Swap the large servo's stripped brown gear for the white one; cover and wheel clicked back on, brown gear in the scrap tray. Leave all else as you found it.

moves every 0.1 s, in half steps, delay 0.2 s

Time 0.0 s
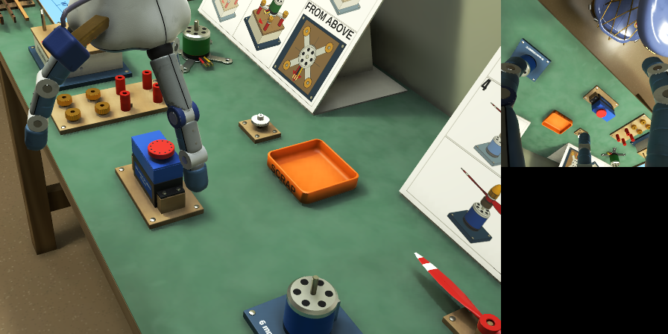C537 R481577362500600499433501574142t500418647i571541647m429541647e401513345

hold
Rt500506500i495497500m505497500
Rt500512500i490494500m510494500
R500502500t500511500i490494500m510494500
Rt500509499i491495499m509495499
Rt500506500i491495500m509495500
Rt500505500i496498500m504498500
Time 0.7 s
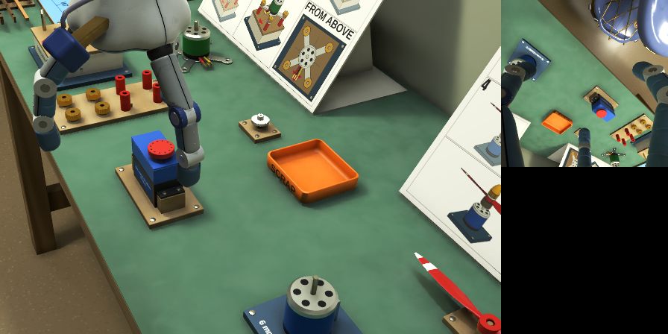C537 R481577362500600499433501574123t500430647i560535647m440535647e401513345

Rt500506500i496498500m504498500
Rt500498500i495497500m505497500 B502500500
Rt500508501i481489499m519489499 B510500500
Rt500501500i499500500m501500500 B520500500
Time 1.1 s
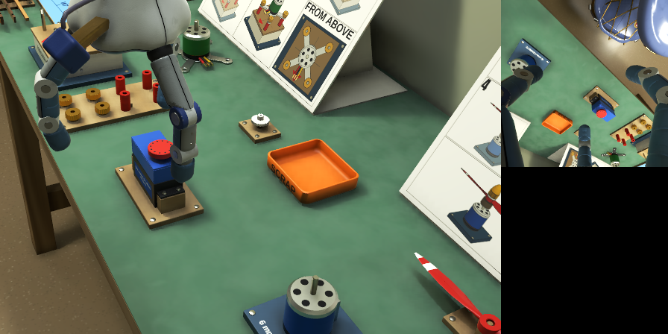C537 R481577362500600499433501574108t500438647i554531647m446531647e401513345

Rt500503500 B525500500
Rt500499499i509505500m491505500 B521500500
B511500500
hold
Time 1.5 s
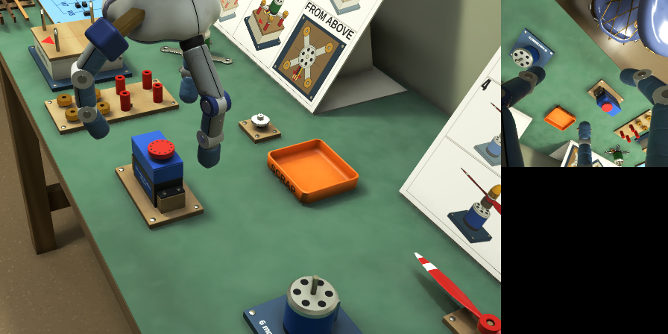C537 R488577367500600499433501574101t500440647i549529647m451529647e407513349

hold
hold
R497510523500504500500t500504500i499499500m501499500
R490522545500508500500t500510500i494497500m506497500
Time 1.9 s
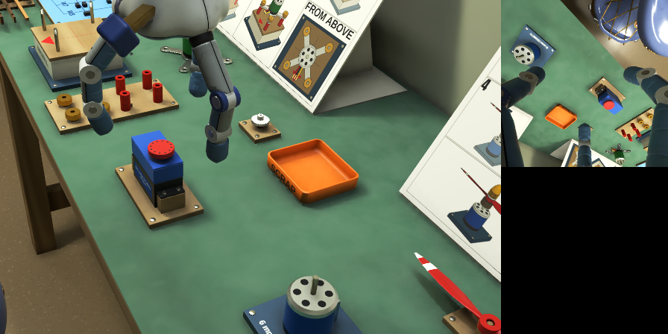C537 R489577368500600499433501574104t500440646i552530647m448530647e409513351

R485536569500512500500t500513500i490494500m510494500
R482542583500516500500t500509500i490494500m510494500
R480546590501516501500t500505500i491494500m509494500
R480550593503516500500t500503500i496498500m504498500
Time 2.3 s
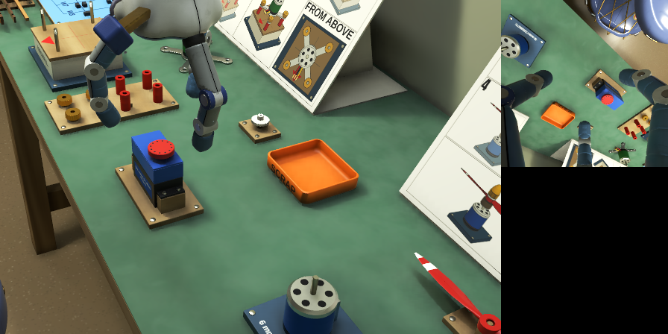C537 R487582377500600499437501578091t500449647i547527647m453527647e409513353

R482558586503514500500t500504500i496498500m504498500
R485564575503514500500t500507499i491495498m509495498
R490570551501510499500t500501500i498499500m502499500
R494572528500504500500t500499500
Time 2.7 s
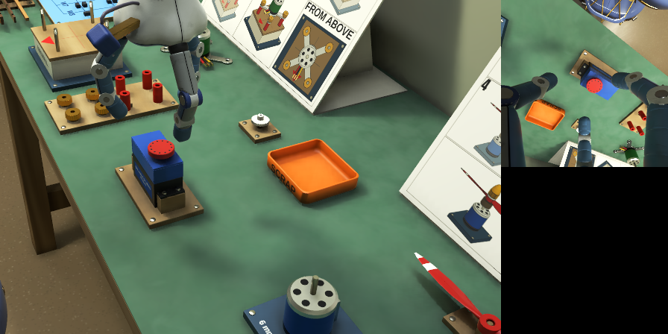C537 R482595398499600500448500585073t500456646i538522647m462522647e413513359

R497558511t500498501
R500542503
R499522499501502499500
hold
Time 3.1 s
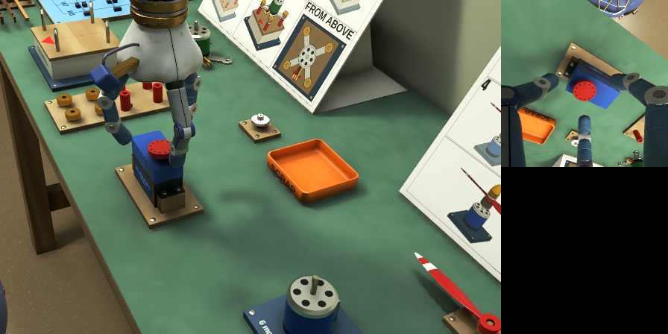C537 R481609404499600499451500587070t500456647i537521647m463521647e417514365

R500500500
hold
Rt500503500i498499500m502499500
R500500500t500504499i495497499m505497499
R501502501t500502500i498499500m502499500
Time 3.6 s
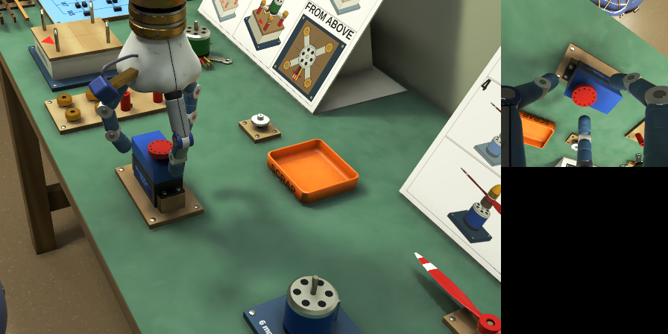C537 R481611404500600500452500588070t500456647i537521647m463521647e417515365

Rt500506500i495497500m505497500
Rt500511500i491495500m509495500
Rt500512500i490494500m510494500
Rt500512500i490494500m510494500
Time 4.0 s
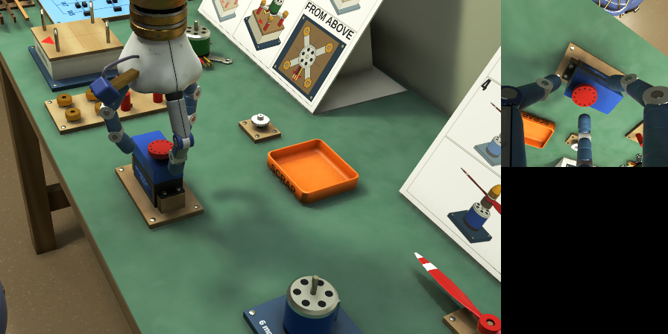C537 R481611404500600500452500588062t500460647i534519647m466519647e418515366

Rt500512500i490494500m510494500
Rt500503499i496498499m504498499
Rt500508497i490494496m510494496
Rt500512495i485491493m514492493
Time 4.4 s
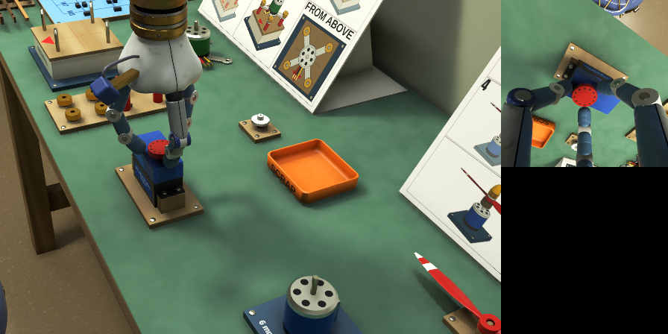C537 R481611404500600500452500588033t500476647i522512647m478512647e418515366

Rt500510496i489493495m511494495
hold
hold
R500498500t500508497
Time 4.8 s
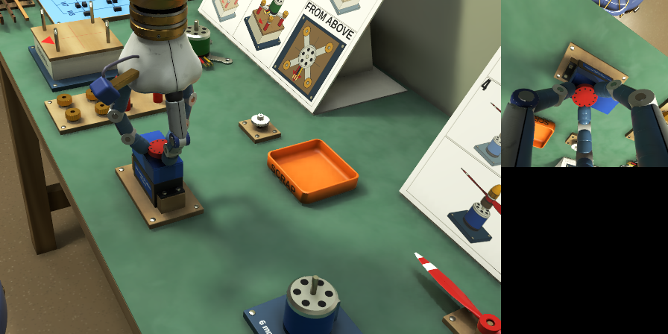C537 R481611404500600500452500588027t500479646i519511646m482510645e418515366

R500496500
R500494500
R500492500
R500490500t500510496i488492494m511494495
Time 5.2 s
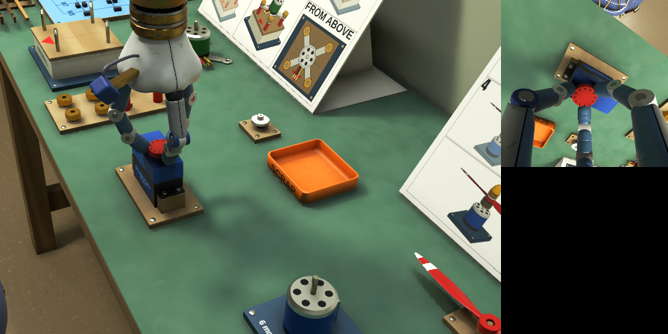C537 R481611404500600500452500588027t500478646i519511646m482510645e417515366

R499488499t500509496i490493495m509495496
R499482499
R500476500
R500482500m509494496
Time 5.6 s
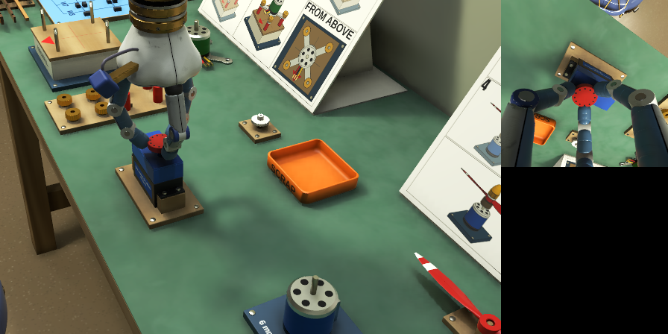C537 R481608404500600500452500588027t500479646i519511646m482510645e417514365

R500494500
hold
hold
R512502478
R524504455
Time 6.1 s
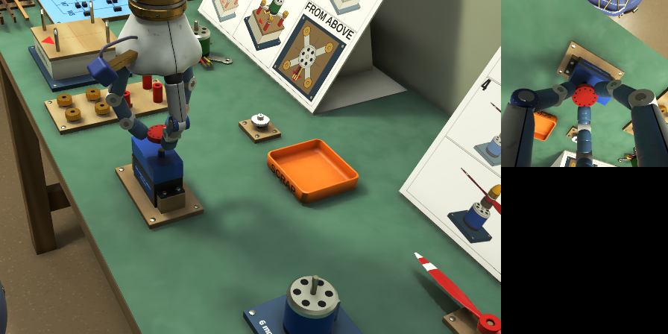C537 R481605404500600500452500588027t500479646i519511646m482510645e416514364

R539506433
R546512421
R542534425
R534560440t500510496i488491494m512494494
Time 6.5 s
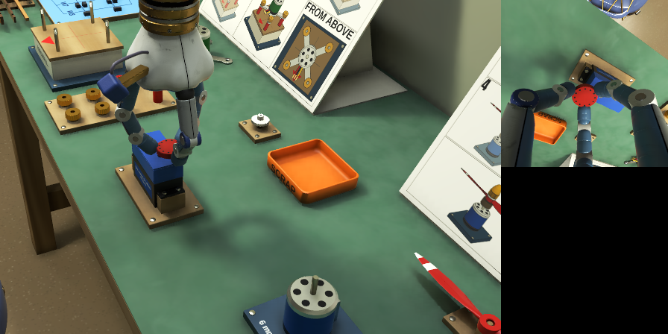C537 R486606395500600500452500588027t500479646i519511646m482510645e417514363

R521578467t500511495i487490493m513493493
R507584487t500512495i485489492m515492492
R499566499
R499544501t500509496i488492494m510494495
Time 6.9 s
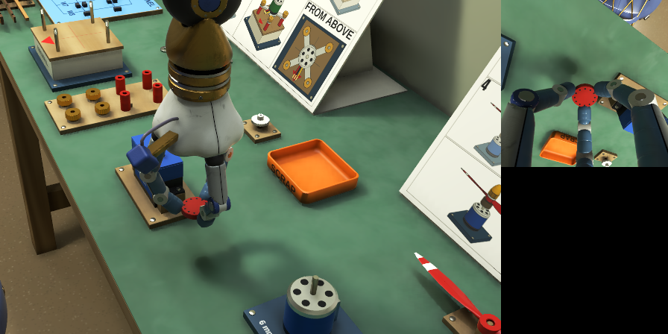C537 R493616383499600500452500588027t500479646i519511646m482510645e424516366

R499522501t500503499i496497499m503498499
R500508500t500499500i500501500m499500500
Rt500499500i501501500m499501500
Rt500498500i502501500m499501500
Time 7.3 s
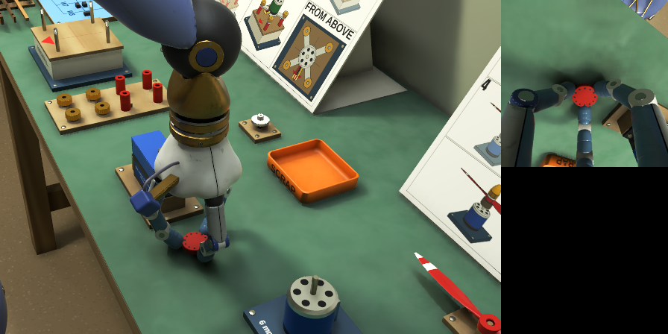C537 R493628383499600500452500587027t500478646i519510646m483510645e429518369

Rt500497500i502501500m499501500
Rt500494500i505503500m496502500
Rt500493501i506503501m495503501
Rt500493501i507504501m495503501
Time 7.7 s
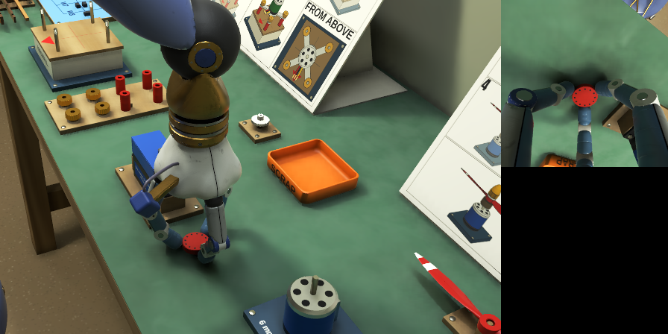C537 R493629383500600500452500588031t500476646i521512646m480511646e428518369

R500496500t500494501
R500478500t500495501i505503501m497502501
R500454500t500496500i504502500m496502500
R499428501t500494500i505503500m492504500
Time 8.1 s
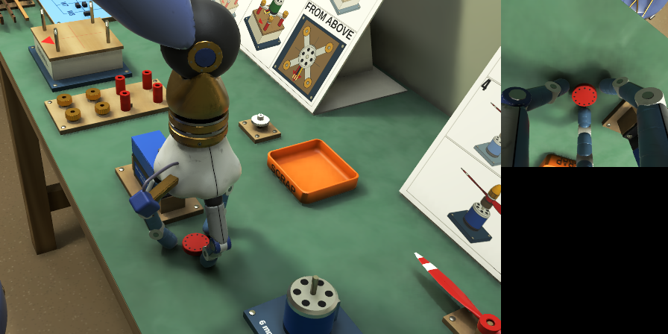C537 R493628382500600500452500588044t500469646i527515646m476514646e428518369

R495414510
R482420531501498501500t500497500
R469438554
R458466572
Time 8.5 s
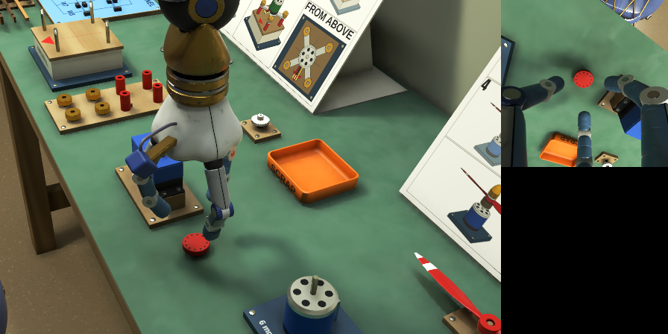C537 R493614383500600500452500588057t500463647i532518647m469518647e422515364

R455490581
R466520563
R478542538
R491542517
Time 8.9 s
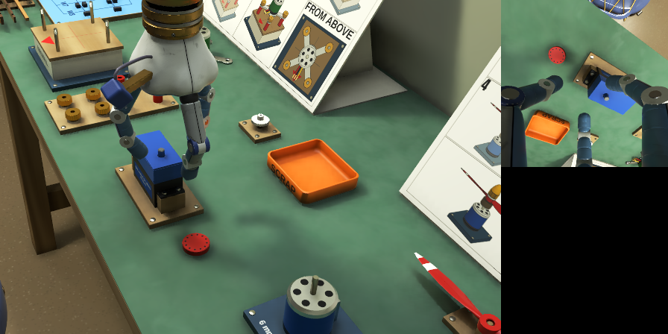C537 R485606398500600500451500587060t500462647i533519647m467519647e417514363

R497532506
R500516500
R500506500
hold
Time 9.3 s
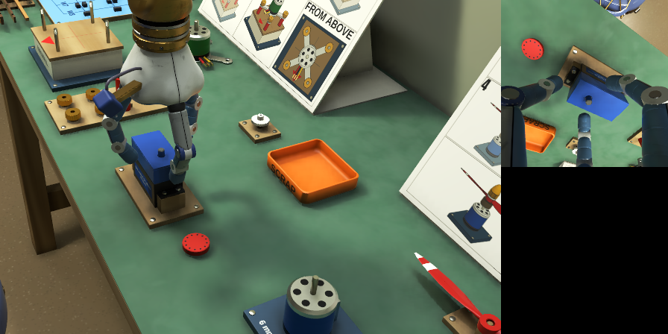C537 R482614403500600500451500587060t500462647i533519647m467519647e419515366

hold
Rt500503500i497499500m502499500
Rt500508500i493496500m507496500
Rt500512500i489494500m510494500
Rt500512500i490494500m510494500
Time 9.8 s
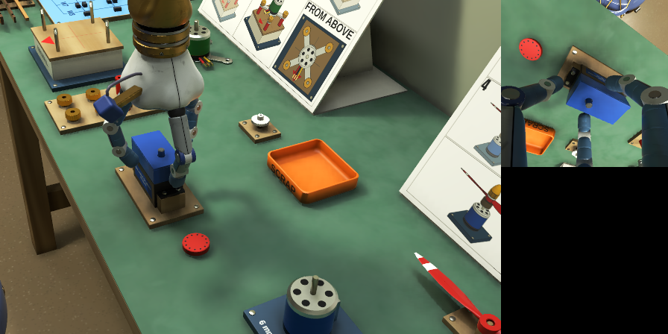C537 R482615403500600501451499587057t500464647i532518647m468518647e419515366

Rt500503499i495497499m505498499
Rt500507496i486492493m513493494
Rt500514493i476487487m523488488
Rt500519491i471484483m528485484
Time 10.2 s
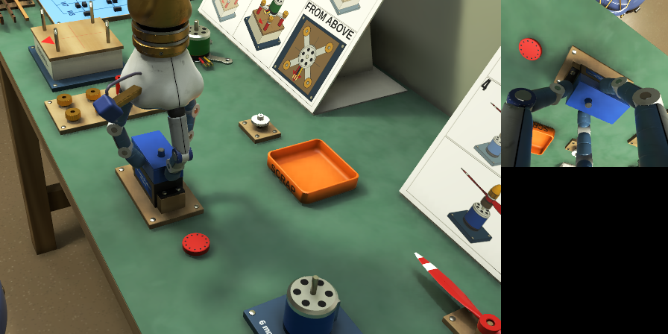C537 R482615403500600501451499587039t500475646i525514647m475514647e419515366

Rt500518491i470484482m529485483
R501492499
R501484499t500515493i473486485m526487486
R500474497t500511495i477489488m522490489
R499470499t500513494i474488486m525489487
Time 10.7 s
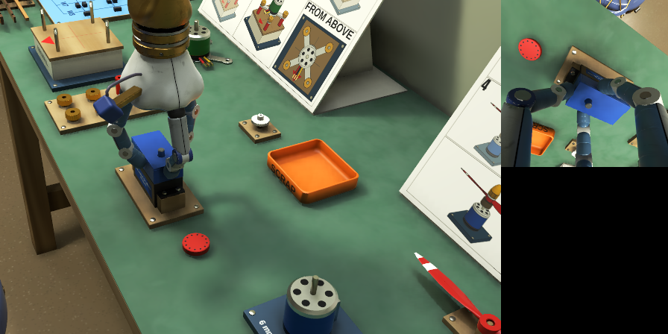C537 R482615403499600500451499587034t500478644i524512646m476512646e419515366

R500462500t500516492i471486483m528487484
R500458500t500517491i470485482m529486483
R500472500
R500488500
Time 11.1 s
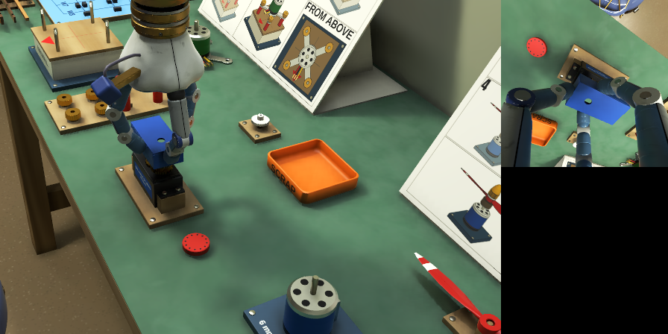C537 R482608403500600501451499587035t500478644i524512646m476512646e417514364

Rt500517492
R500500500
R503502503
R517502515
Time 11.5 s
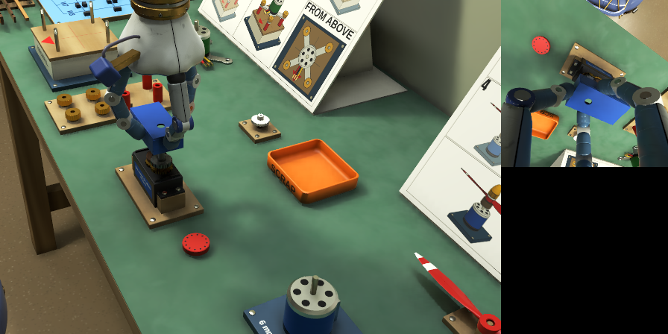C537 R482604403500600501451499587034t500478644i524512646m476512646e416514363

R536502529
R557506545
R568512554e553528565
R565536551501500499500i470486483m530487483e553532565
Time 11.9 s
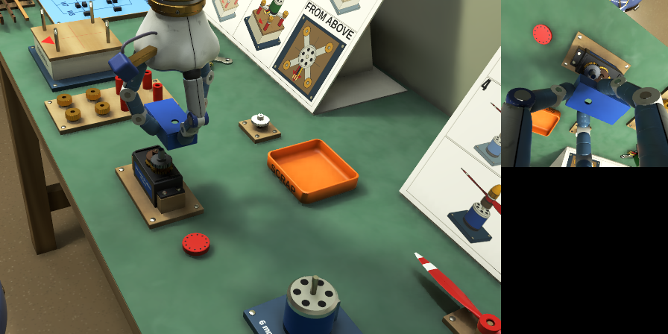C537 R487605407499600500451499587034t500478644i524512646m476512646e419515367

R553560541
R532576522503502497500
R514578509
R501562501
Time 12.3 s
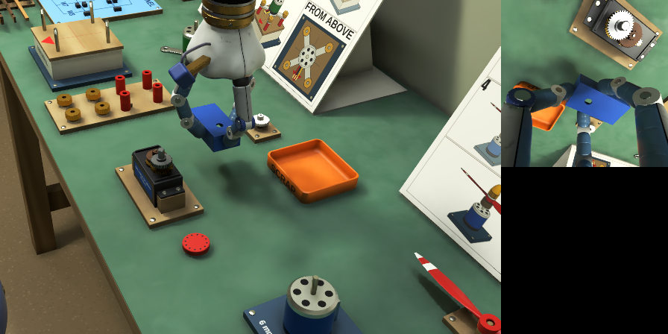C537 R500614417499600500451499587034t500478644i524512646m477512646e431522380

R499542499t500513494i476490488m523490488
R499520499t500504498i491496497m508496497
R500508500t500499500i501500500m499500500
R500502500t500499500i501500500m499501500
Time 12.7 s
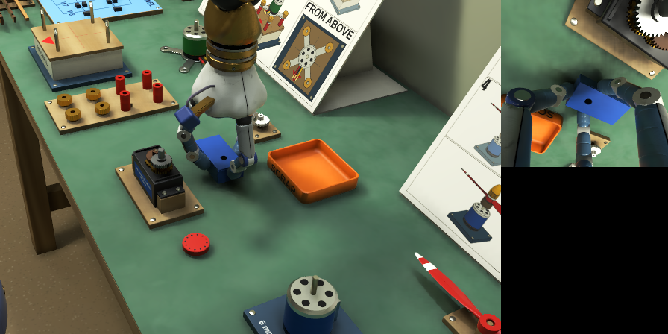C537 R500626417500600501451499587035t500478644i524513646m476512646e436525384

Rt500499500i501501500m499501500
Rt500498500i501501500m499501500
Rt500493501i504503500m496503500
Rt500489501i507505500m493505500
Rt500490501i505504500m494505500
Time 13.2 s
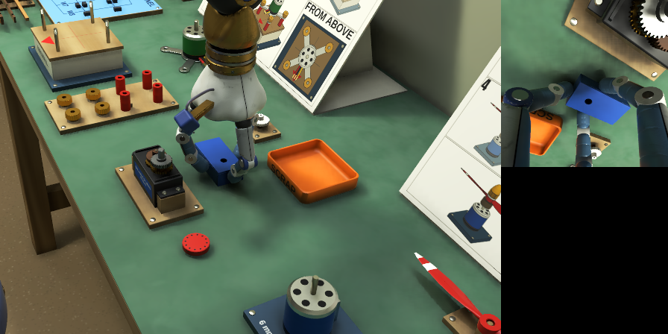C537 R500627417500600501451499587040t500475644i527514646m474513646e436525384

Rt500493501
R500486500501502501500t500497501
R500466500501504501500t500498501
R497442497500512500500t500505501i495497501m505497501
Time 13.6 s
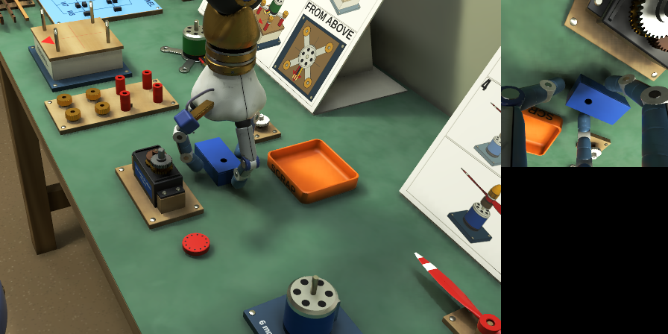C537 R500627417500600501451499587058t500464645i532518646m467518646e436525384

R496424496497522500500t500511500i490495500m510495500
R485426490499530501500t500512500i490494500m510495500
R469442479499534501500t500512500i489494500m511494500
R451460466499534501500t500505500i496498500m505497500
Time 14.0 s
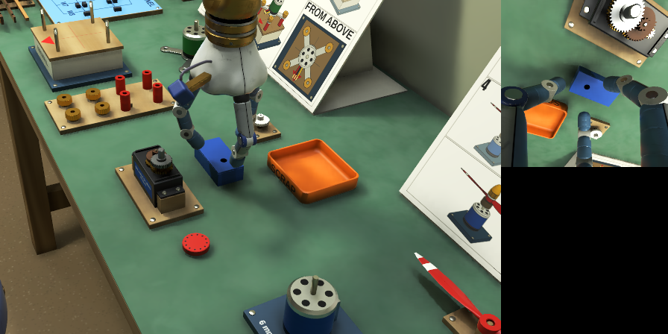C537 R500615417500600501460499592049t500468647i528516647m471516647e432523381

R436480456499532501500t500508497i489494495m511494496
R433498453499532501500t500502500i497499500m502499500
R438514457497532503500t500503500i496498499m504498499
R458524471497524503500t500512495i485491492m515491492
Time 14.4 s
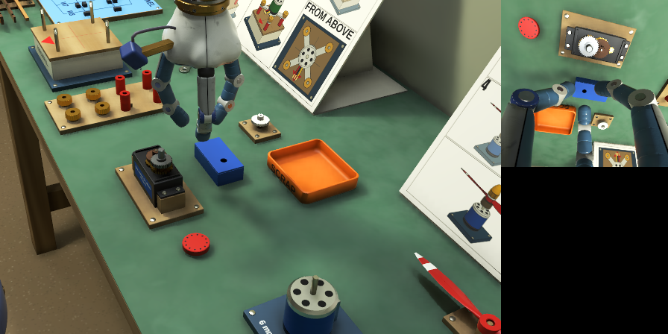C537 R490606410501600501484499599026t500479646i518511646m481511646e422517372

R482530487499512501500t500500501i500500501m500500501
R494524497t500504499i495497498m505497498
R500512500t500510495i489493493m511493493
Rt500496502i506503503m495503503
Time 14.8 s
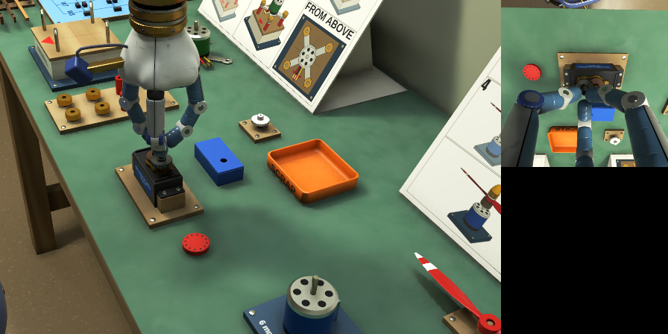C537 R481611404500600500501500600005t500487643i508505642m491505642e417514366

Ri509505505m492505505
Rt500491504i510506505m490506505
Rt500499501i502501502m498501502
Rt500505500i496498500m504497500
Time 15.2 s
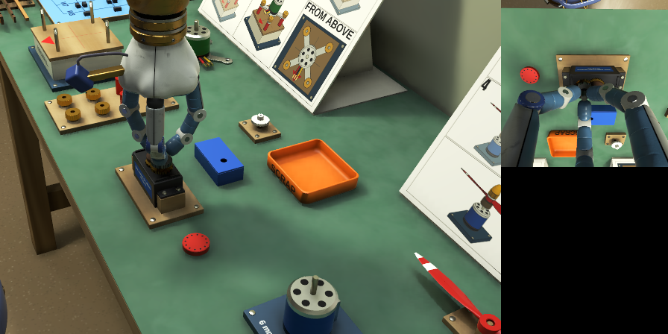C537 R481612404500600500501500600009t500486645i510506644m489506644e417515366

Rt500506499
Rt500506499i494497499m506497499
Rt500505500i495497500m505497500
Rt500504500i496497500m505498500
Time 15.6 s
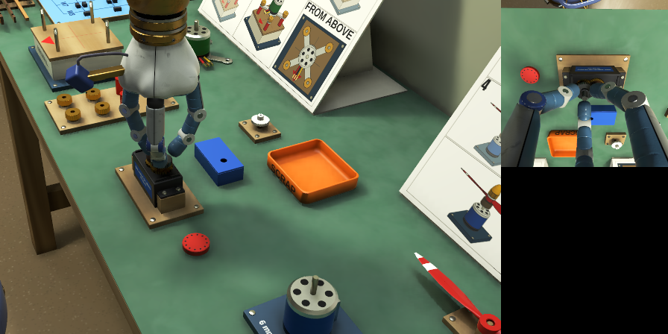C537 R481612404500600500501500600014t500485647i513508647m487507647e417515366

Rt500504500i495497500m505497500
Rt500501499i497499498m502499498
Rt500504498i493496496m506496496
Rt500508496i490494493m510494493
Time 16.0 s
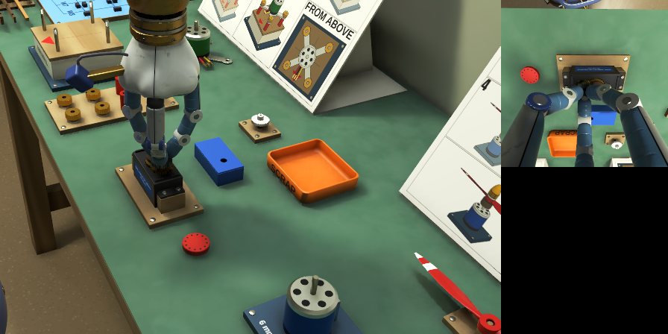C537 R481612404500600500501500600005t500490647i509505648m491505648e417515366

Rt500509495i489494493m511494493
R500494500
R500488500
R500480500i490494494
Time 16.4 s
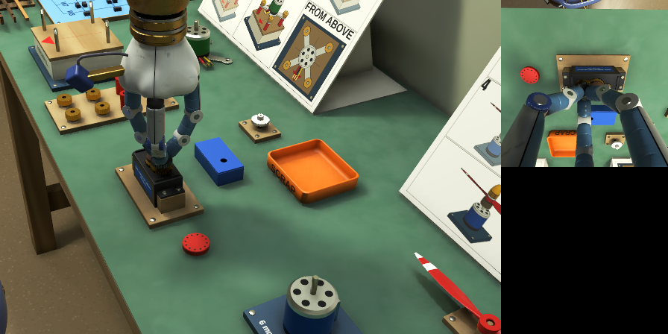C537 R481612404500600500501500600003t500490646i508505646m492504646e417515366

R500476500
R499482499
hold
hold
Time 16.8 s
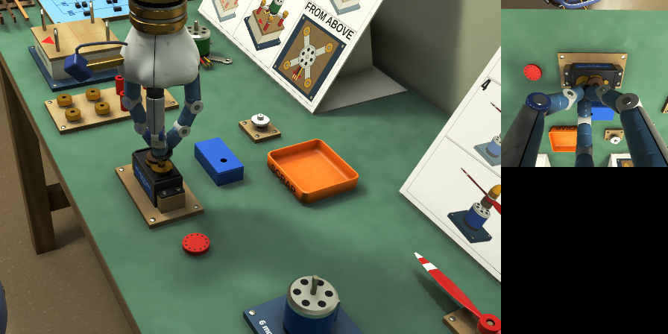C537 R481608404500600500501500600003t500491646i508505646m492505646e416514365

hold
R523502498
R547502494
R570504489
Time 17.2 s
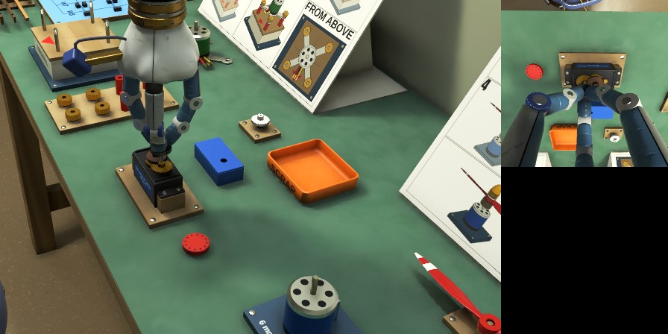C537 R481608404500600500501500600003t500491646i508505646m492505646e416514365

R584508484
R587526484
R577546488e557532545
R548564493
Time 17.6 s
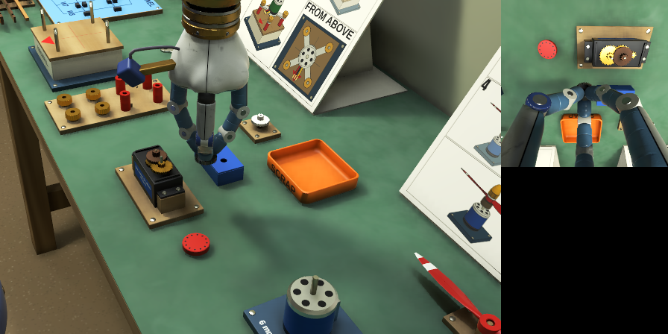C537 R497609401499600500501500600003t500491646i508505646m492505646e425517372

R521572496
R506560497500502497500
R500540500t500506497i492495495m508495495
R499520501t500502499i497498499m503498499
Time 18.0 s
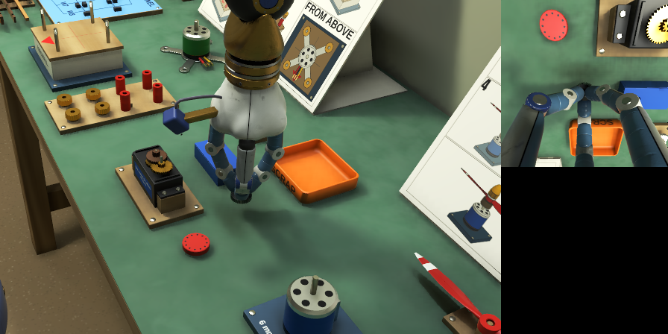C537 R506623399499600500502500600003t500491646i508505646m492505646e435524380

R500506500t500499500i501500500m499500500
Rt500499500i501501500m499501500
Rt500498500i501501500m499501500
Rt500498500i502501500m498501500
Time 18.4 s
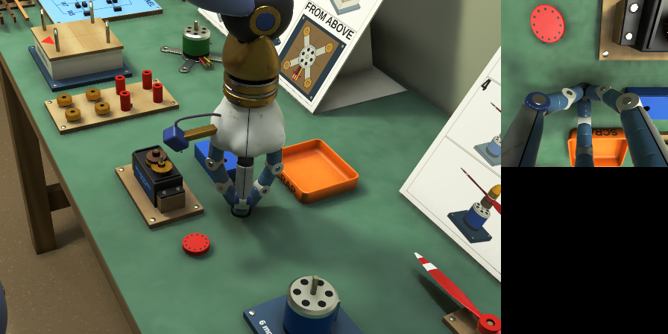C537 R506627400500600500502500600006t500489646i509505647m491505647e437525381

Rt500495500i505503500m495503500
Rt500495500i505503500m495503500
Rt500496500m496503500
hold
R500484500500502500500t500499500i501501500
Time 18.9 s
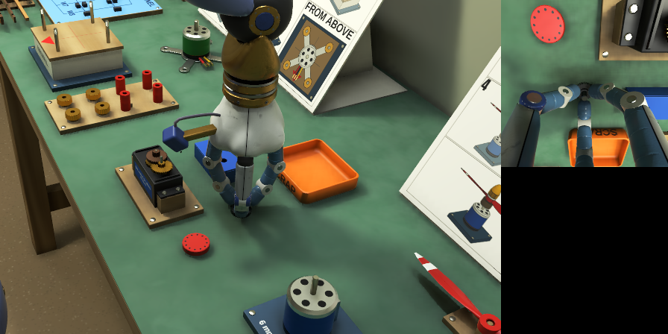C537 R506627400500600500502500600015t500484646i513508647m487508647e437525381

R500462500500506500500
R493438501500514500500t500494500i505503500m495503500
R483424505500526500500t500491500i508504500m492504500
R461432512501534501500i507504500
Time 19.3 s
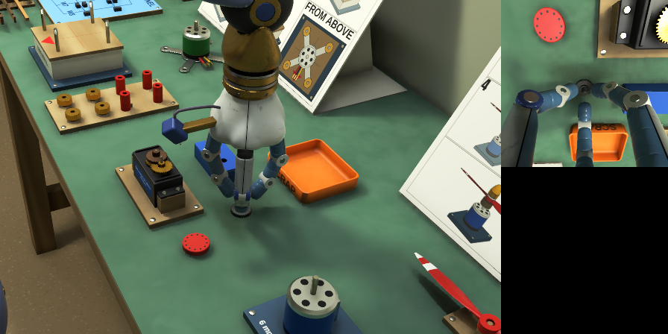C537 R506623400500600500504500600020t500482646i515509647m485509647e435524380

R436454519500536503500
R417476526499536501500m498501500
R406492528499534501500
R414510526500530503500
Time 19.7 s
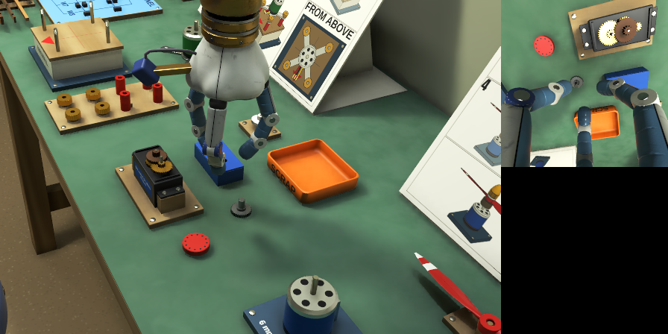C537 R498609402500600501526499596036t500474646i523513647m477513647e426519375

R436528519500528503500
R463538513500520503500
R484538507
R497526503
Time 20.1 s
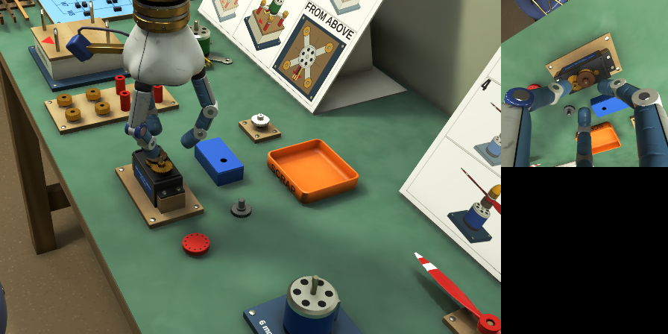C537 R480611408500600500548500588038t500473646i523514647m477513647e417515368

R500510500500500500500
hold
hold
Rm501500500
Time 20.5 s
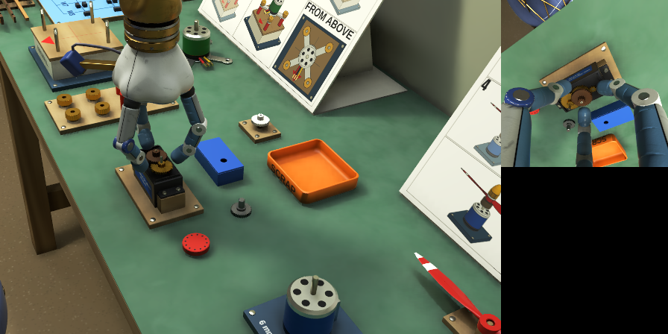C537 R479617408500600500552500586037t500473646i522513646m477513647e417516370

Rt500506500i496497500m506497500
Rt500511500i491495500m510494500
Rt500503499i496498499m504498498
Rt500505498i493496497m507496497
Rt500504498i496497498
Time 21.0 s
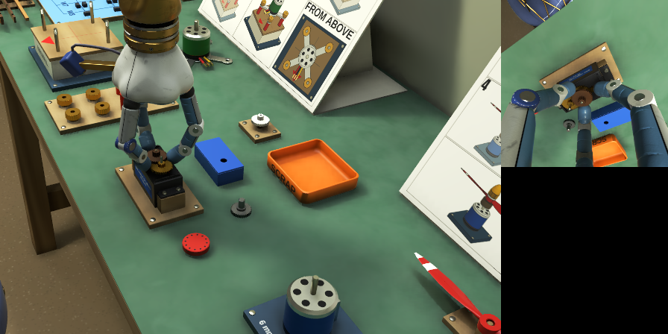C537 R479617408500600500552500586025t500480647i517510647m482511647e417516370

Rt500504499m504497499
hold
hold
hold
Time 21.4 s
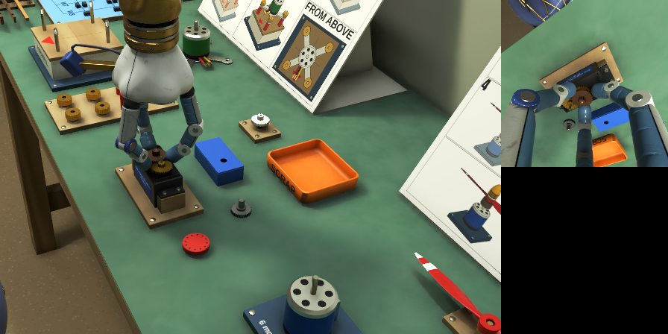C537 R479617408500600500552500586024t500480646i516510646m483510646e417516370

R500484500
R501468499
R503460500
R514464503i498499499m504496498
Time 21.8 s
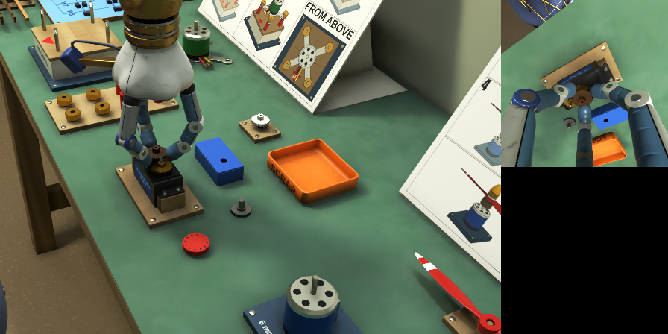C537 R479614408500600500551500586022t500480646i514508645m483510646e417515370

R545476510t500504499
R576492516i497498499m505496498
R593500522m505495497
R598500523t500505498i496498498
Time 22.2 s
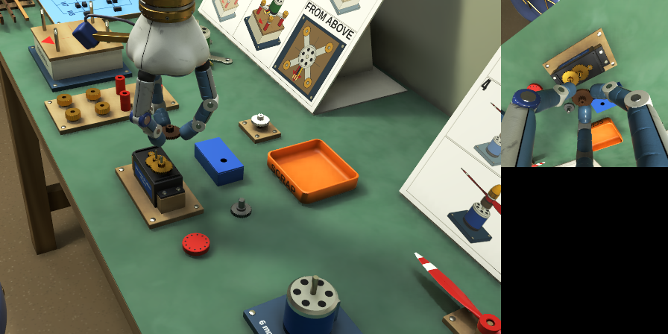C537 R485608410500600500552500586022t500480646i514508645m483510646e418516370

R604500523e568544563
R604502523
R604502523i497498499
R600506521
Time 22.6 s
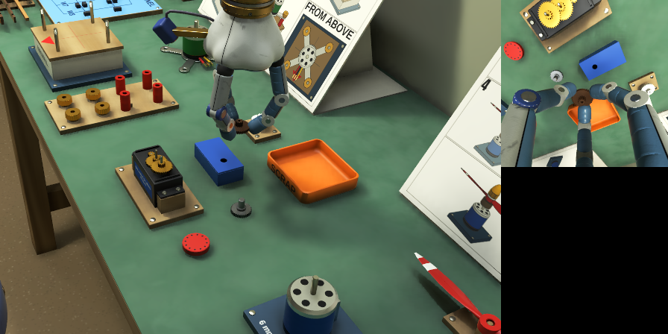C537 R507608415499600499552501586021t500480646i514508645m483510646e432524384

R587526519
R569546515
R539550510
R514542503
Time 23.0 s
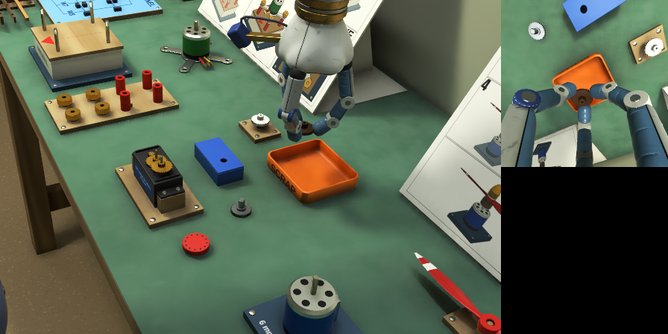C537 R526612419499600499552501586021t500480646i514508645m483510646e449537392

R503524500
hold
R500500500501500499500
hold
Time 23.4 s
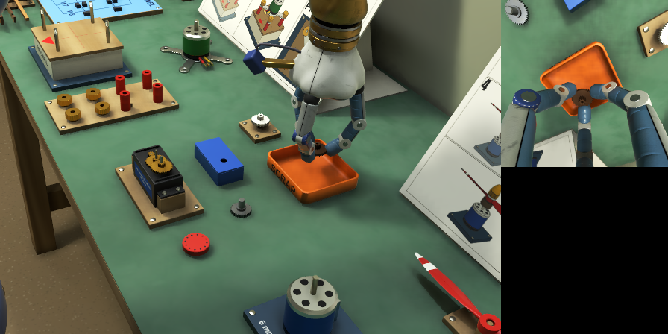C537 R530619419499600500552501586021t500480646i514508645m483510646e454543394

hold
R500518500
R500536500
R500538500
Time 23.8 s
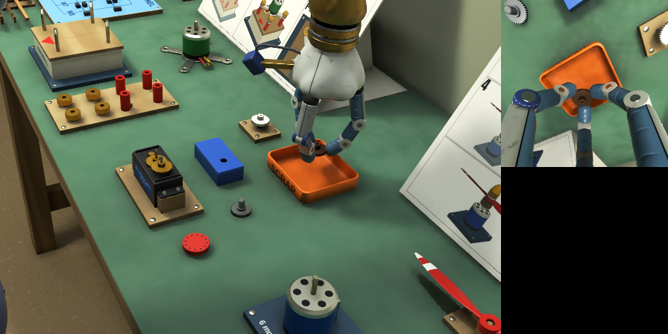C537 R530619419500600500552500586021t500480646i514508645m483510646e454542393

R500528500t500504499i498498499m503497499
R500516500t500501500i499499500m501499500
R500508500t500499500i501500500m499500500
Rt500499500i501501500m499500500
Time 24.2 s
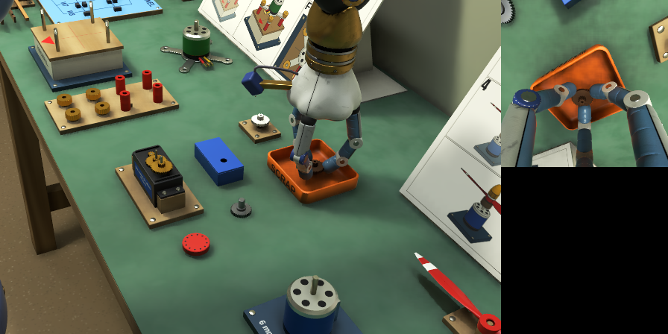C537 R530627419500600500551500586022t500480647i514508645m483510646e455544394

Rt500498500i502501500m499501500
Rt500498500i502502500m498501500
Rt500497500i503502500
Ri504502501m498501500
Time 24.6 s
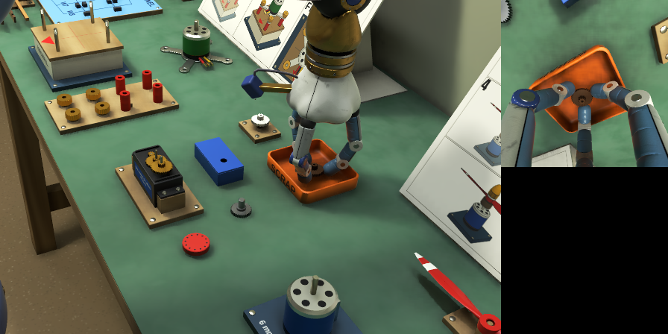C537 R530627419500600500551500586025t500478647i515509645m481511647e455544394

Ri504502501
R500496500
R500476500
R499452501i502501501m499501500
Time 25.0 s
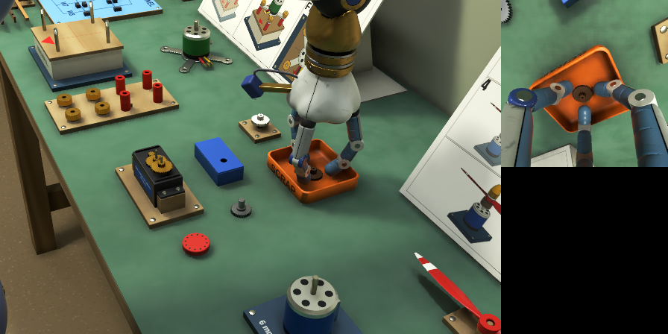C537 R530627419500600500551500586032t500475647i519511646m479512647e455544394

R494428508
R484416521
R469434546i501501500
R454464568
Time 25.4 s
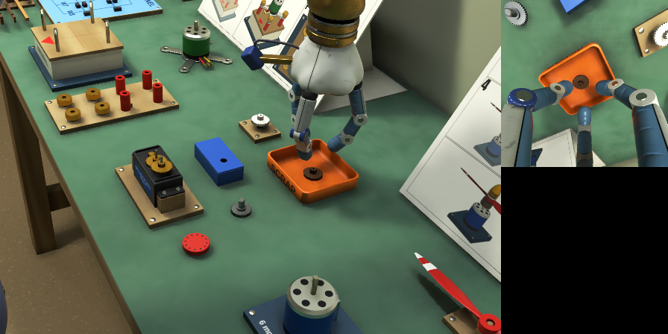C537 R529618420500600500551500586034t500475647i521512647m479513647e453542393

R444486583e469500535
R444500583e469506537
R451526571
R463550554
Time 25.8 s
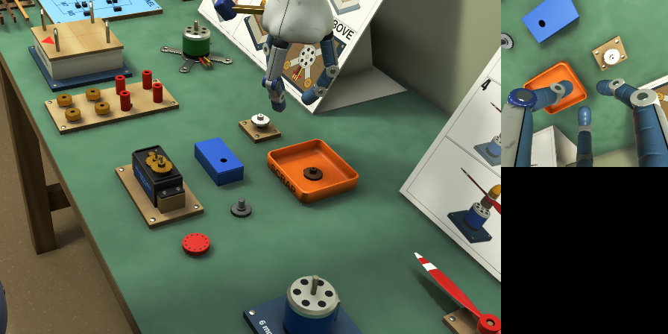C537 R519608436500600500552500586035t500475647i522513647m478513647e447540397

R479552531
R493542513
R499524501
hold
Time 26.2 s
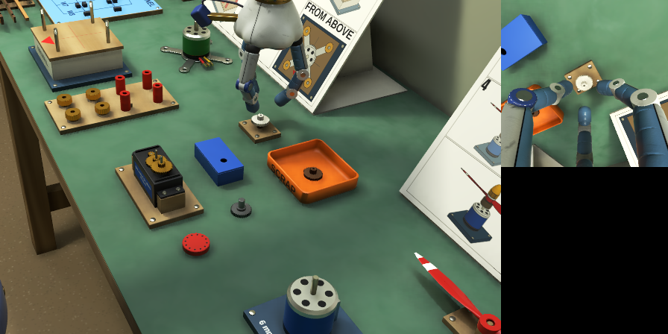C537 R512617446500600500552500586035t500475647i522513647m478513647e444542403

hold
hold
R501512499
R501526499
R501530499499500501500
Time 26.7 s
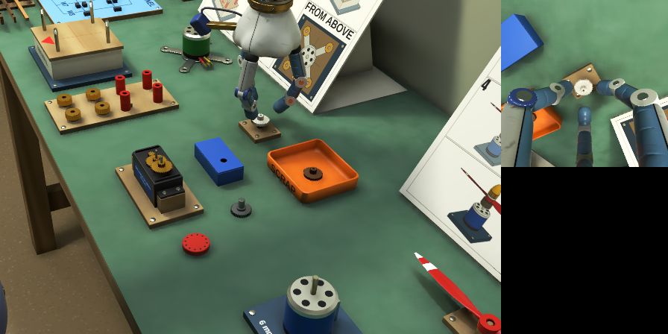C537 R512620446500600500552500586035t500475647i522513647m478513647e444542403

R500524500
R500512500
hold
R500500500
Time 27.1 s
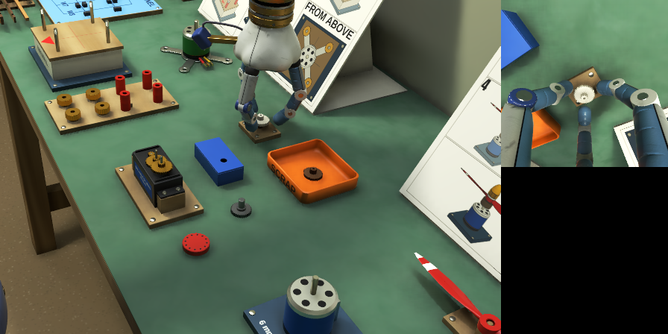C537 R513625445499600500552501586035t500475647i522513647m478513647e445544404

Rt500504500i497498500m503498500
Rt500506500i495497500m505497500
Rt500506500
Rt500506500i495497500m505497500
Rt500502499i498499499m501499499
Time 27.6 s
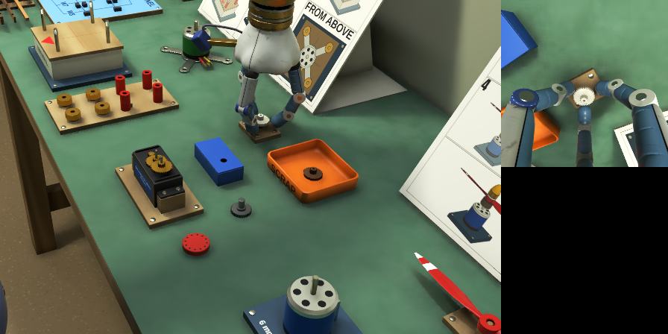C537 R513626445500600500551500586029t500478647i520512647m480512647e445544404

Rt500504497i495497497m505497497
Rt500506497i493496496m507496496
hold
hold
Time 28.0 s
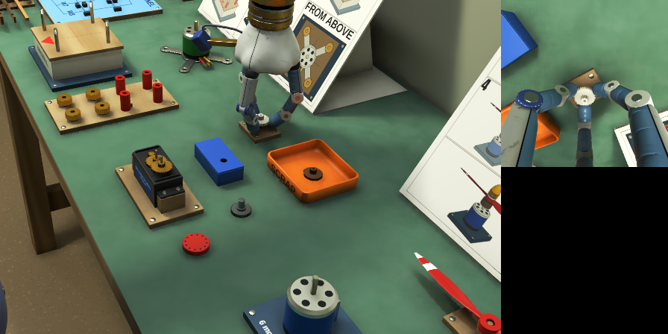C537 R513626445500600500552500586023t500481647i517510647m483510646e445544404

R500478500i495497498
R499454499
R492432488
R481424477
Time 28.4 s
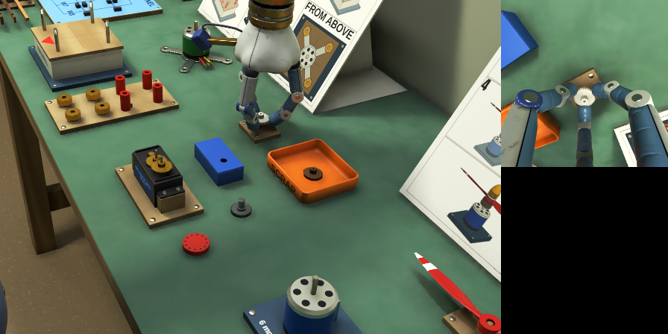C537 R513624445500600500551500586021t500482647i516510646m484510646e445544404

R459440454
R440466433
R430484420
R429494416
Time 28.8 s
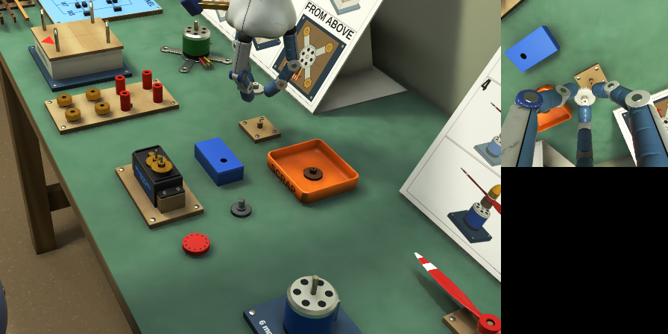C537 R508610440500600500552500586021t500482647i516510646m484510646e439535398

R426500416e437446433
R427500417
R429502419
R436506426
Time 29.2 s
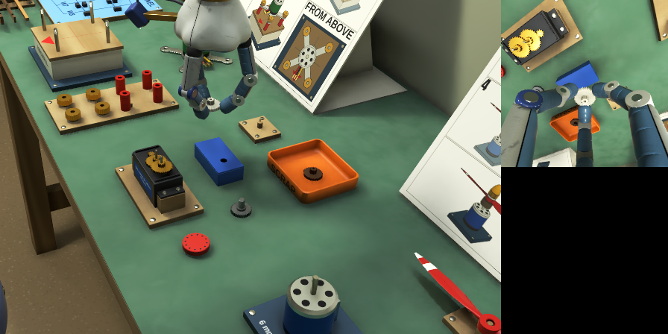C537 R493608423500600501552499586021t500482647i516510646m484510646e425521383

R457518452
R479530478
R495524494
hold
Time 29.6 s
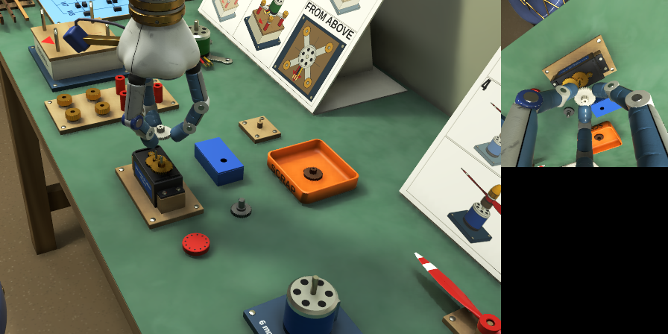C537 R480610408500600501551499586021t500482647i516510646m484510646e416515369

hold
Ri494496497m505496498
hold
R500502497
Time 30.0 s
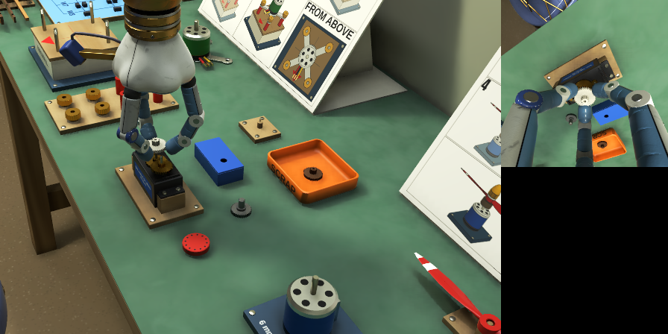C537 R479613408500600500551500586021t500482647i516510646m484510646e416515369

R500504497
R500506500
R500510500
R500512500
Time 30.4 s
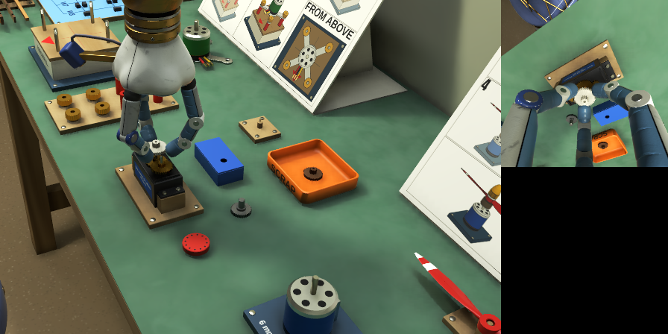C537 R479613407499600500551500586021t500482647i516510646m483509646e416515369

R500512500
R500508500
hold
hold
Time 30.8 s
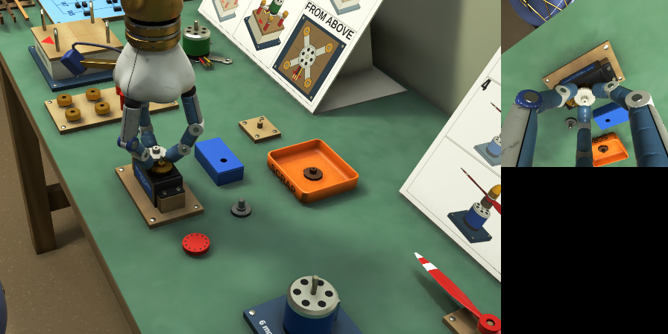C537 R479616407499600500551500586021t500482647i516510646m483509646e417515370

Rt500504498i496497498m504498498
R500498500t500501499i499499499m502499499
Rt500499500i501500500m499500500
Rt500499500i501501500m499500500
Rt500498500i501501500m498501500
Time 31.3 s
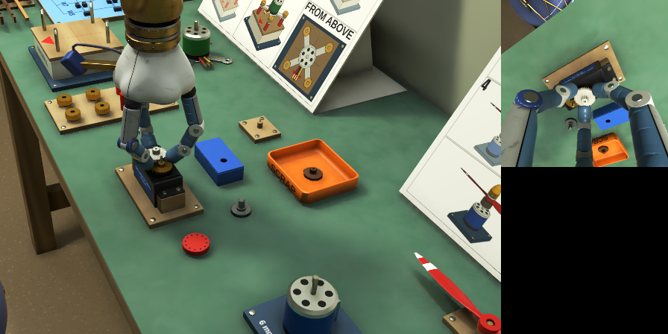C537 R479616407499600500551500586022t500481646i517510646m483510646e417515371

Rt500498500i502501500m498501500
Rt500495500i504502500m496502500
hold
hold
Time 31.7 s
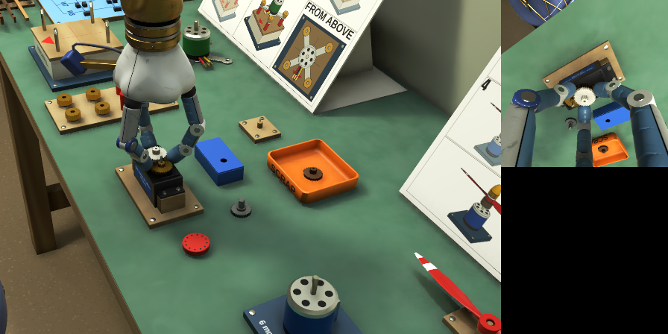C537 R479616408499600500551500586026t500479647i518511646m481510646e417515371

R500478500m499501500
R506458497500496500500t500503500i498499500m502499500
R527460491500486500500t500505500i496498500m504498500
R554476485500474500500t500505500
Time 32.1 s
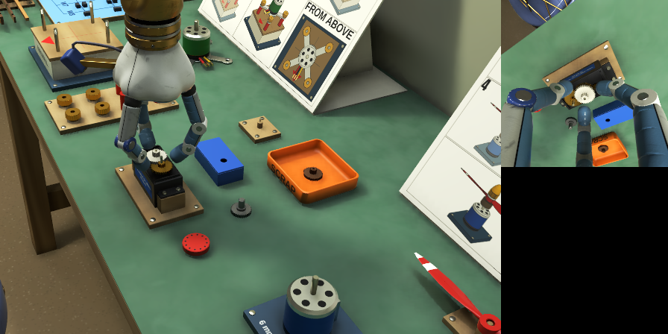C537 R479614408500600500552500586034t500475647i521513646m478512646e417515370

R574488479500468500500t500504500i496498500m504498500
R584498475501468499500t500504498i496497498m504498498
R583510477501468499500t500510496i488493494m513493494
R571522479501466499500t500501500i499499500m502499500
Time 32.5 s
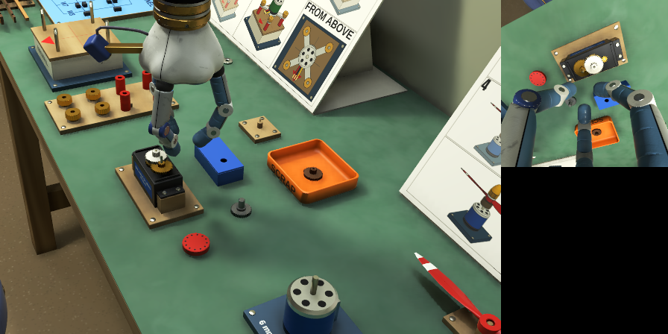C537 R489608405499600500536500593025t500480647i518511646m482510646e420516372

R550540486500468497500t500504499i494497498m506496498
R531556490500472497500t500495502i505503503m494503503
R513554496500480497500
R504540499499488499500
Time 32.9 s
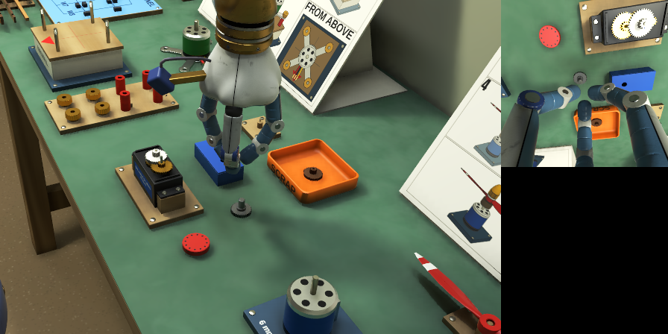C537 R504613400499600500513500599011t500486645i512507644m489507644e431521378

R500520500500494500500
hold
hold
hold
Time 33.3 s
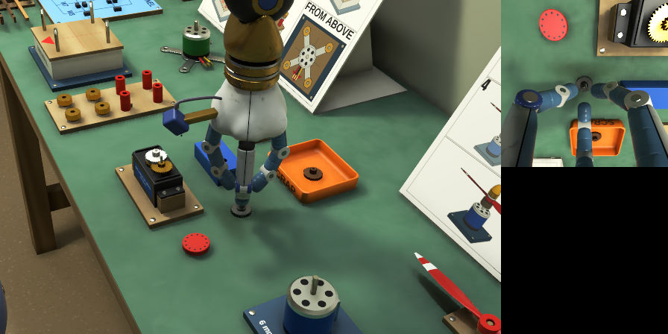C537 R506622400499600500502500600020t500482646i515509646m484509646e435523380

R500510500
R500520500499500499500
R500522500
R500518500t500502500i499499500m502499500
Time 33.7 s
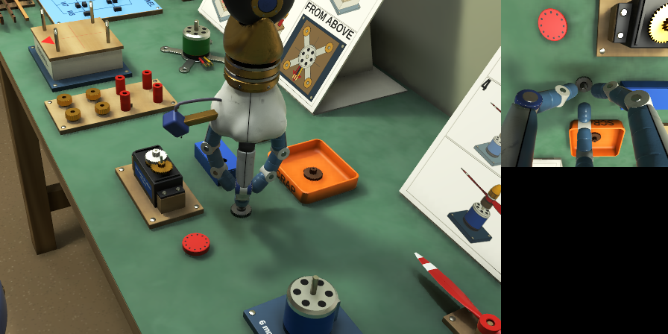C537 R506623400499600500502500600020t500482646i515509646m484509646e436524381

R501512499501500499500t500504500i497498500m504498500
R500506500
Rt500504500i497498500m504498500
Rt500504500i497498500m504498500
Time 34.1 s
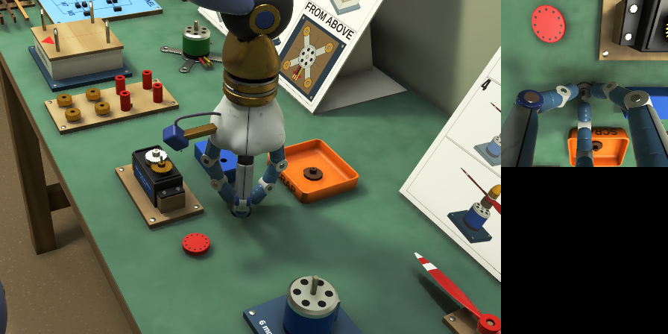C537 R506627400500600500502500600017t500484646i515508646m485508646e437524382

Rt500504500i497498500m504498500
Rt500504500i497498500m504498500
Rt500504500i496498500m504498500
Rt500499500m500499500
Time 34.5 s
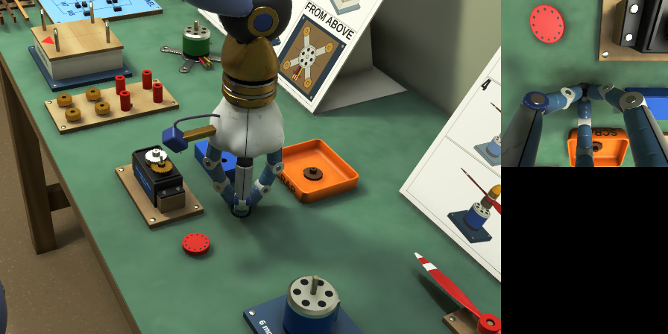C537 R506627400500600500502500600008t500489646i511506646m490506647e437524382

Rt500502499i497498499m504498498
Rt500506497i494496496m508495495
R500496500t500507497i494496496
R500478500i494497496
R499454499e483492494
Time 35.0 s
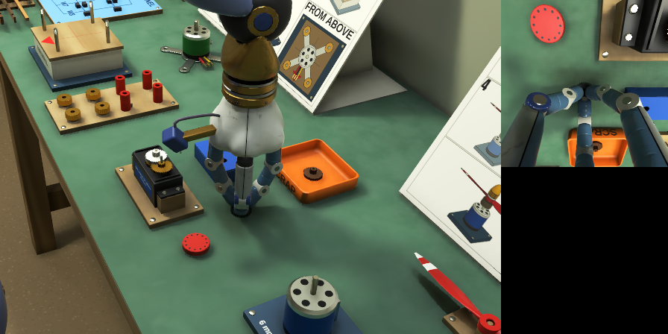C537 R506627400500600500502500600004t500490647i509505647m491505647e437524381

R494428500
R484414504i493496496m508495495
R455426507t500506496i492495495m509494494
R422448513t500507496i491495495m510494494
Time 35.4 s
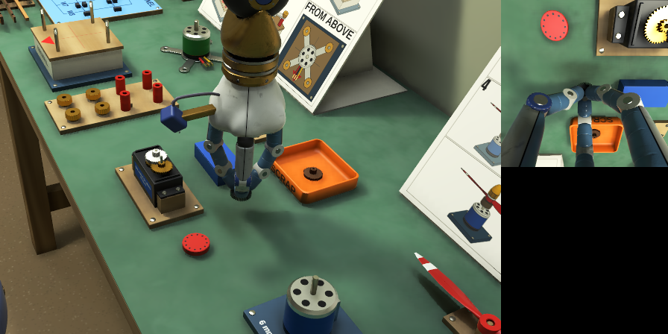C537 R506618400500600500502500600004t500491646i509505646m492505647e433522379

R402472516t500508496i490495494
R402494516
R429512512
R462522506
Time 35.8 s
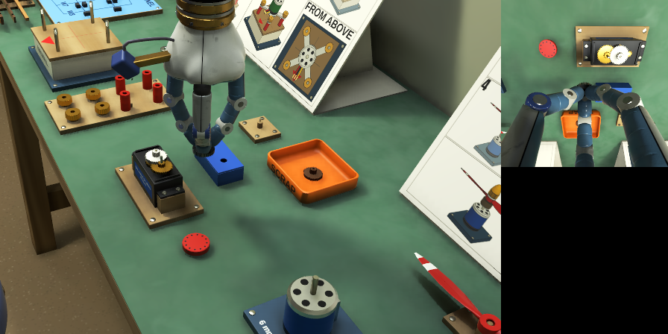C537 R491606402501600501502499600003t500491646i509505646m492505646e420516370

R486518502
hold
hold
hold
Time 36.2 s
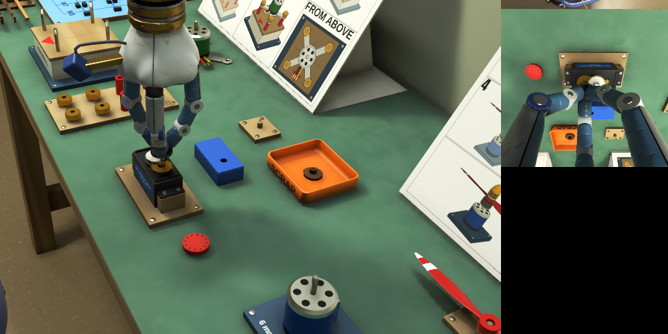C537 R481609404501600500502500600003t500491646i509505646m492505646e416514365

R500502500500500503500
R501504499
R503508500
R500510500
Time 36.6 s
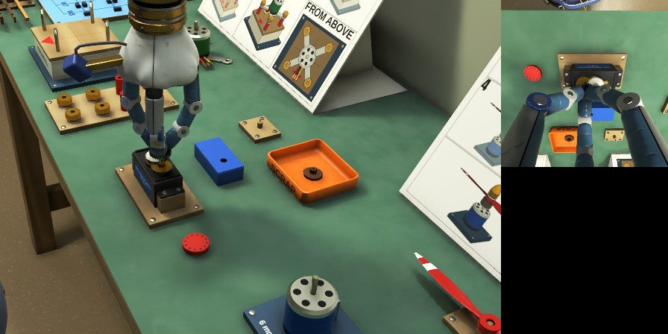C537 R481609404499600500502500600003t500491646i509505646m492505646e416514366

R500512500
R500512500
R500508500
hold
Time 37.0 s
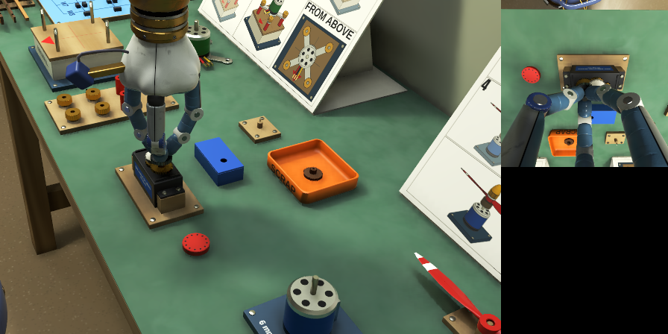C537 R481612404499600500502500600003t500491646i509505646m492505646e417515367

hold
R500498500t500506497i493496496m507495496
Rt500502499i498499499m502498499
R500498500t500499500i501500500m499500500
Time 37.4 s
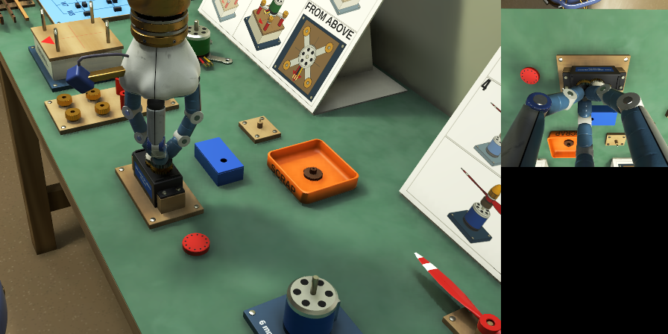C537 R481612404499600500502500600003t500491646i509505646m492505646e417515367

Rt500499500i501501500m499501500
Rt500498500i501501500m499501500
Rt500498500i502501500m498501500
Rt500494500i505503500m495503500
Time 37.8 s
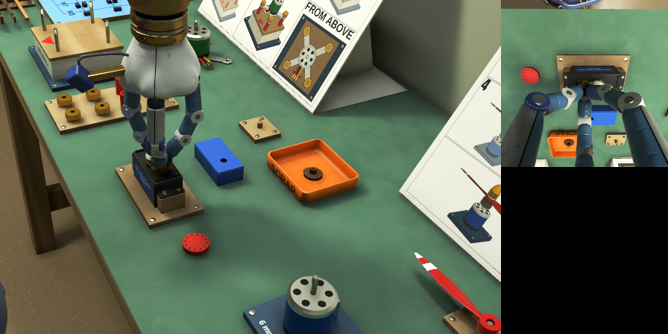C537 R481612404499600500502500600007t500489646i510506646m490506647e417515367

Rt500494500i505503500m494503500
hold
R501496501500498500500
R506478503499494499500t500499500
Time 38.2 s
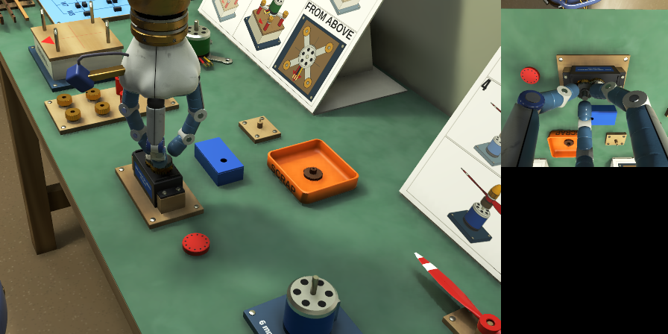C537 R481612404499600500502500600018t500483646i515508646m486509647e417515367

R514462509499488499500t500497500i503502500m497501500
R539472527500476500500t500491500i507504500m493504500
R564492544500468500500t500487500i512507500m488507500
R574508552500464500500t500484500i515508500m485509500
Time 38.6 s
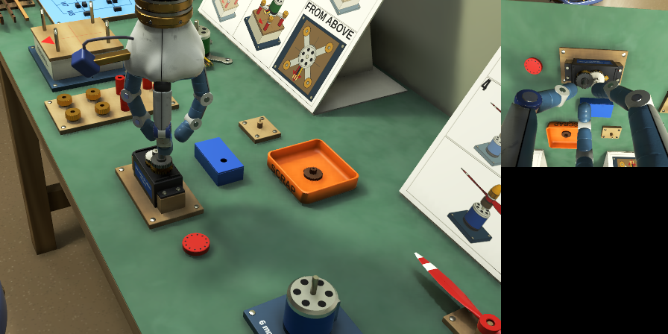C537 R484607405500600500495500600023t500480646i517510646m483510647e417515367

R565520546501462499500
R547542532501462499500
R529560519501464499500
R514560509501472499500t500499500
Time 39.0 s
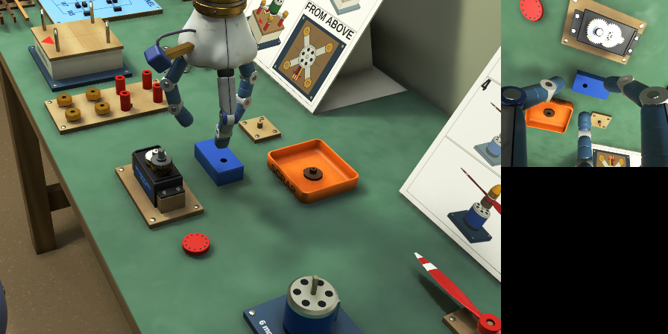C537 R498609415499600499468500595057t500463646i532518646m468518647e428520379

R504548502501484499500
R500528500501492499500
hold
R499500499
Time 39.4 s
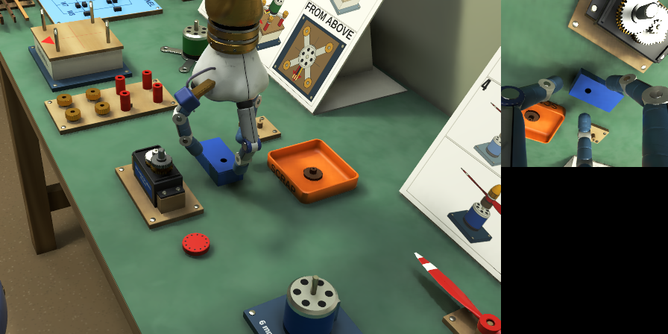C537 R500621417499600500452500588060t500462646i533518646m467519647e434525384

hold
R500502500
R500510500
R500520500500502500500e501506513
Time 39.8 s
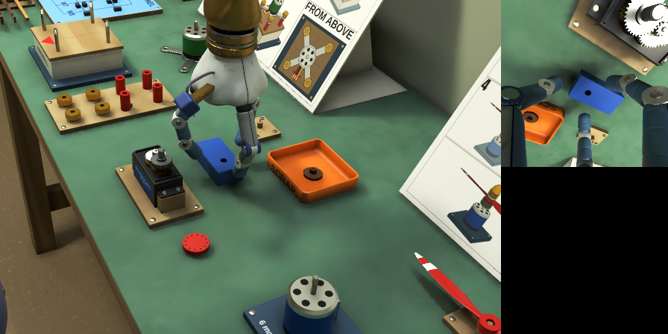C537 R500621417500600500451500587060t500462646i533518646m467519647e434525384

R500524500
R501520501
R500512500
hold
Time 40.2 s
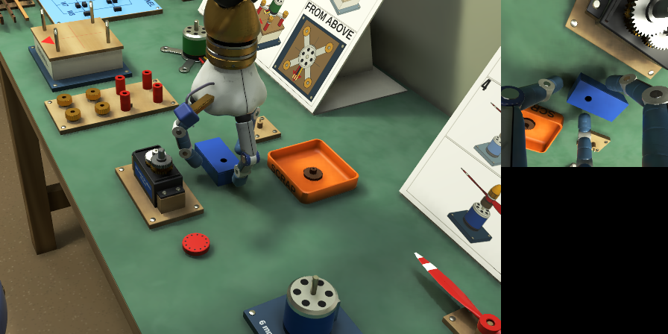C537 R500626417500600500452500588060t500462646i533518646m467519647e434526386

hold
Rt500502500i498499500m503499500
Rt500508500i493497500m507496500
Rt500512500i490495500m510494500
Rt500512500i490495500m510494500
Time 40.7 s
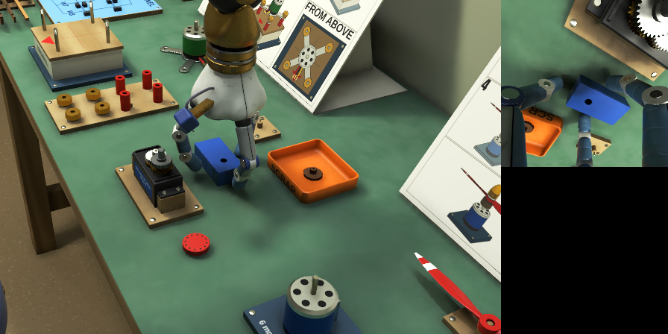C537 R500627417500600500452500588060t500462646i533518646m467519647e435526386

Rt500502500i497498500m504498499
Rt500507496i488493495m513493494
Rt500516492i477487488m524487487
Rt500522489i469484482m531484482
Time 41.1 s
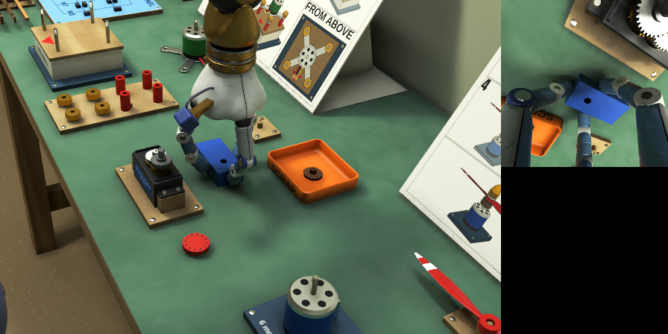C537 R500626417500600500452500588040t500474647i526514647m475514647e435526386

Rt500520490
Rt500519491m529485483
Ri470486483
hold
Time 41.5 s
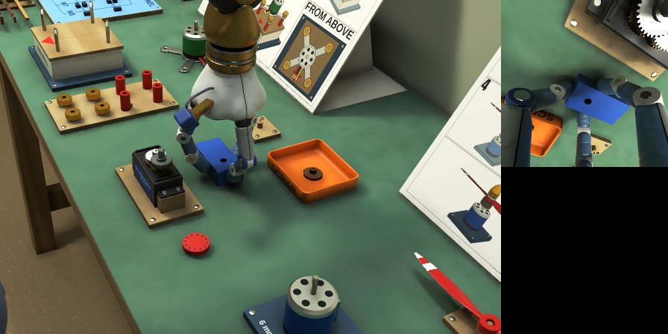C537 R500627417500600500452500588035t500477644i525512645m477512645e435526386

hold
R500478500
R500452500
R497426497
R493412493501500501500
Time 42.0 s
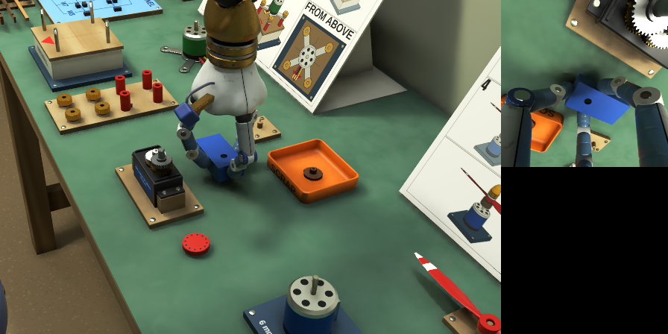C537 R500625417500600500452500588035t500477644i524512645m477512645e434526386

R470416477
R445436456500500503500
R425464444
R424490443500498503500
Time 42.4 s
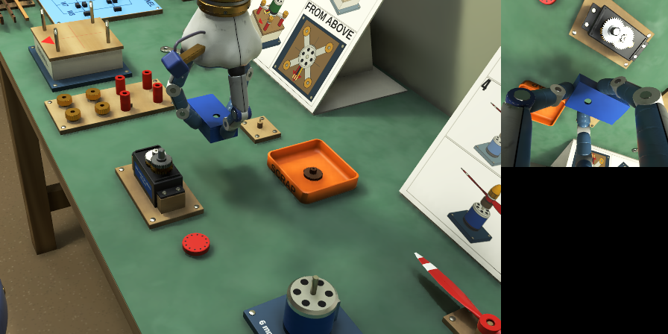C537 R496606414500600501452499588035t500477644i524512645m477512645e428520379

R443510457m530486482
R470522477500500503500
R487518493
hold
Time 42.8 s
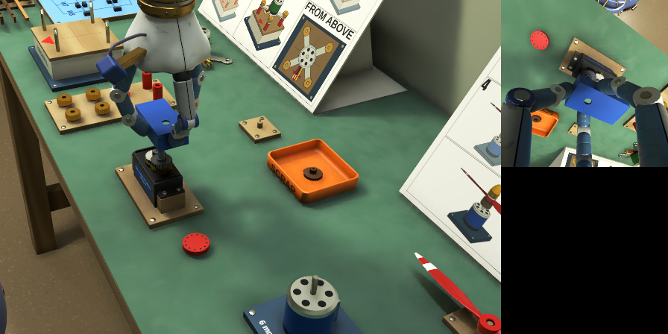C537 R483605404499600502451498587035t500477644i524512645m477512645e417514365

R499500499499500501500i469487482
hold
hold
R500502500
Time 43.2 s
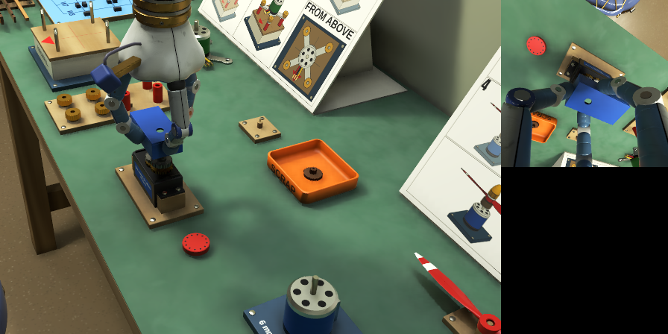C537 R482606403498600501452498588035t500477644i524512645m477512645e416514365

R500506500
R500516500501500501500
R500526500
R500528500
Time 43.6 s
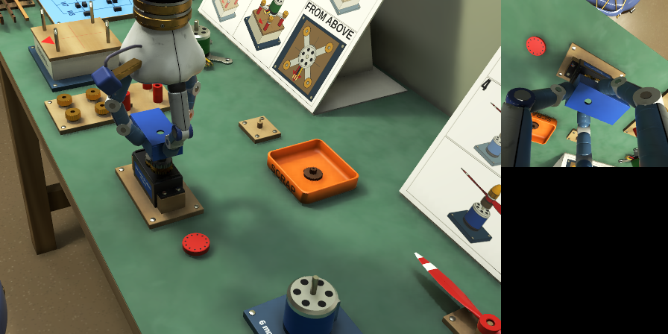C537 R482607403498600501452498588035t500477644i524512645m477512645e417514365

R500524500
R500518500
R501514499m531487482
R501508499
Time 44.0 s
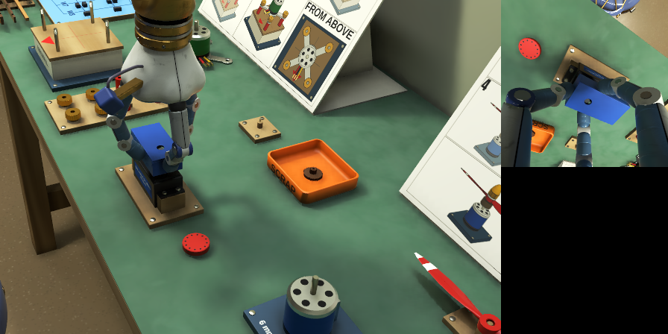C537 R482613403497600502452497588035t500477644i524512645m477512645e418515367

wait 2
R500500500
R500502500
R500508500
R500514500
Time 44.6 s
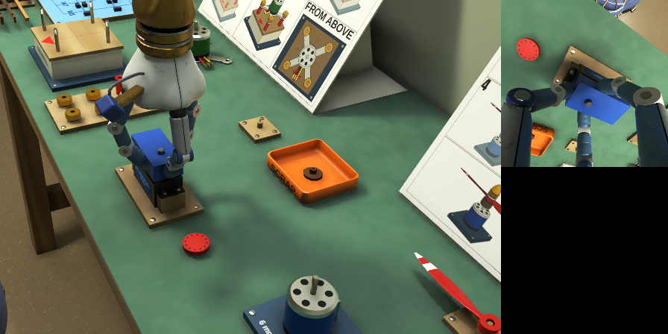C537 R482615403497600502452497588035t500478644i524512645m477512645e419515368

R500520500t500517492i468488482
R500524500
R499522501t500518491i471485484m528484483
R499522501
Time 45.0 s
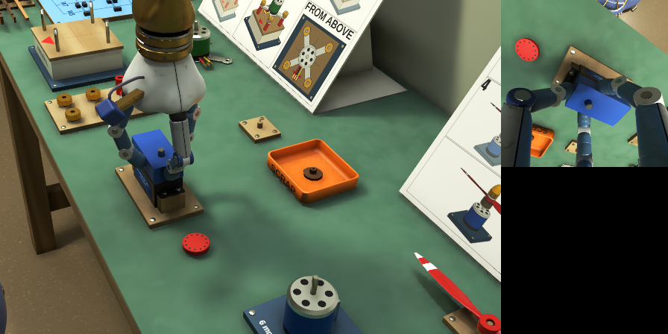C537 R482616403497600502452497588034t500478644i524512645m477513645e420515368

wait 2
R499508501
R499496501
R500496500
hold
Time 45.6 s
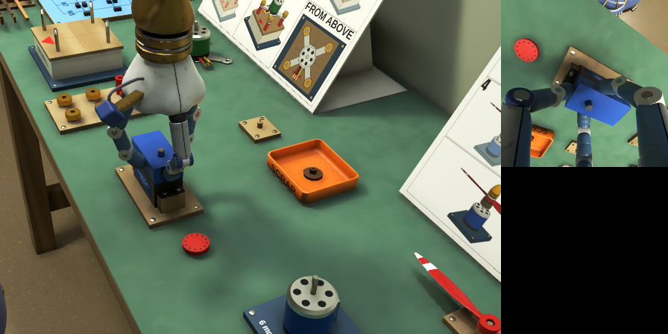C537 R482616403497600502452497588034t500478644i524512644m477512644e419515368

hold
Rt500510496i484492494m515492494
R500500500t500501500i499500500m501500500
Rt500499500i501500500m499500500
Rt500499500i501501500m499500500
Rt500498499i501501499m499500499
Rt500498500i501501500m499501500
Rt500490501i506505500m493505500
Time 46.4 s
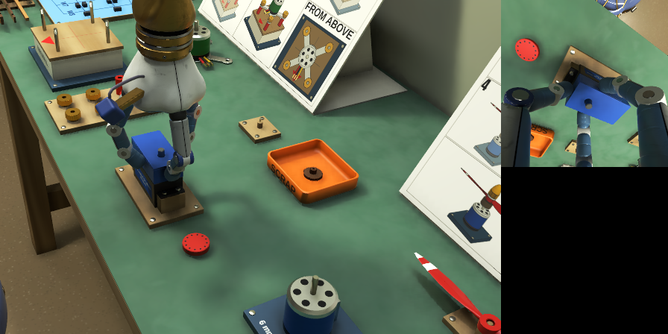C537 R482616403497600502452497588040t500475644i527513645m474513645e419515368

Rt500490502i506505501m493505501
Rt500491502i504504501
R500484500m498502501
R500460500t500499501
R512452478499500499500t500504500i496498500m504499500
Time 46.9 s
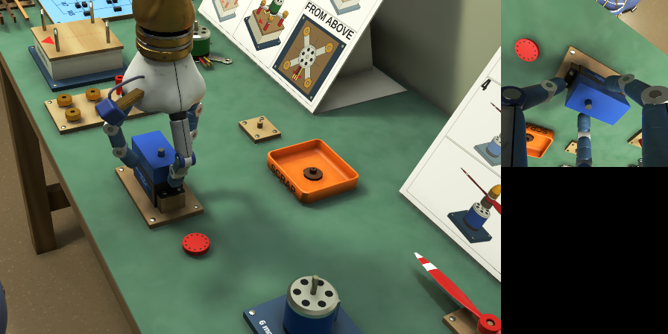C537 R482616403497600502452497588056t500465646i532518646m468517646e419515368

R528460446t500505500m504498500
R542482422499500499500t500505500m504498500
R546508415t500504500i496498500m504498500
R539540430497500497500t500504499i495498499m505497499
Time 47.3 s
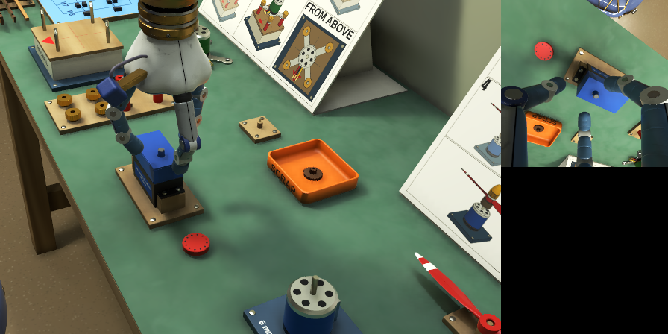C537 R485607398498600501452498588052t500466647i530517646m470517646e417514364

R522572457t500512496i485492495m515492495
R509576480t500502500i498499500m502499500
R503560494t500496502i503502502m497502502
R500536500t500493502
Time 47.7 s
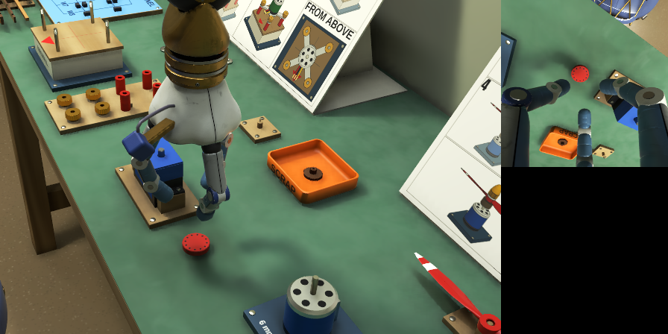C537 R492615383499600501452499588037t500474645i523513645m477513645e422515365

hold
R500502500t500499500
R500500500499500499500m499500500
hold
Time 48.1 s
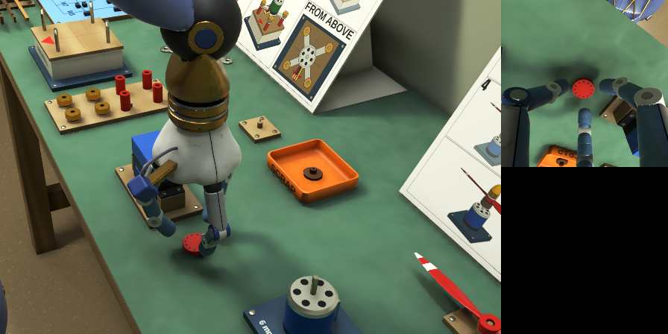C537 R493624382499600500452499587043t500470647i525515647m475515647e426517368

hold
R500506500
R501516501
R503522500
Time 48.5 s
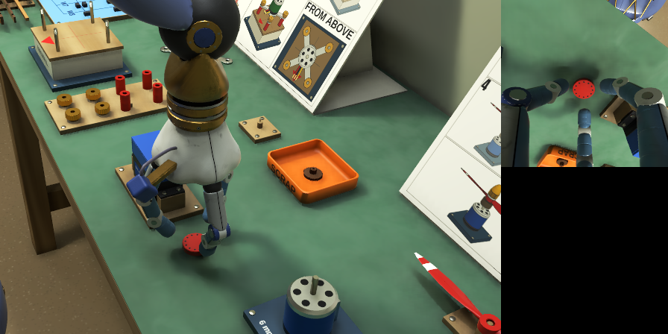C537 R493624382500600500452500587044t500470647i526515647m474515647e426517368

R501522499e508504514
R500516500501500499500
hold
R499502499
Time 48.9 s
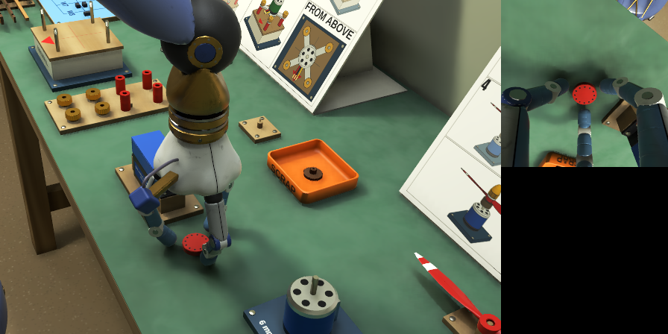C537 R493628382500600499452500588044t500470647i526515647m474515647e428518370

Rt500501500m501500500
Rt500506500i495497500m506497500
Rt500511500i491494500m509495500
Rt500504499i494496498m505497498
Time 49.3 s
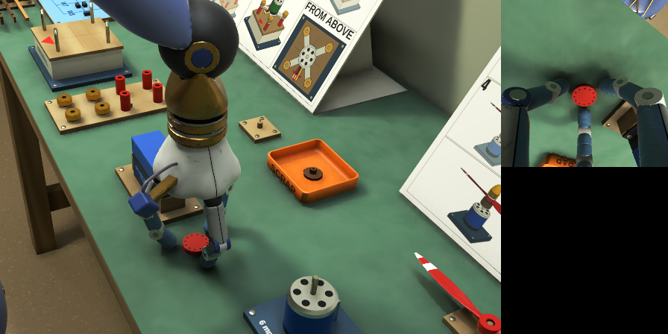C537 R493628382500600500451500587043t500470647i525515646m475515647e428518370

Rt500508497i489493496m511494496
Rt500511495i486492493m514492493
Rt500511496i488493495
Rm512493495
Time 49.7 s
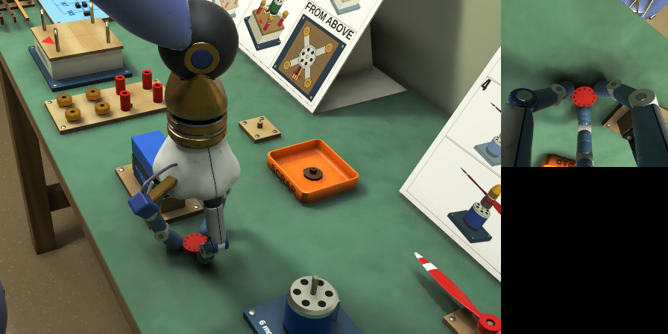C537 R493629382500600500451500587028t500478646i519511645m482511646e428518370

Ri488493495
hold
hold
R500478500
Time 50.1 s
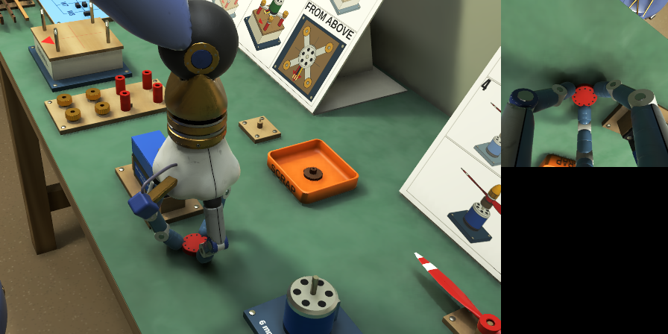C537 R493629382500600500451500587027t500478646i519511646m482510646e428518370

R500452500
R497424503
R494408511
R479416536
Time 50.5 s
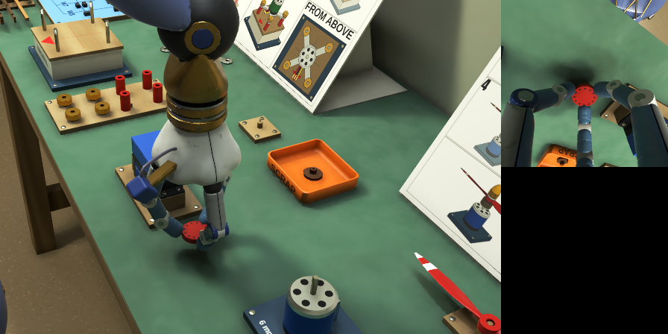C537 R493622382500600500452500587027t500479646i519511646m482510646e425517368

R464436564
R454464585
R452490589
R464512564
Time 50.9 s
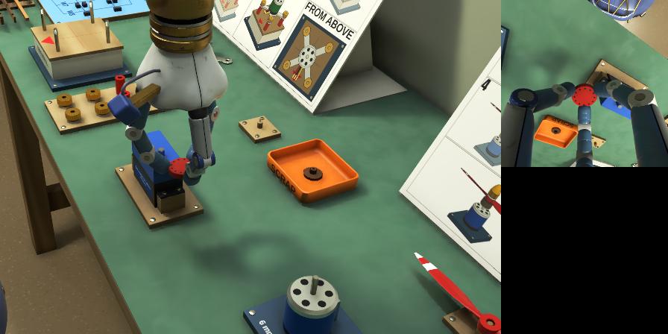C537 R487606392501600500452500588027t500479646i519511646m482510646e417514362

R481522535
R493516513
R498506504
hold
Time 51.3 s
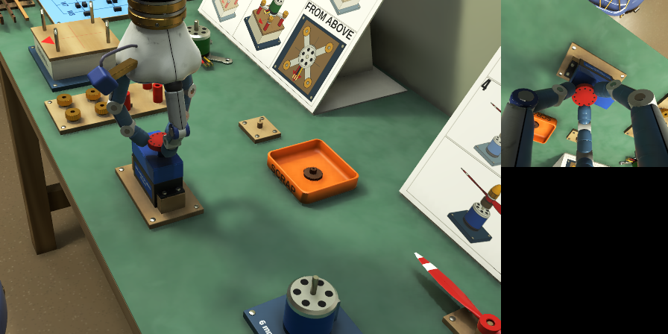C537 R481608404500600500452500588027t500479646i519511646m482510646e416514365

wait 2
R501502499i488492494m511492494
R501506499
R500510500
R500512500
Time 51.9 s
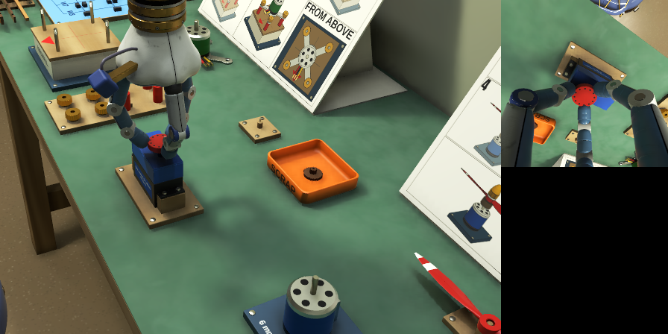C537 R481609404500600500451500587027t500478646i519511646m482510646e416514365

R500514500
R500512500
R500514500
R500514500
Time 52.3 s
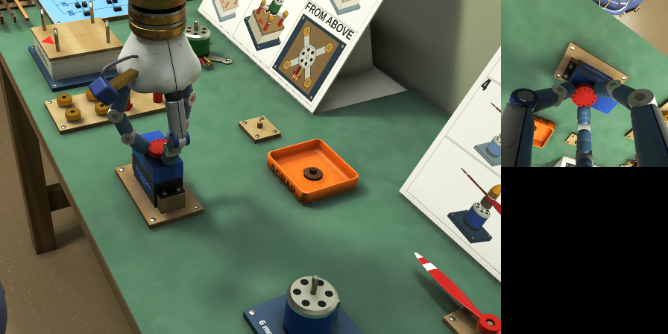C537 R481611404500600500451500587026t500478646i518510645m482510645e417514366

hold
hold
R500500500i489492495m511494495
R500492500
R500494500
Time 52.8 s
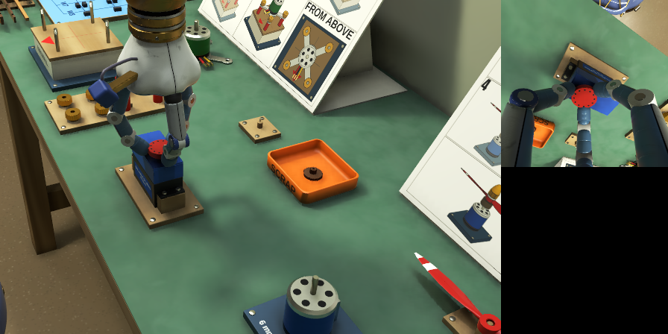C537 R481611404501600500451500587026t500478646i518510645m482510645e417515366

hold
R500496500
hold
Rt500507497i491494496m508495497
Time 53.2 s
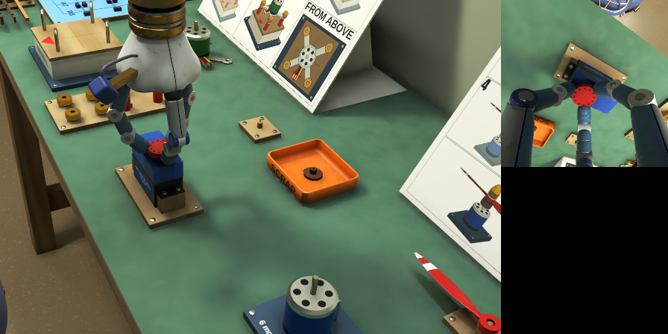C537 R481610404500600500452500587027t500478646i519510646m482510645e417515365

Rt500503499i497498499m503498499
Rt500499500i501500500m500500499
Rt500499500i501501500m499501500
Rt500498500i501501500m499501500
Rt500498500i502501500m498501500
Rt500495500i504502500m496502500
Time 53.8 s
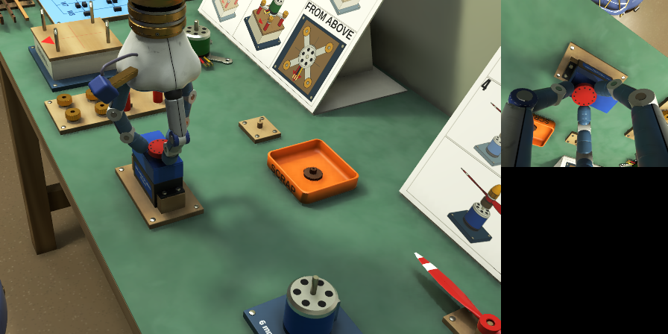C537 R481610404500600500452500587031t500476646i520511646m480511646e417514365

Ri505503500m495503500
hold
Rt500498500
R500496500t500497500i503502500m497502500
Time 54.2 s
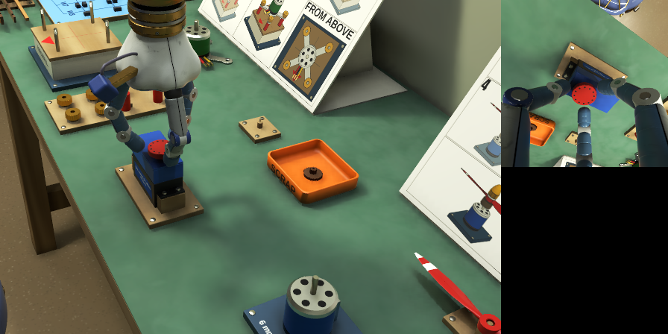C537 R481610404500600500452500587040t500471646i524514646m476513646e417514365

R500472500t500492500i507504500m492505500
R496442496t500492500i507504500
R476422484
R460416472
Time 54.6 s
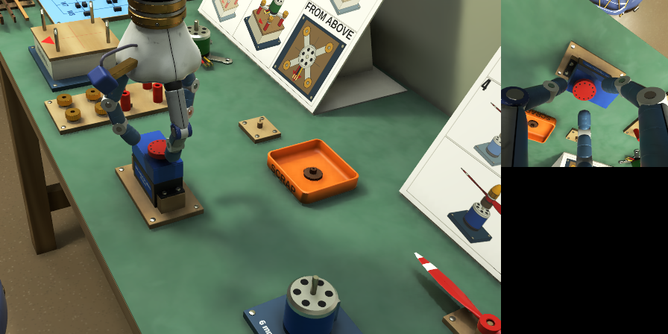C537 R481606404500600500452500588052t500466646i529517646m471517646e416514365

R457432469499500501500
R465456475
R482480487
R493494496
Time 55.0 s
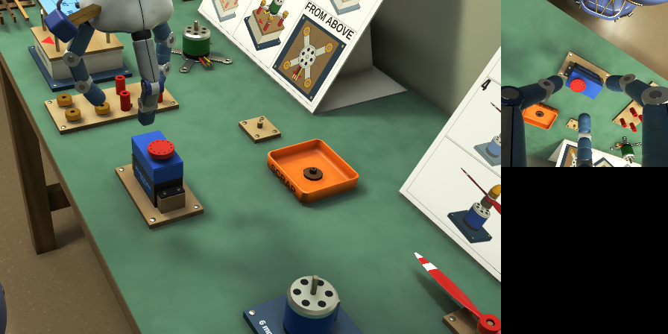C537 R473590399501600500452500588060t500462646i533519646m467519646e408513353

hold
hold
hold
hold
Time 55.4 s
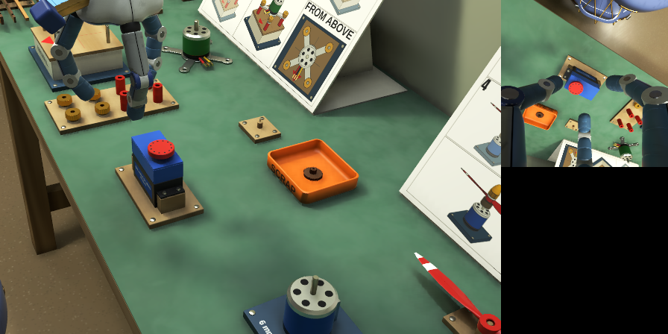C537 R472589398500600500452500588060t500462646i533519646m467519646e406513351

hold
hold
hold
hold
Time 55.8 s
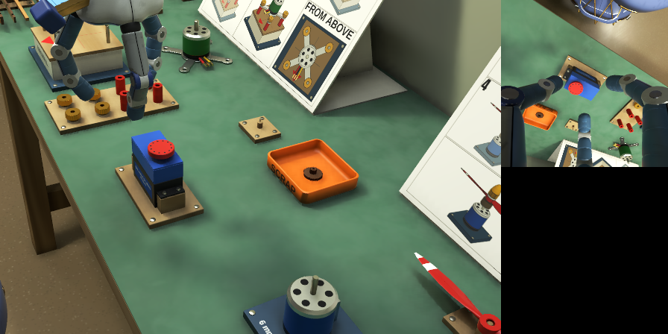C537 R472589398500600500452500588060t500462646i533519646m467519646e406513351

hold
hold
hold
hold
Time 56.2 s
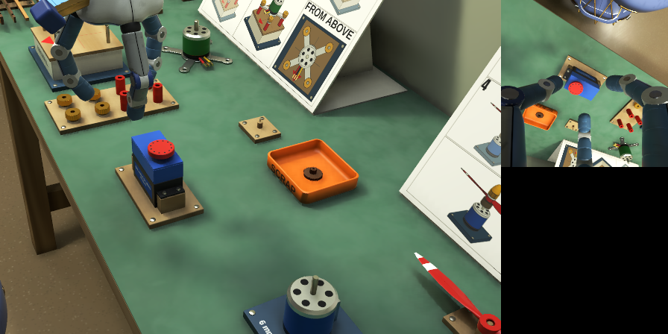C537 R472589398500600500452500588060t500462646i533519646m467519646e406513351

done
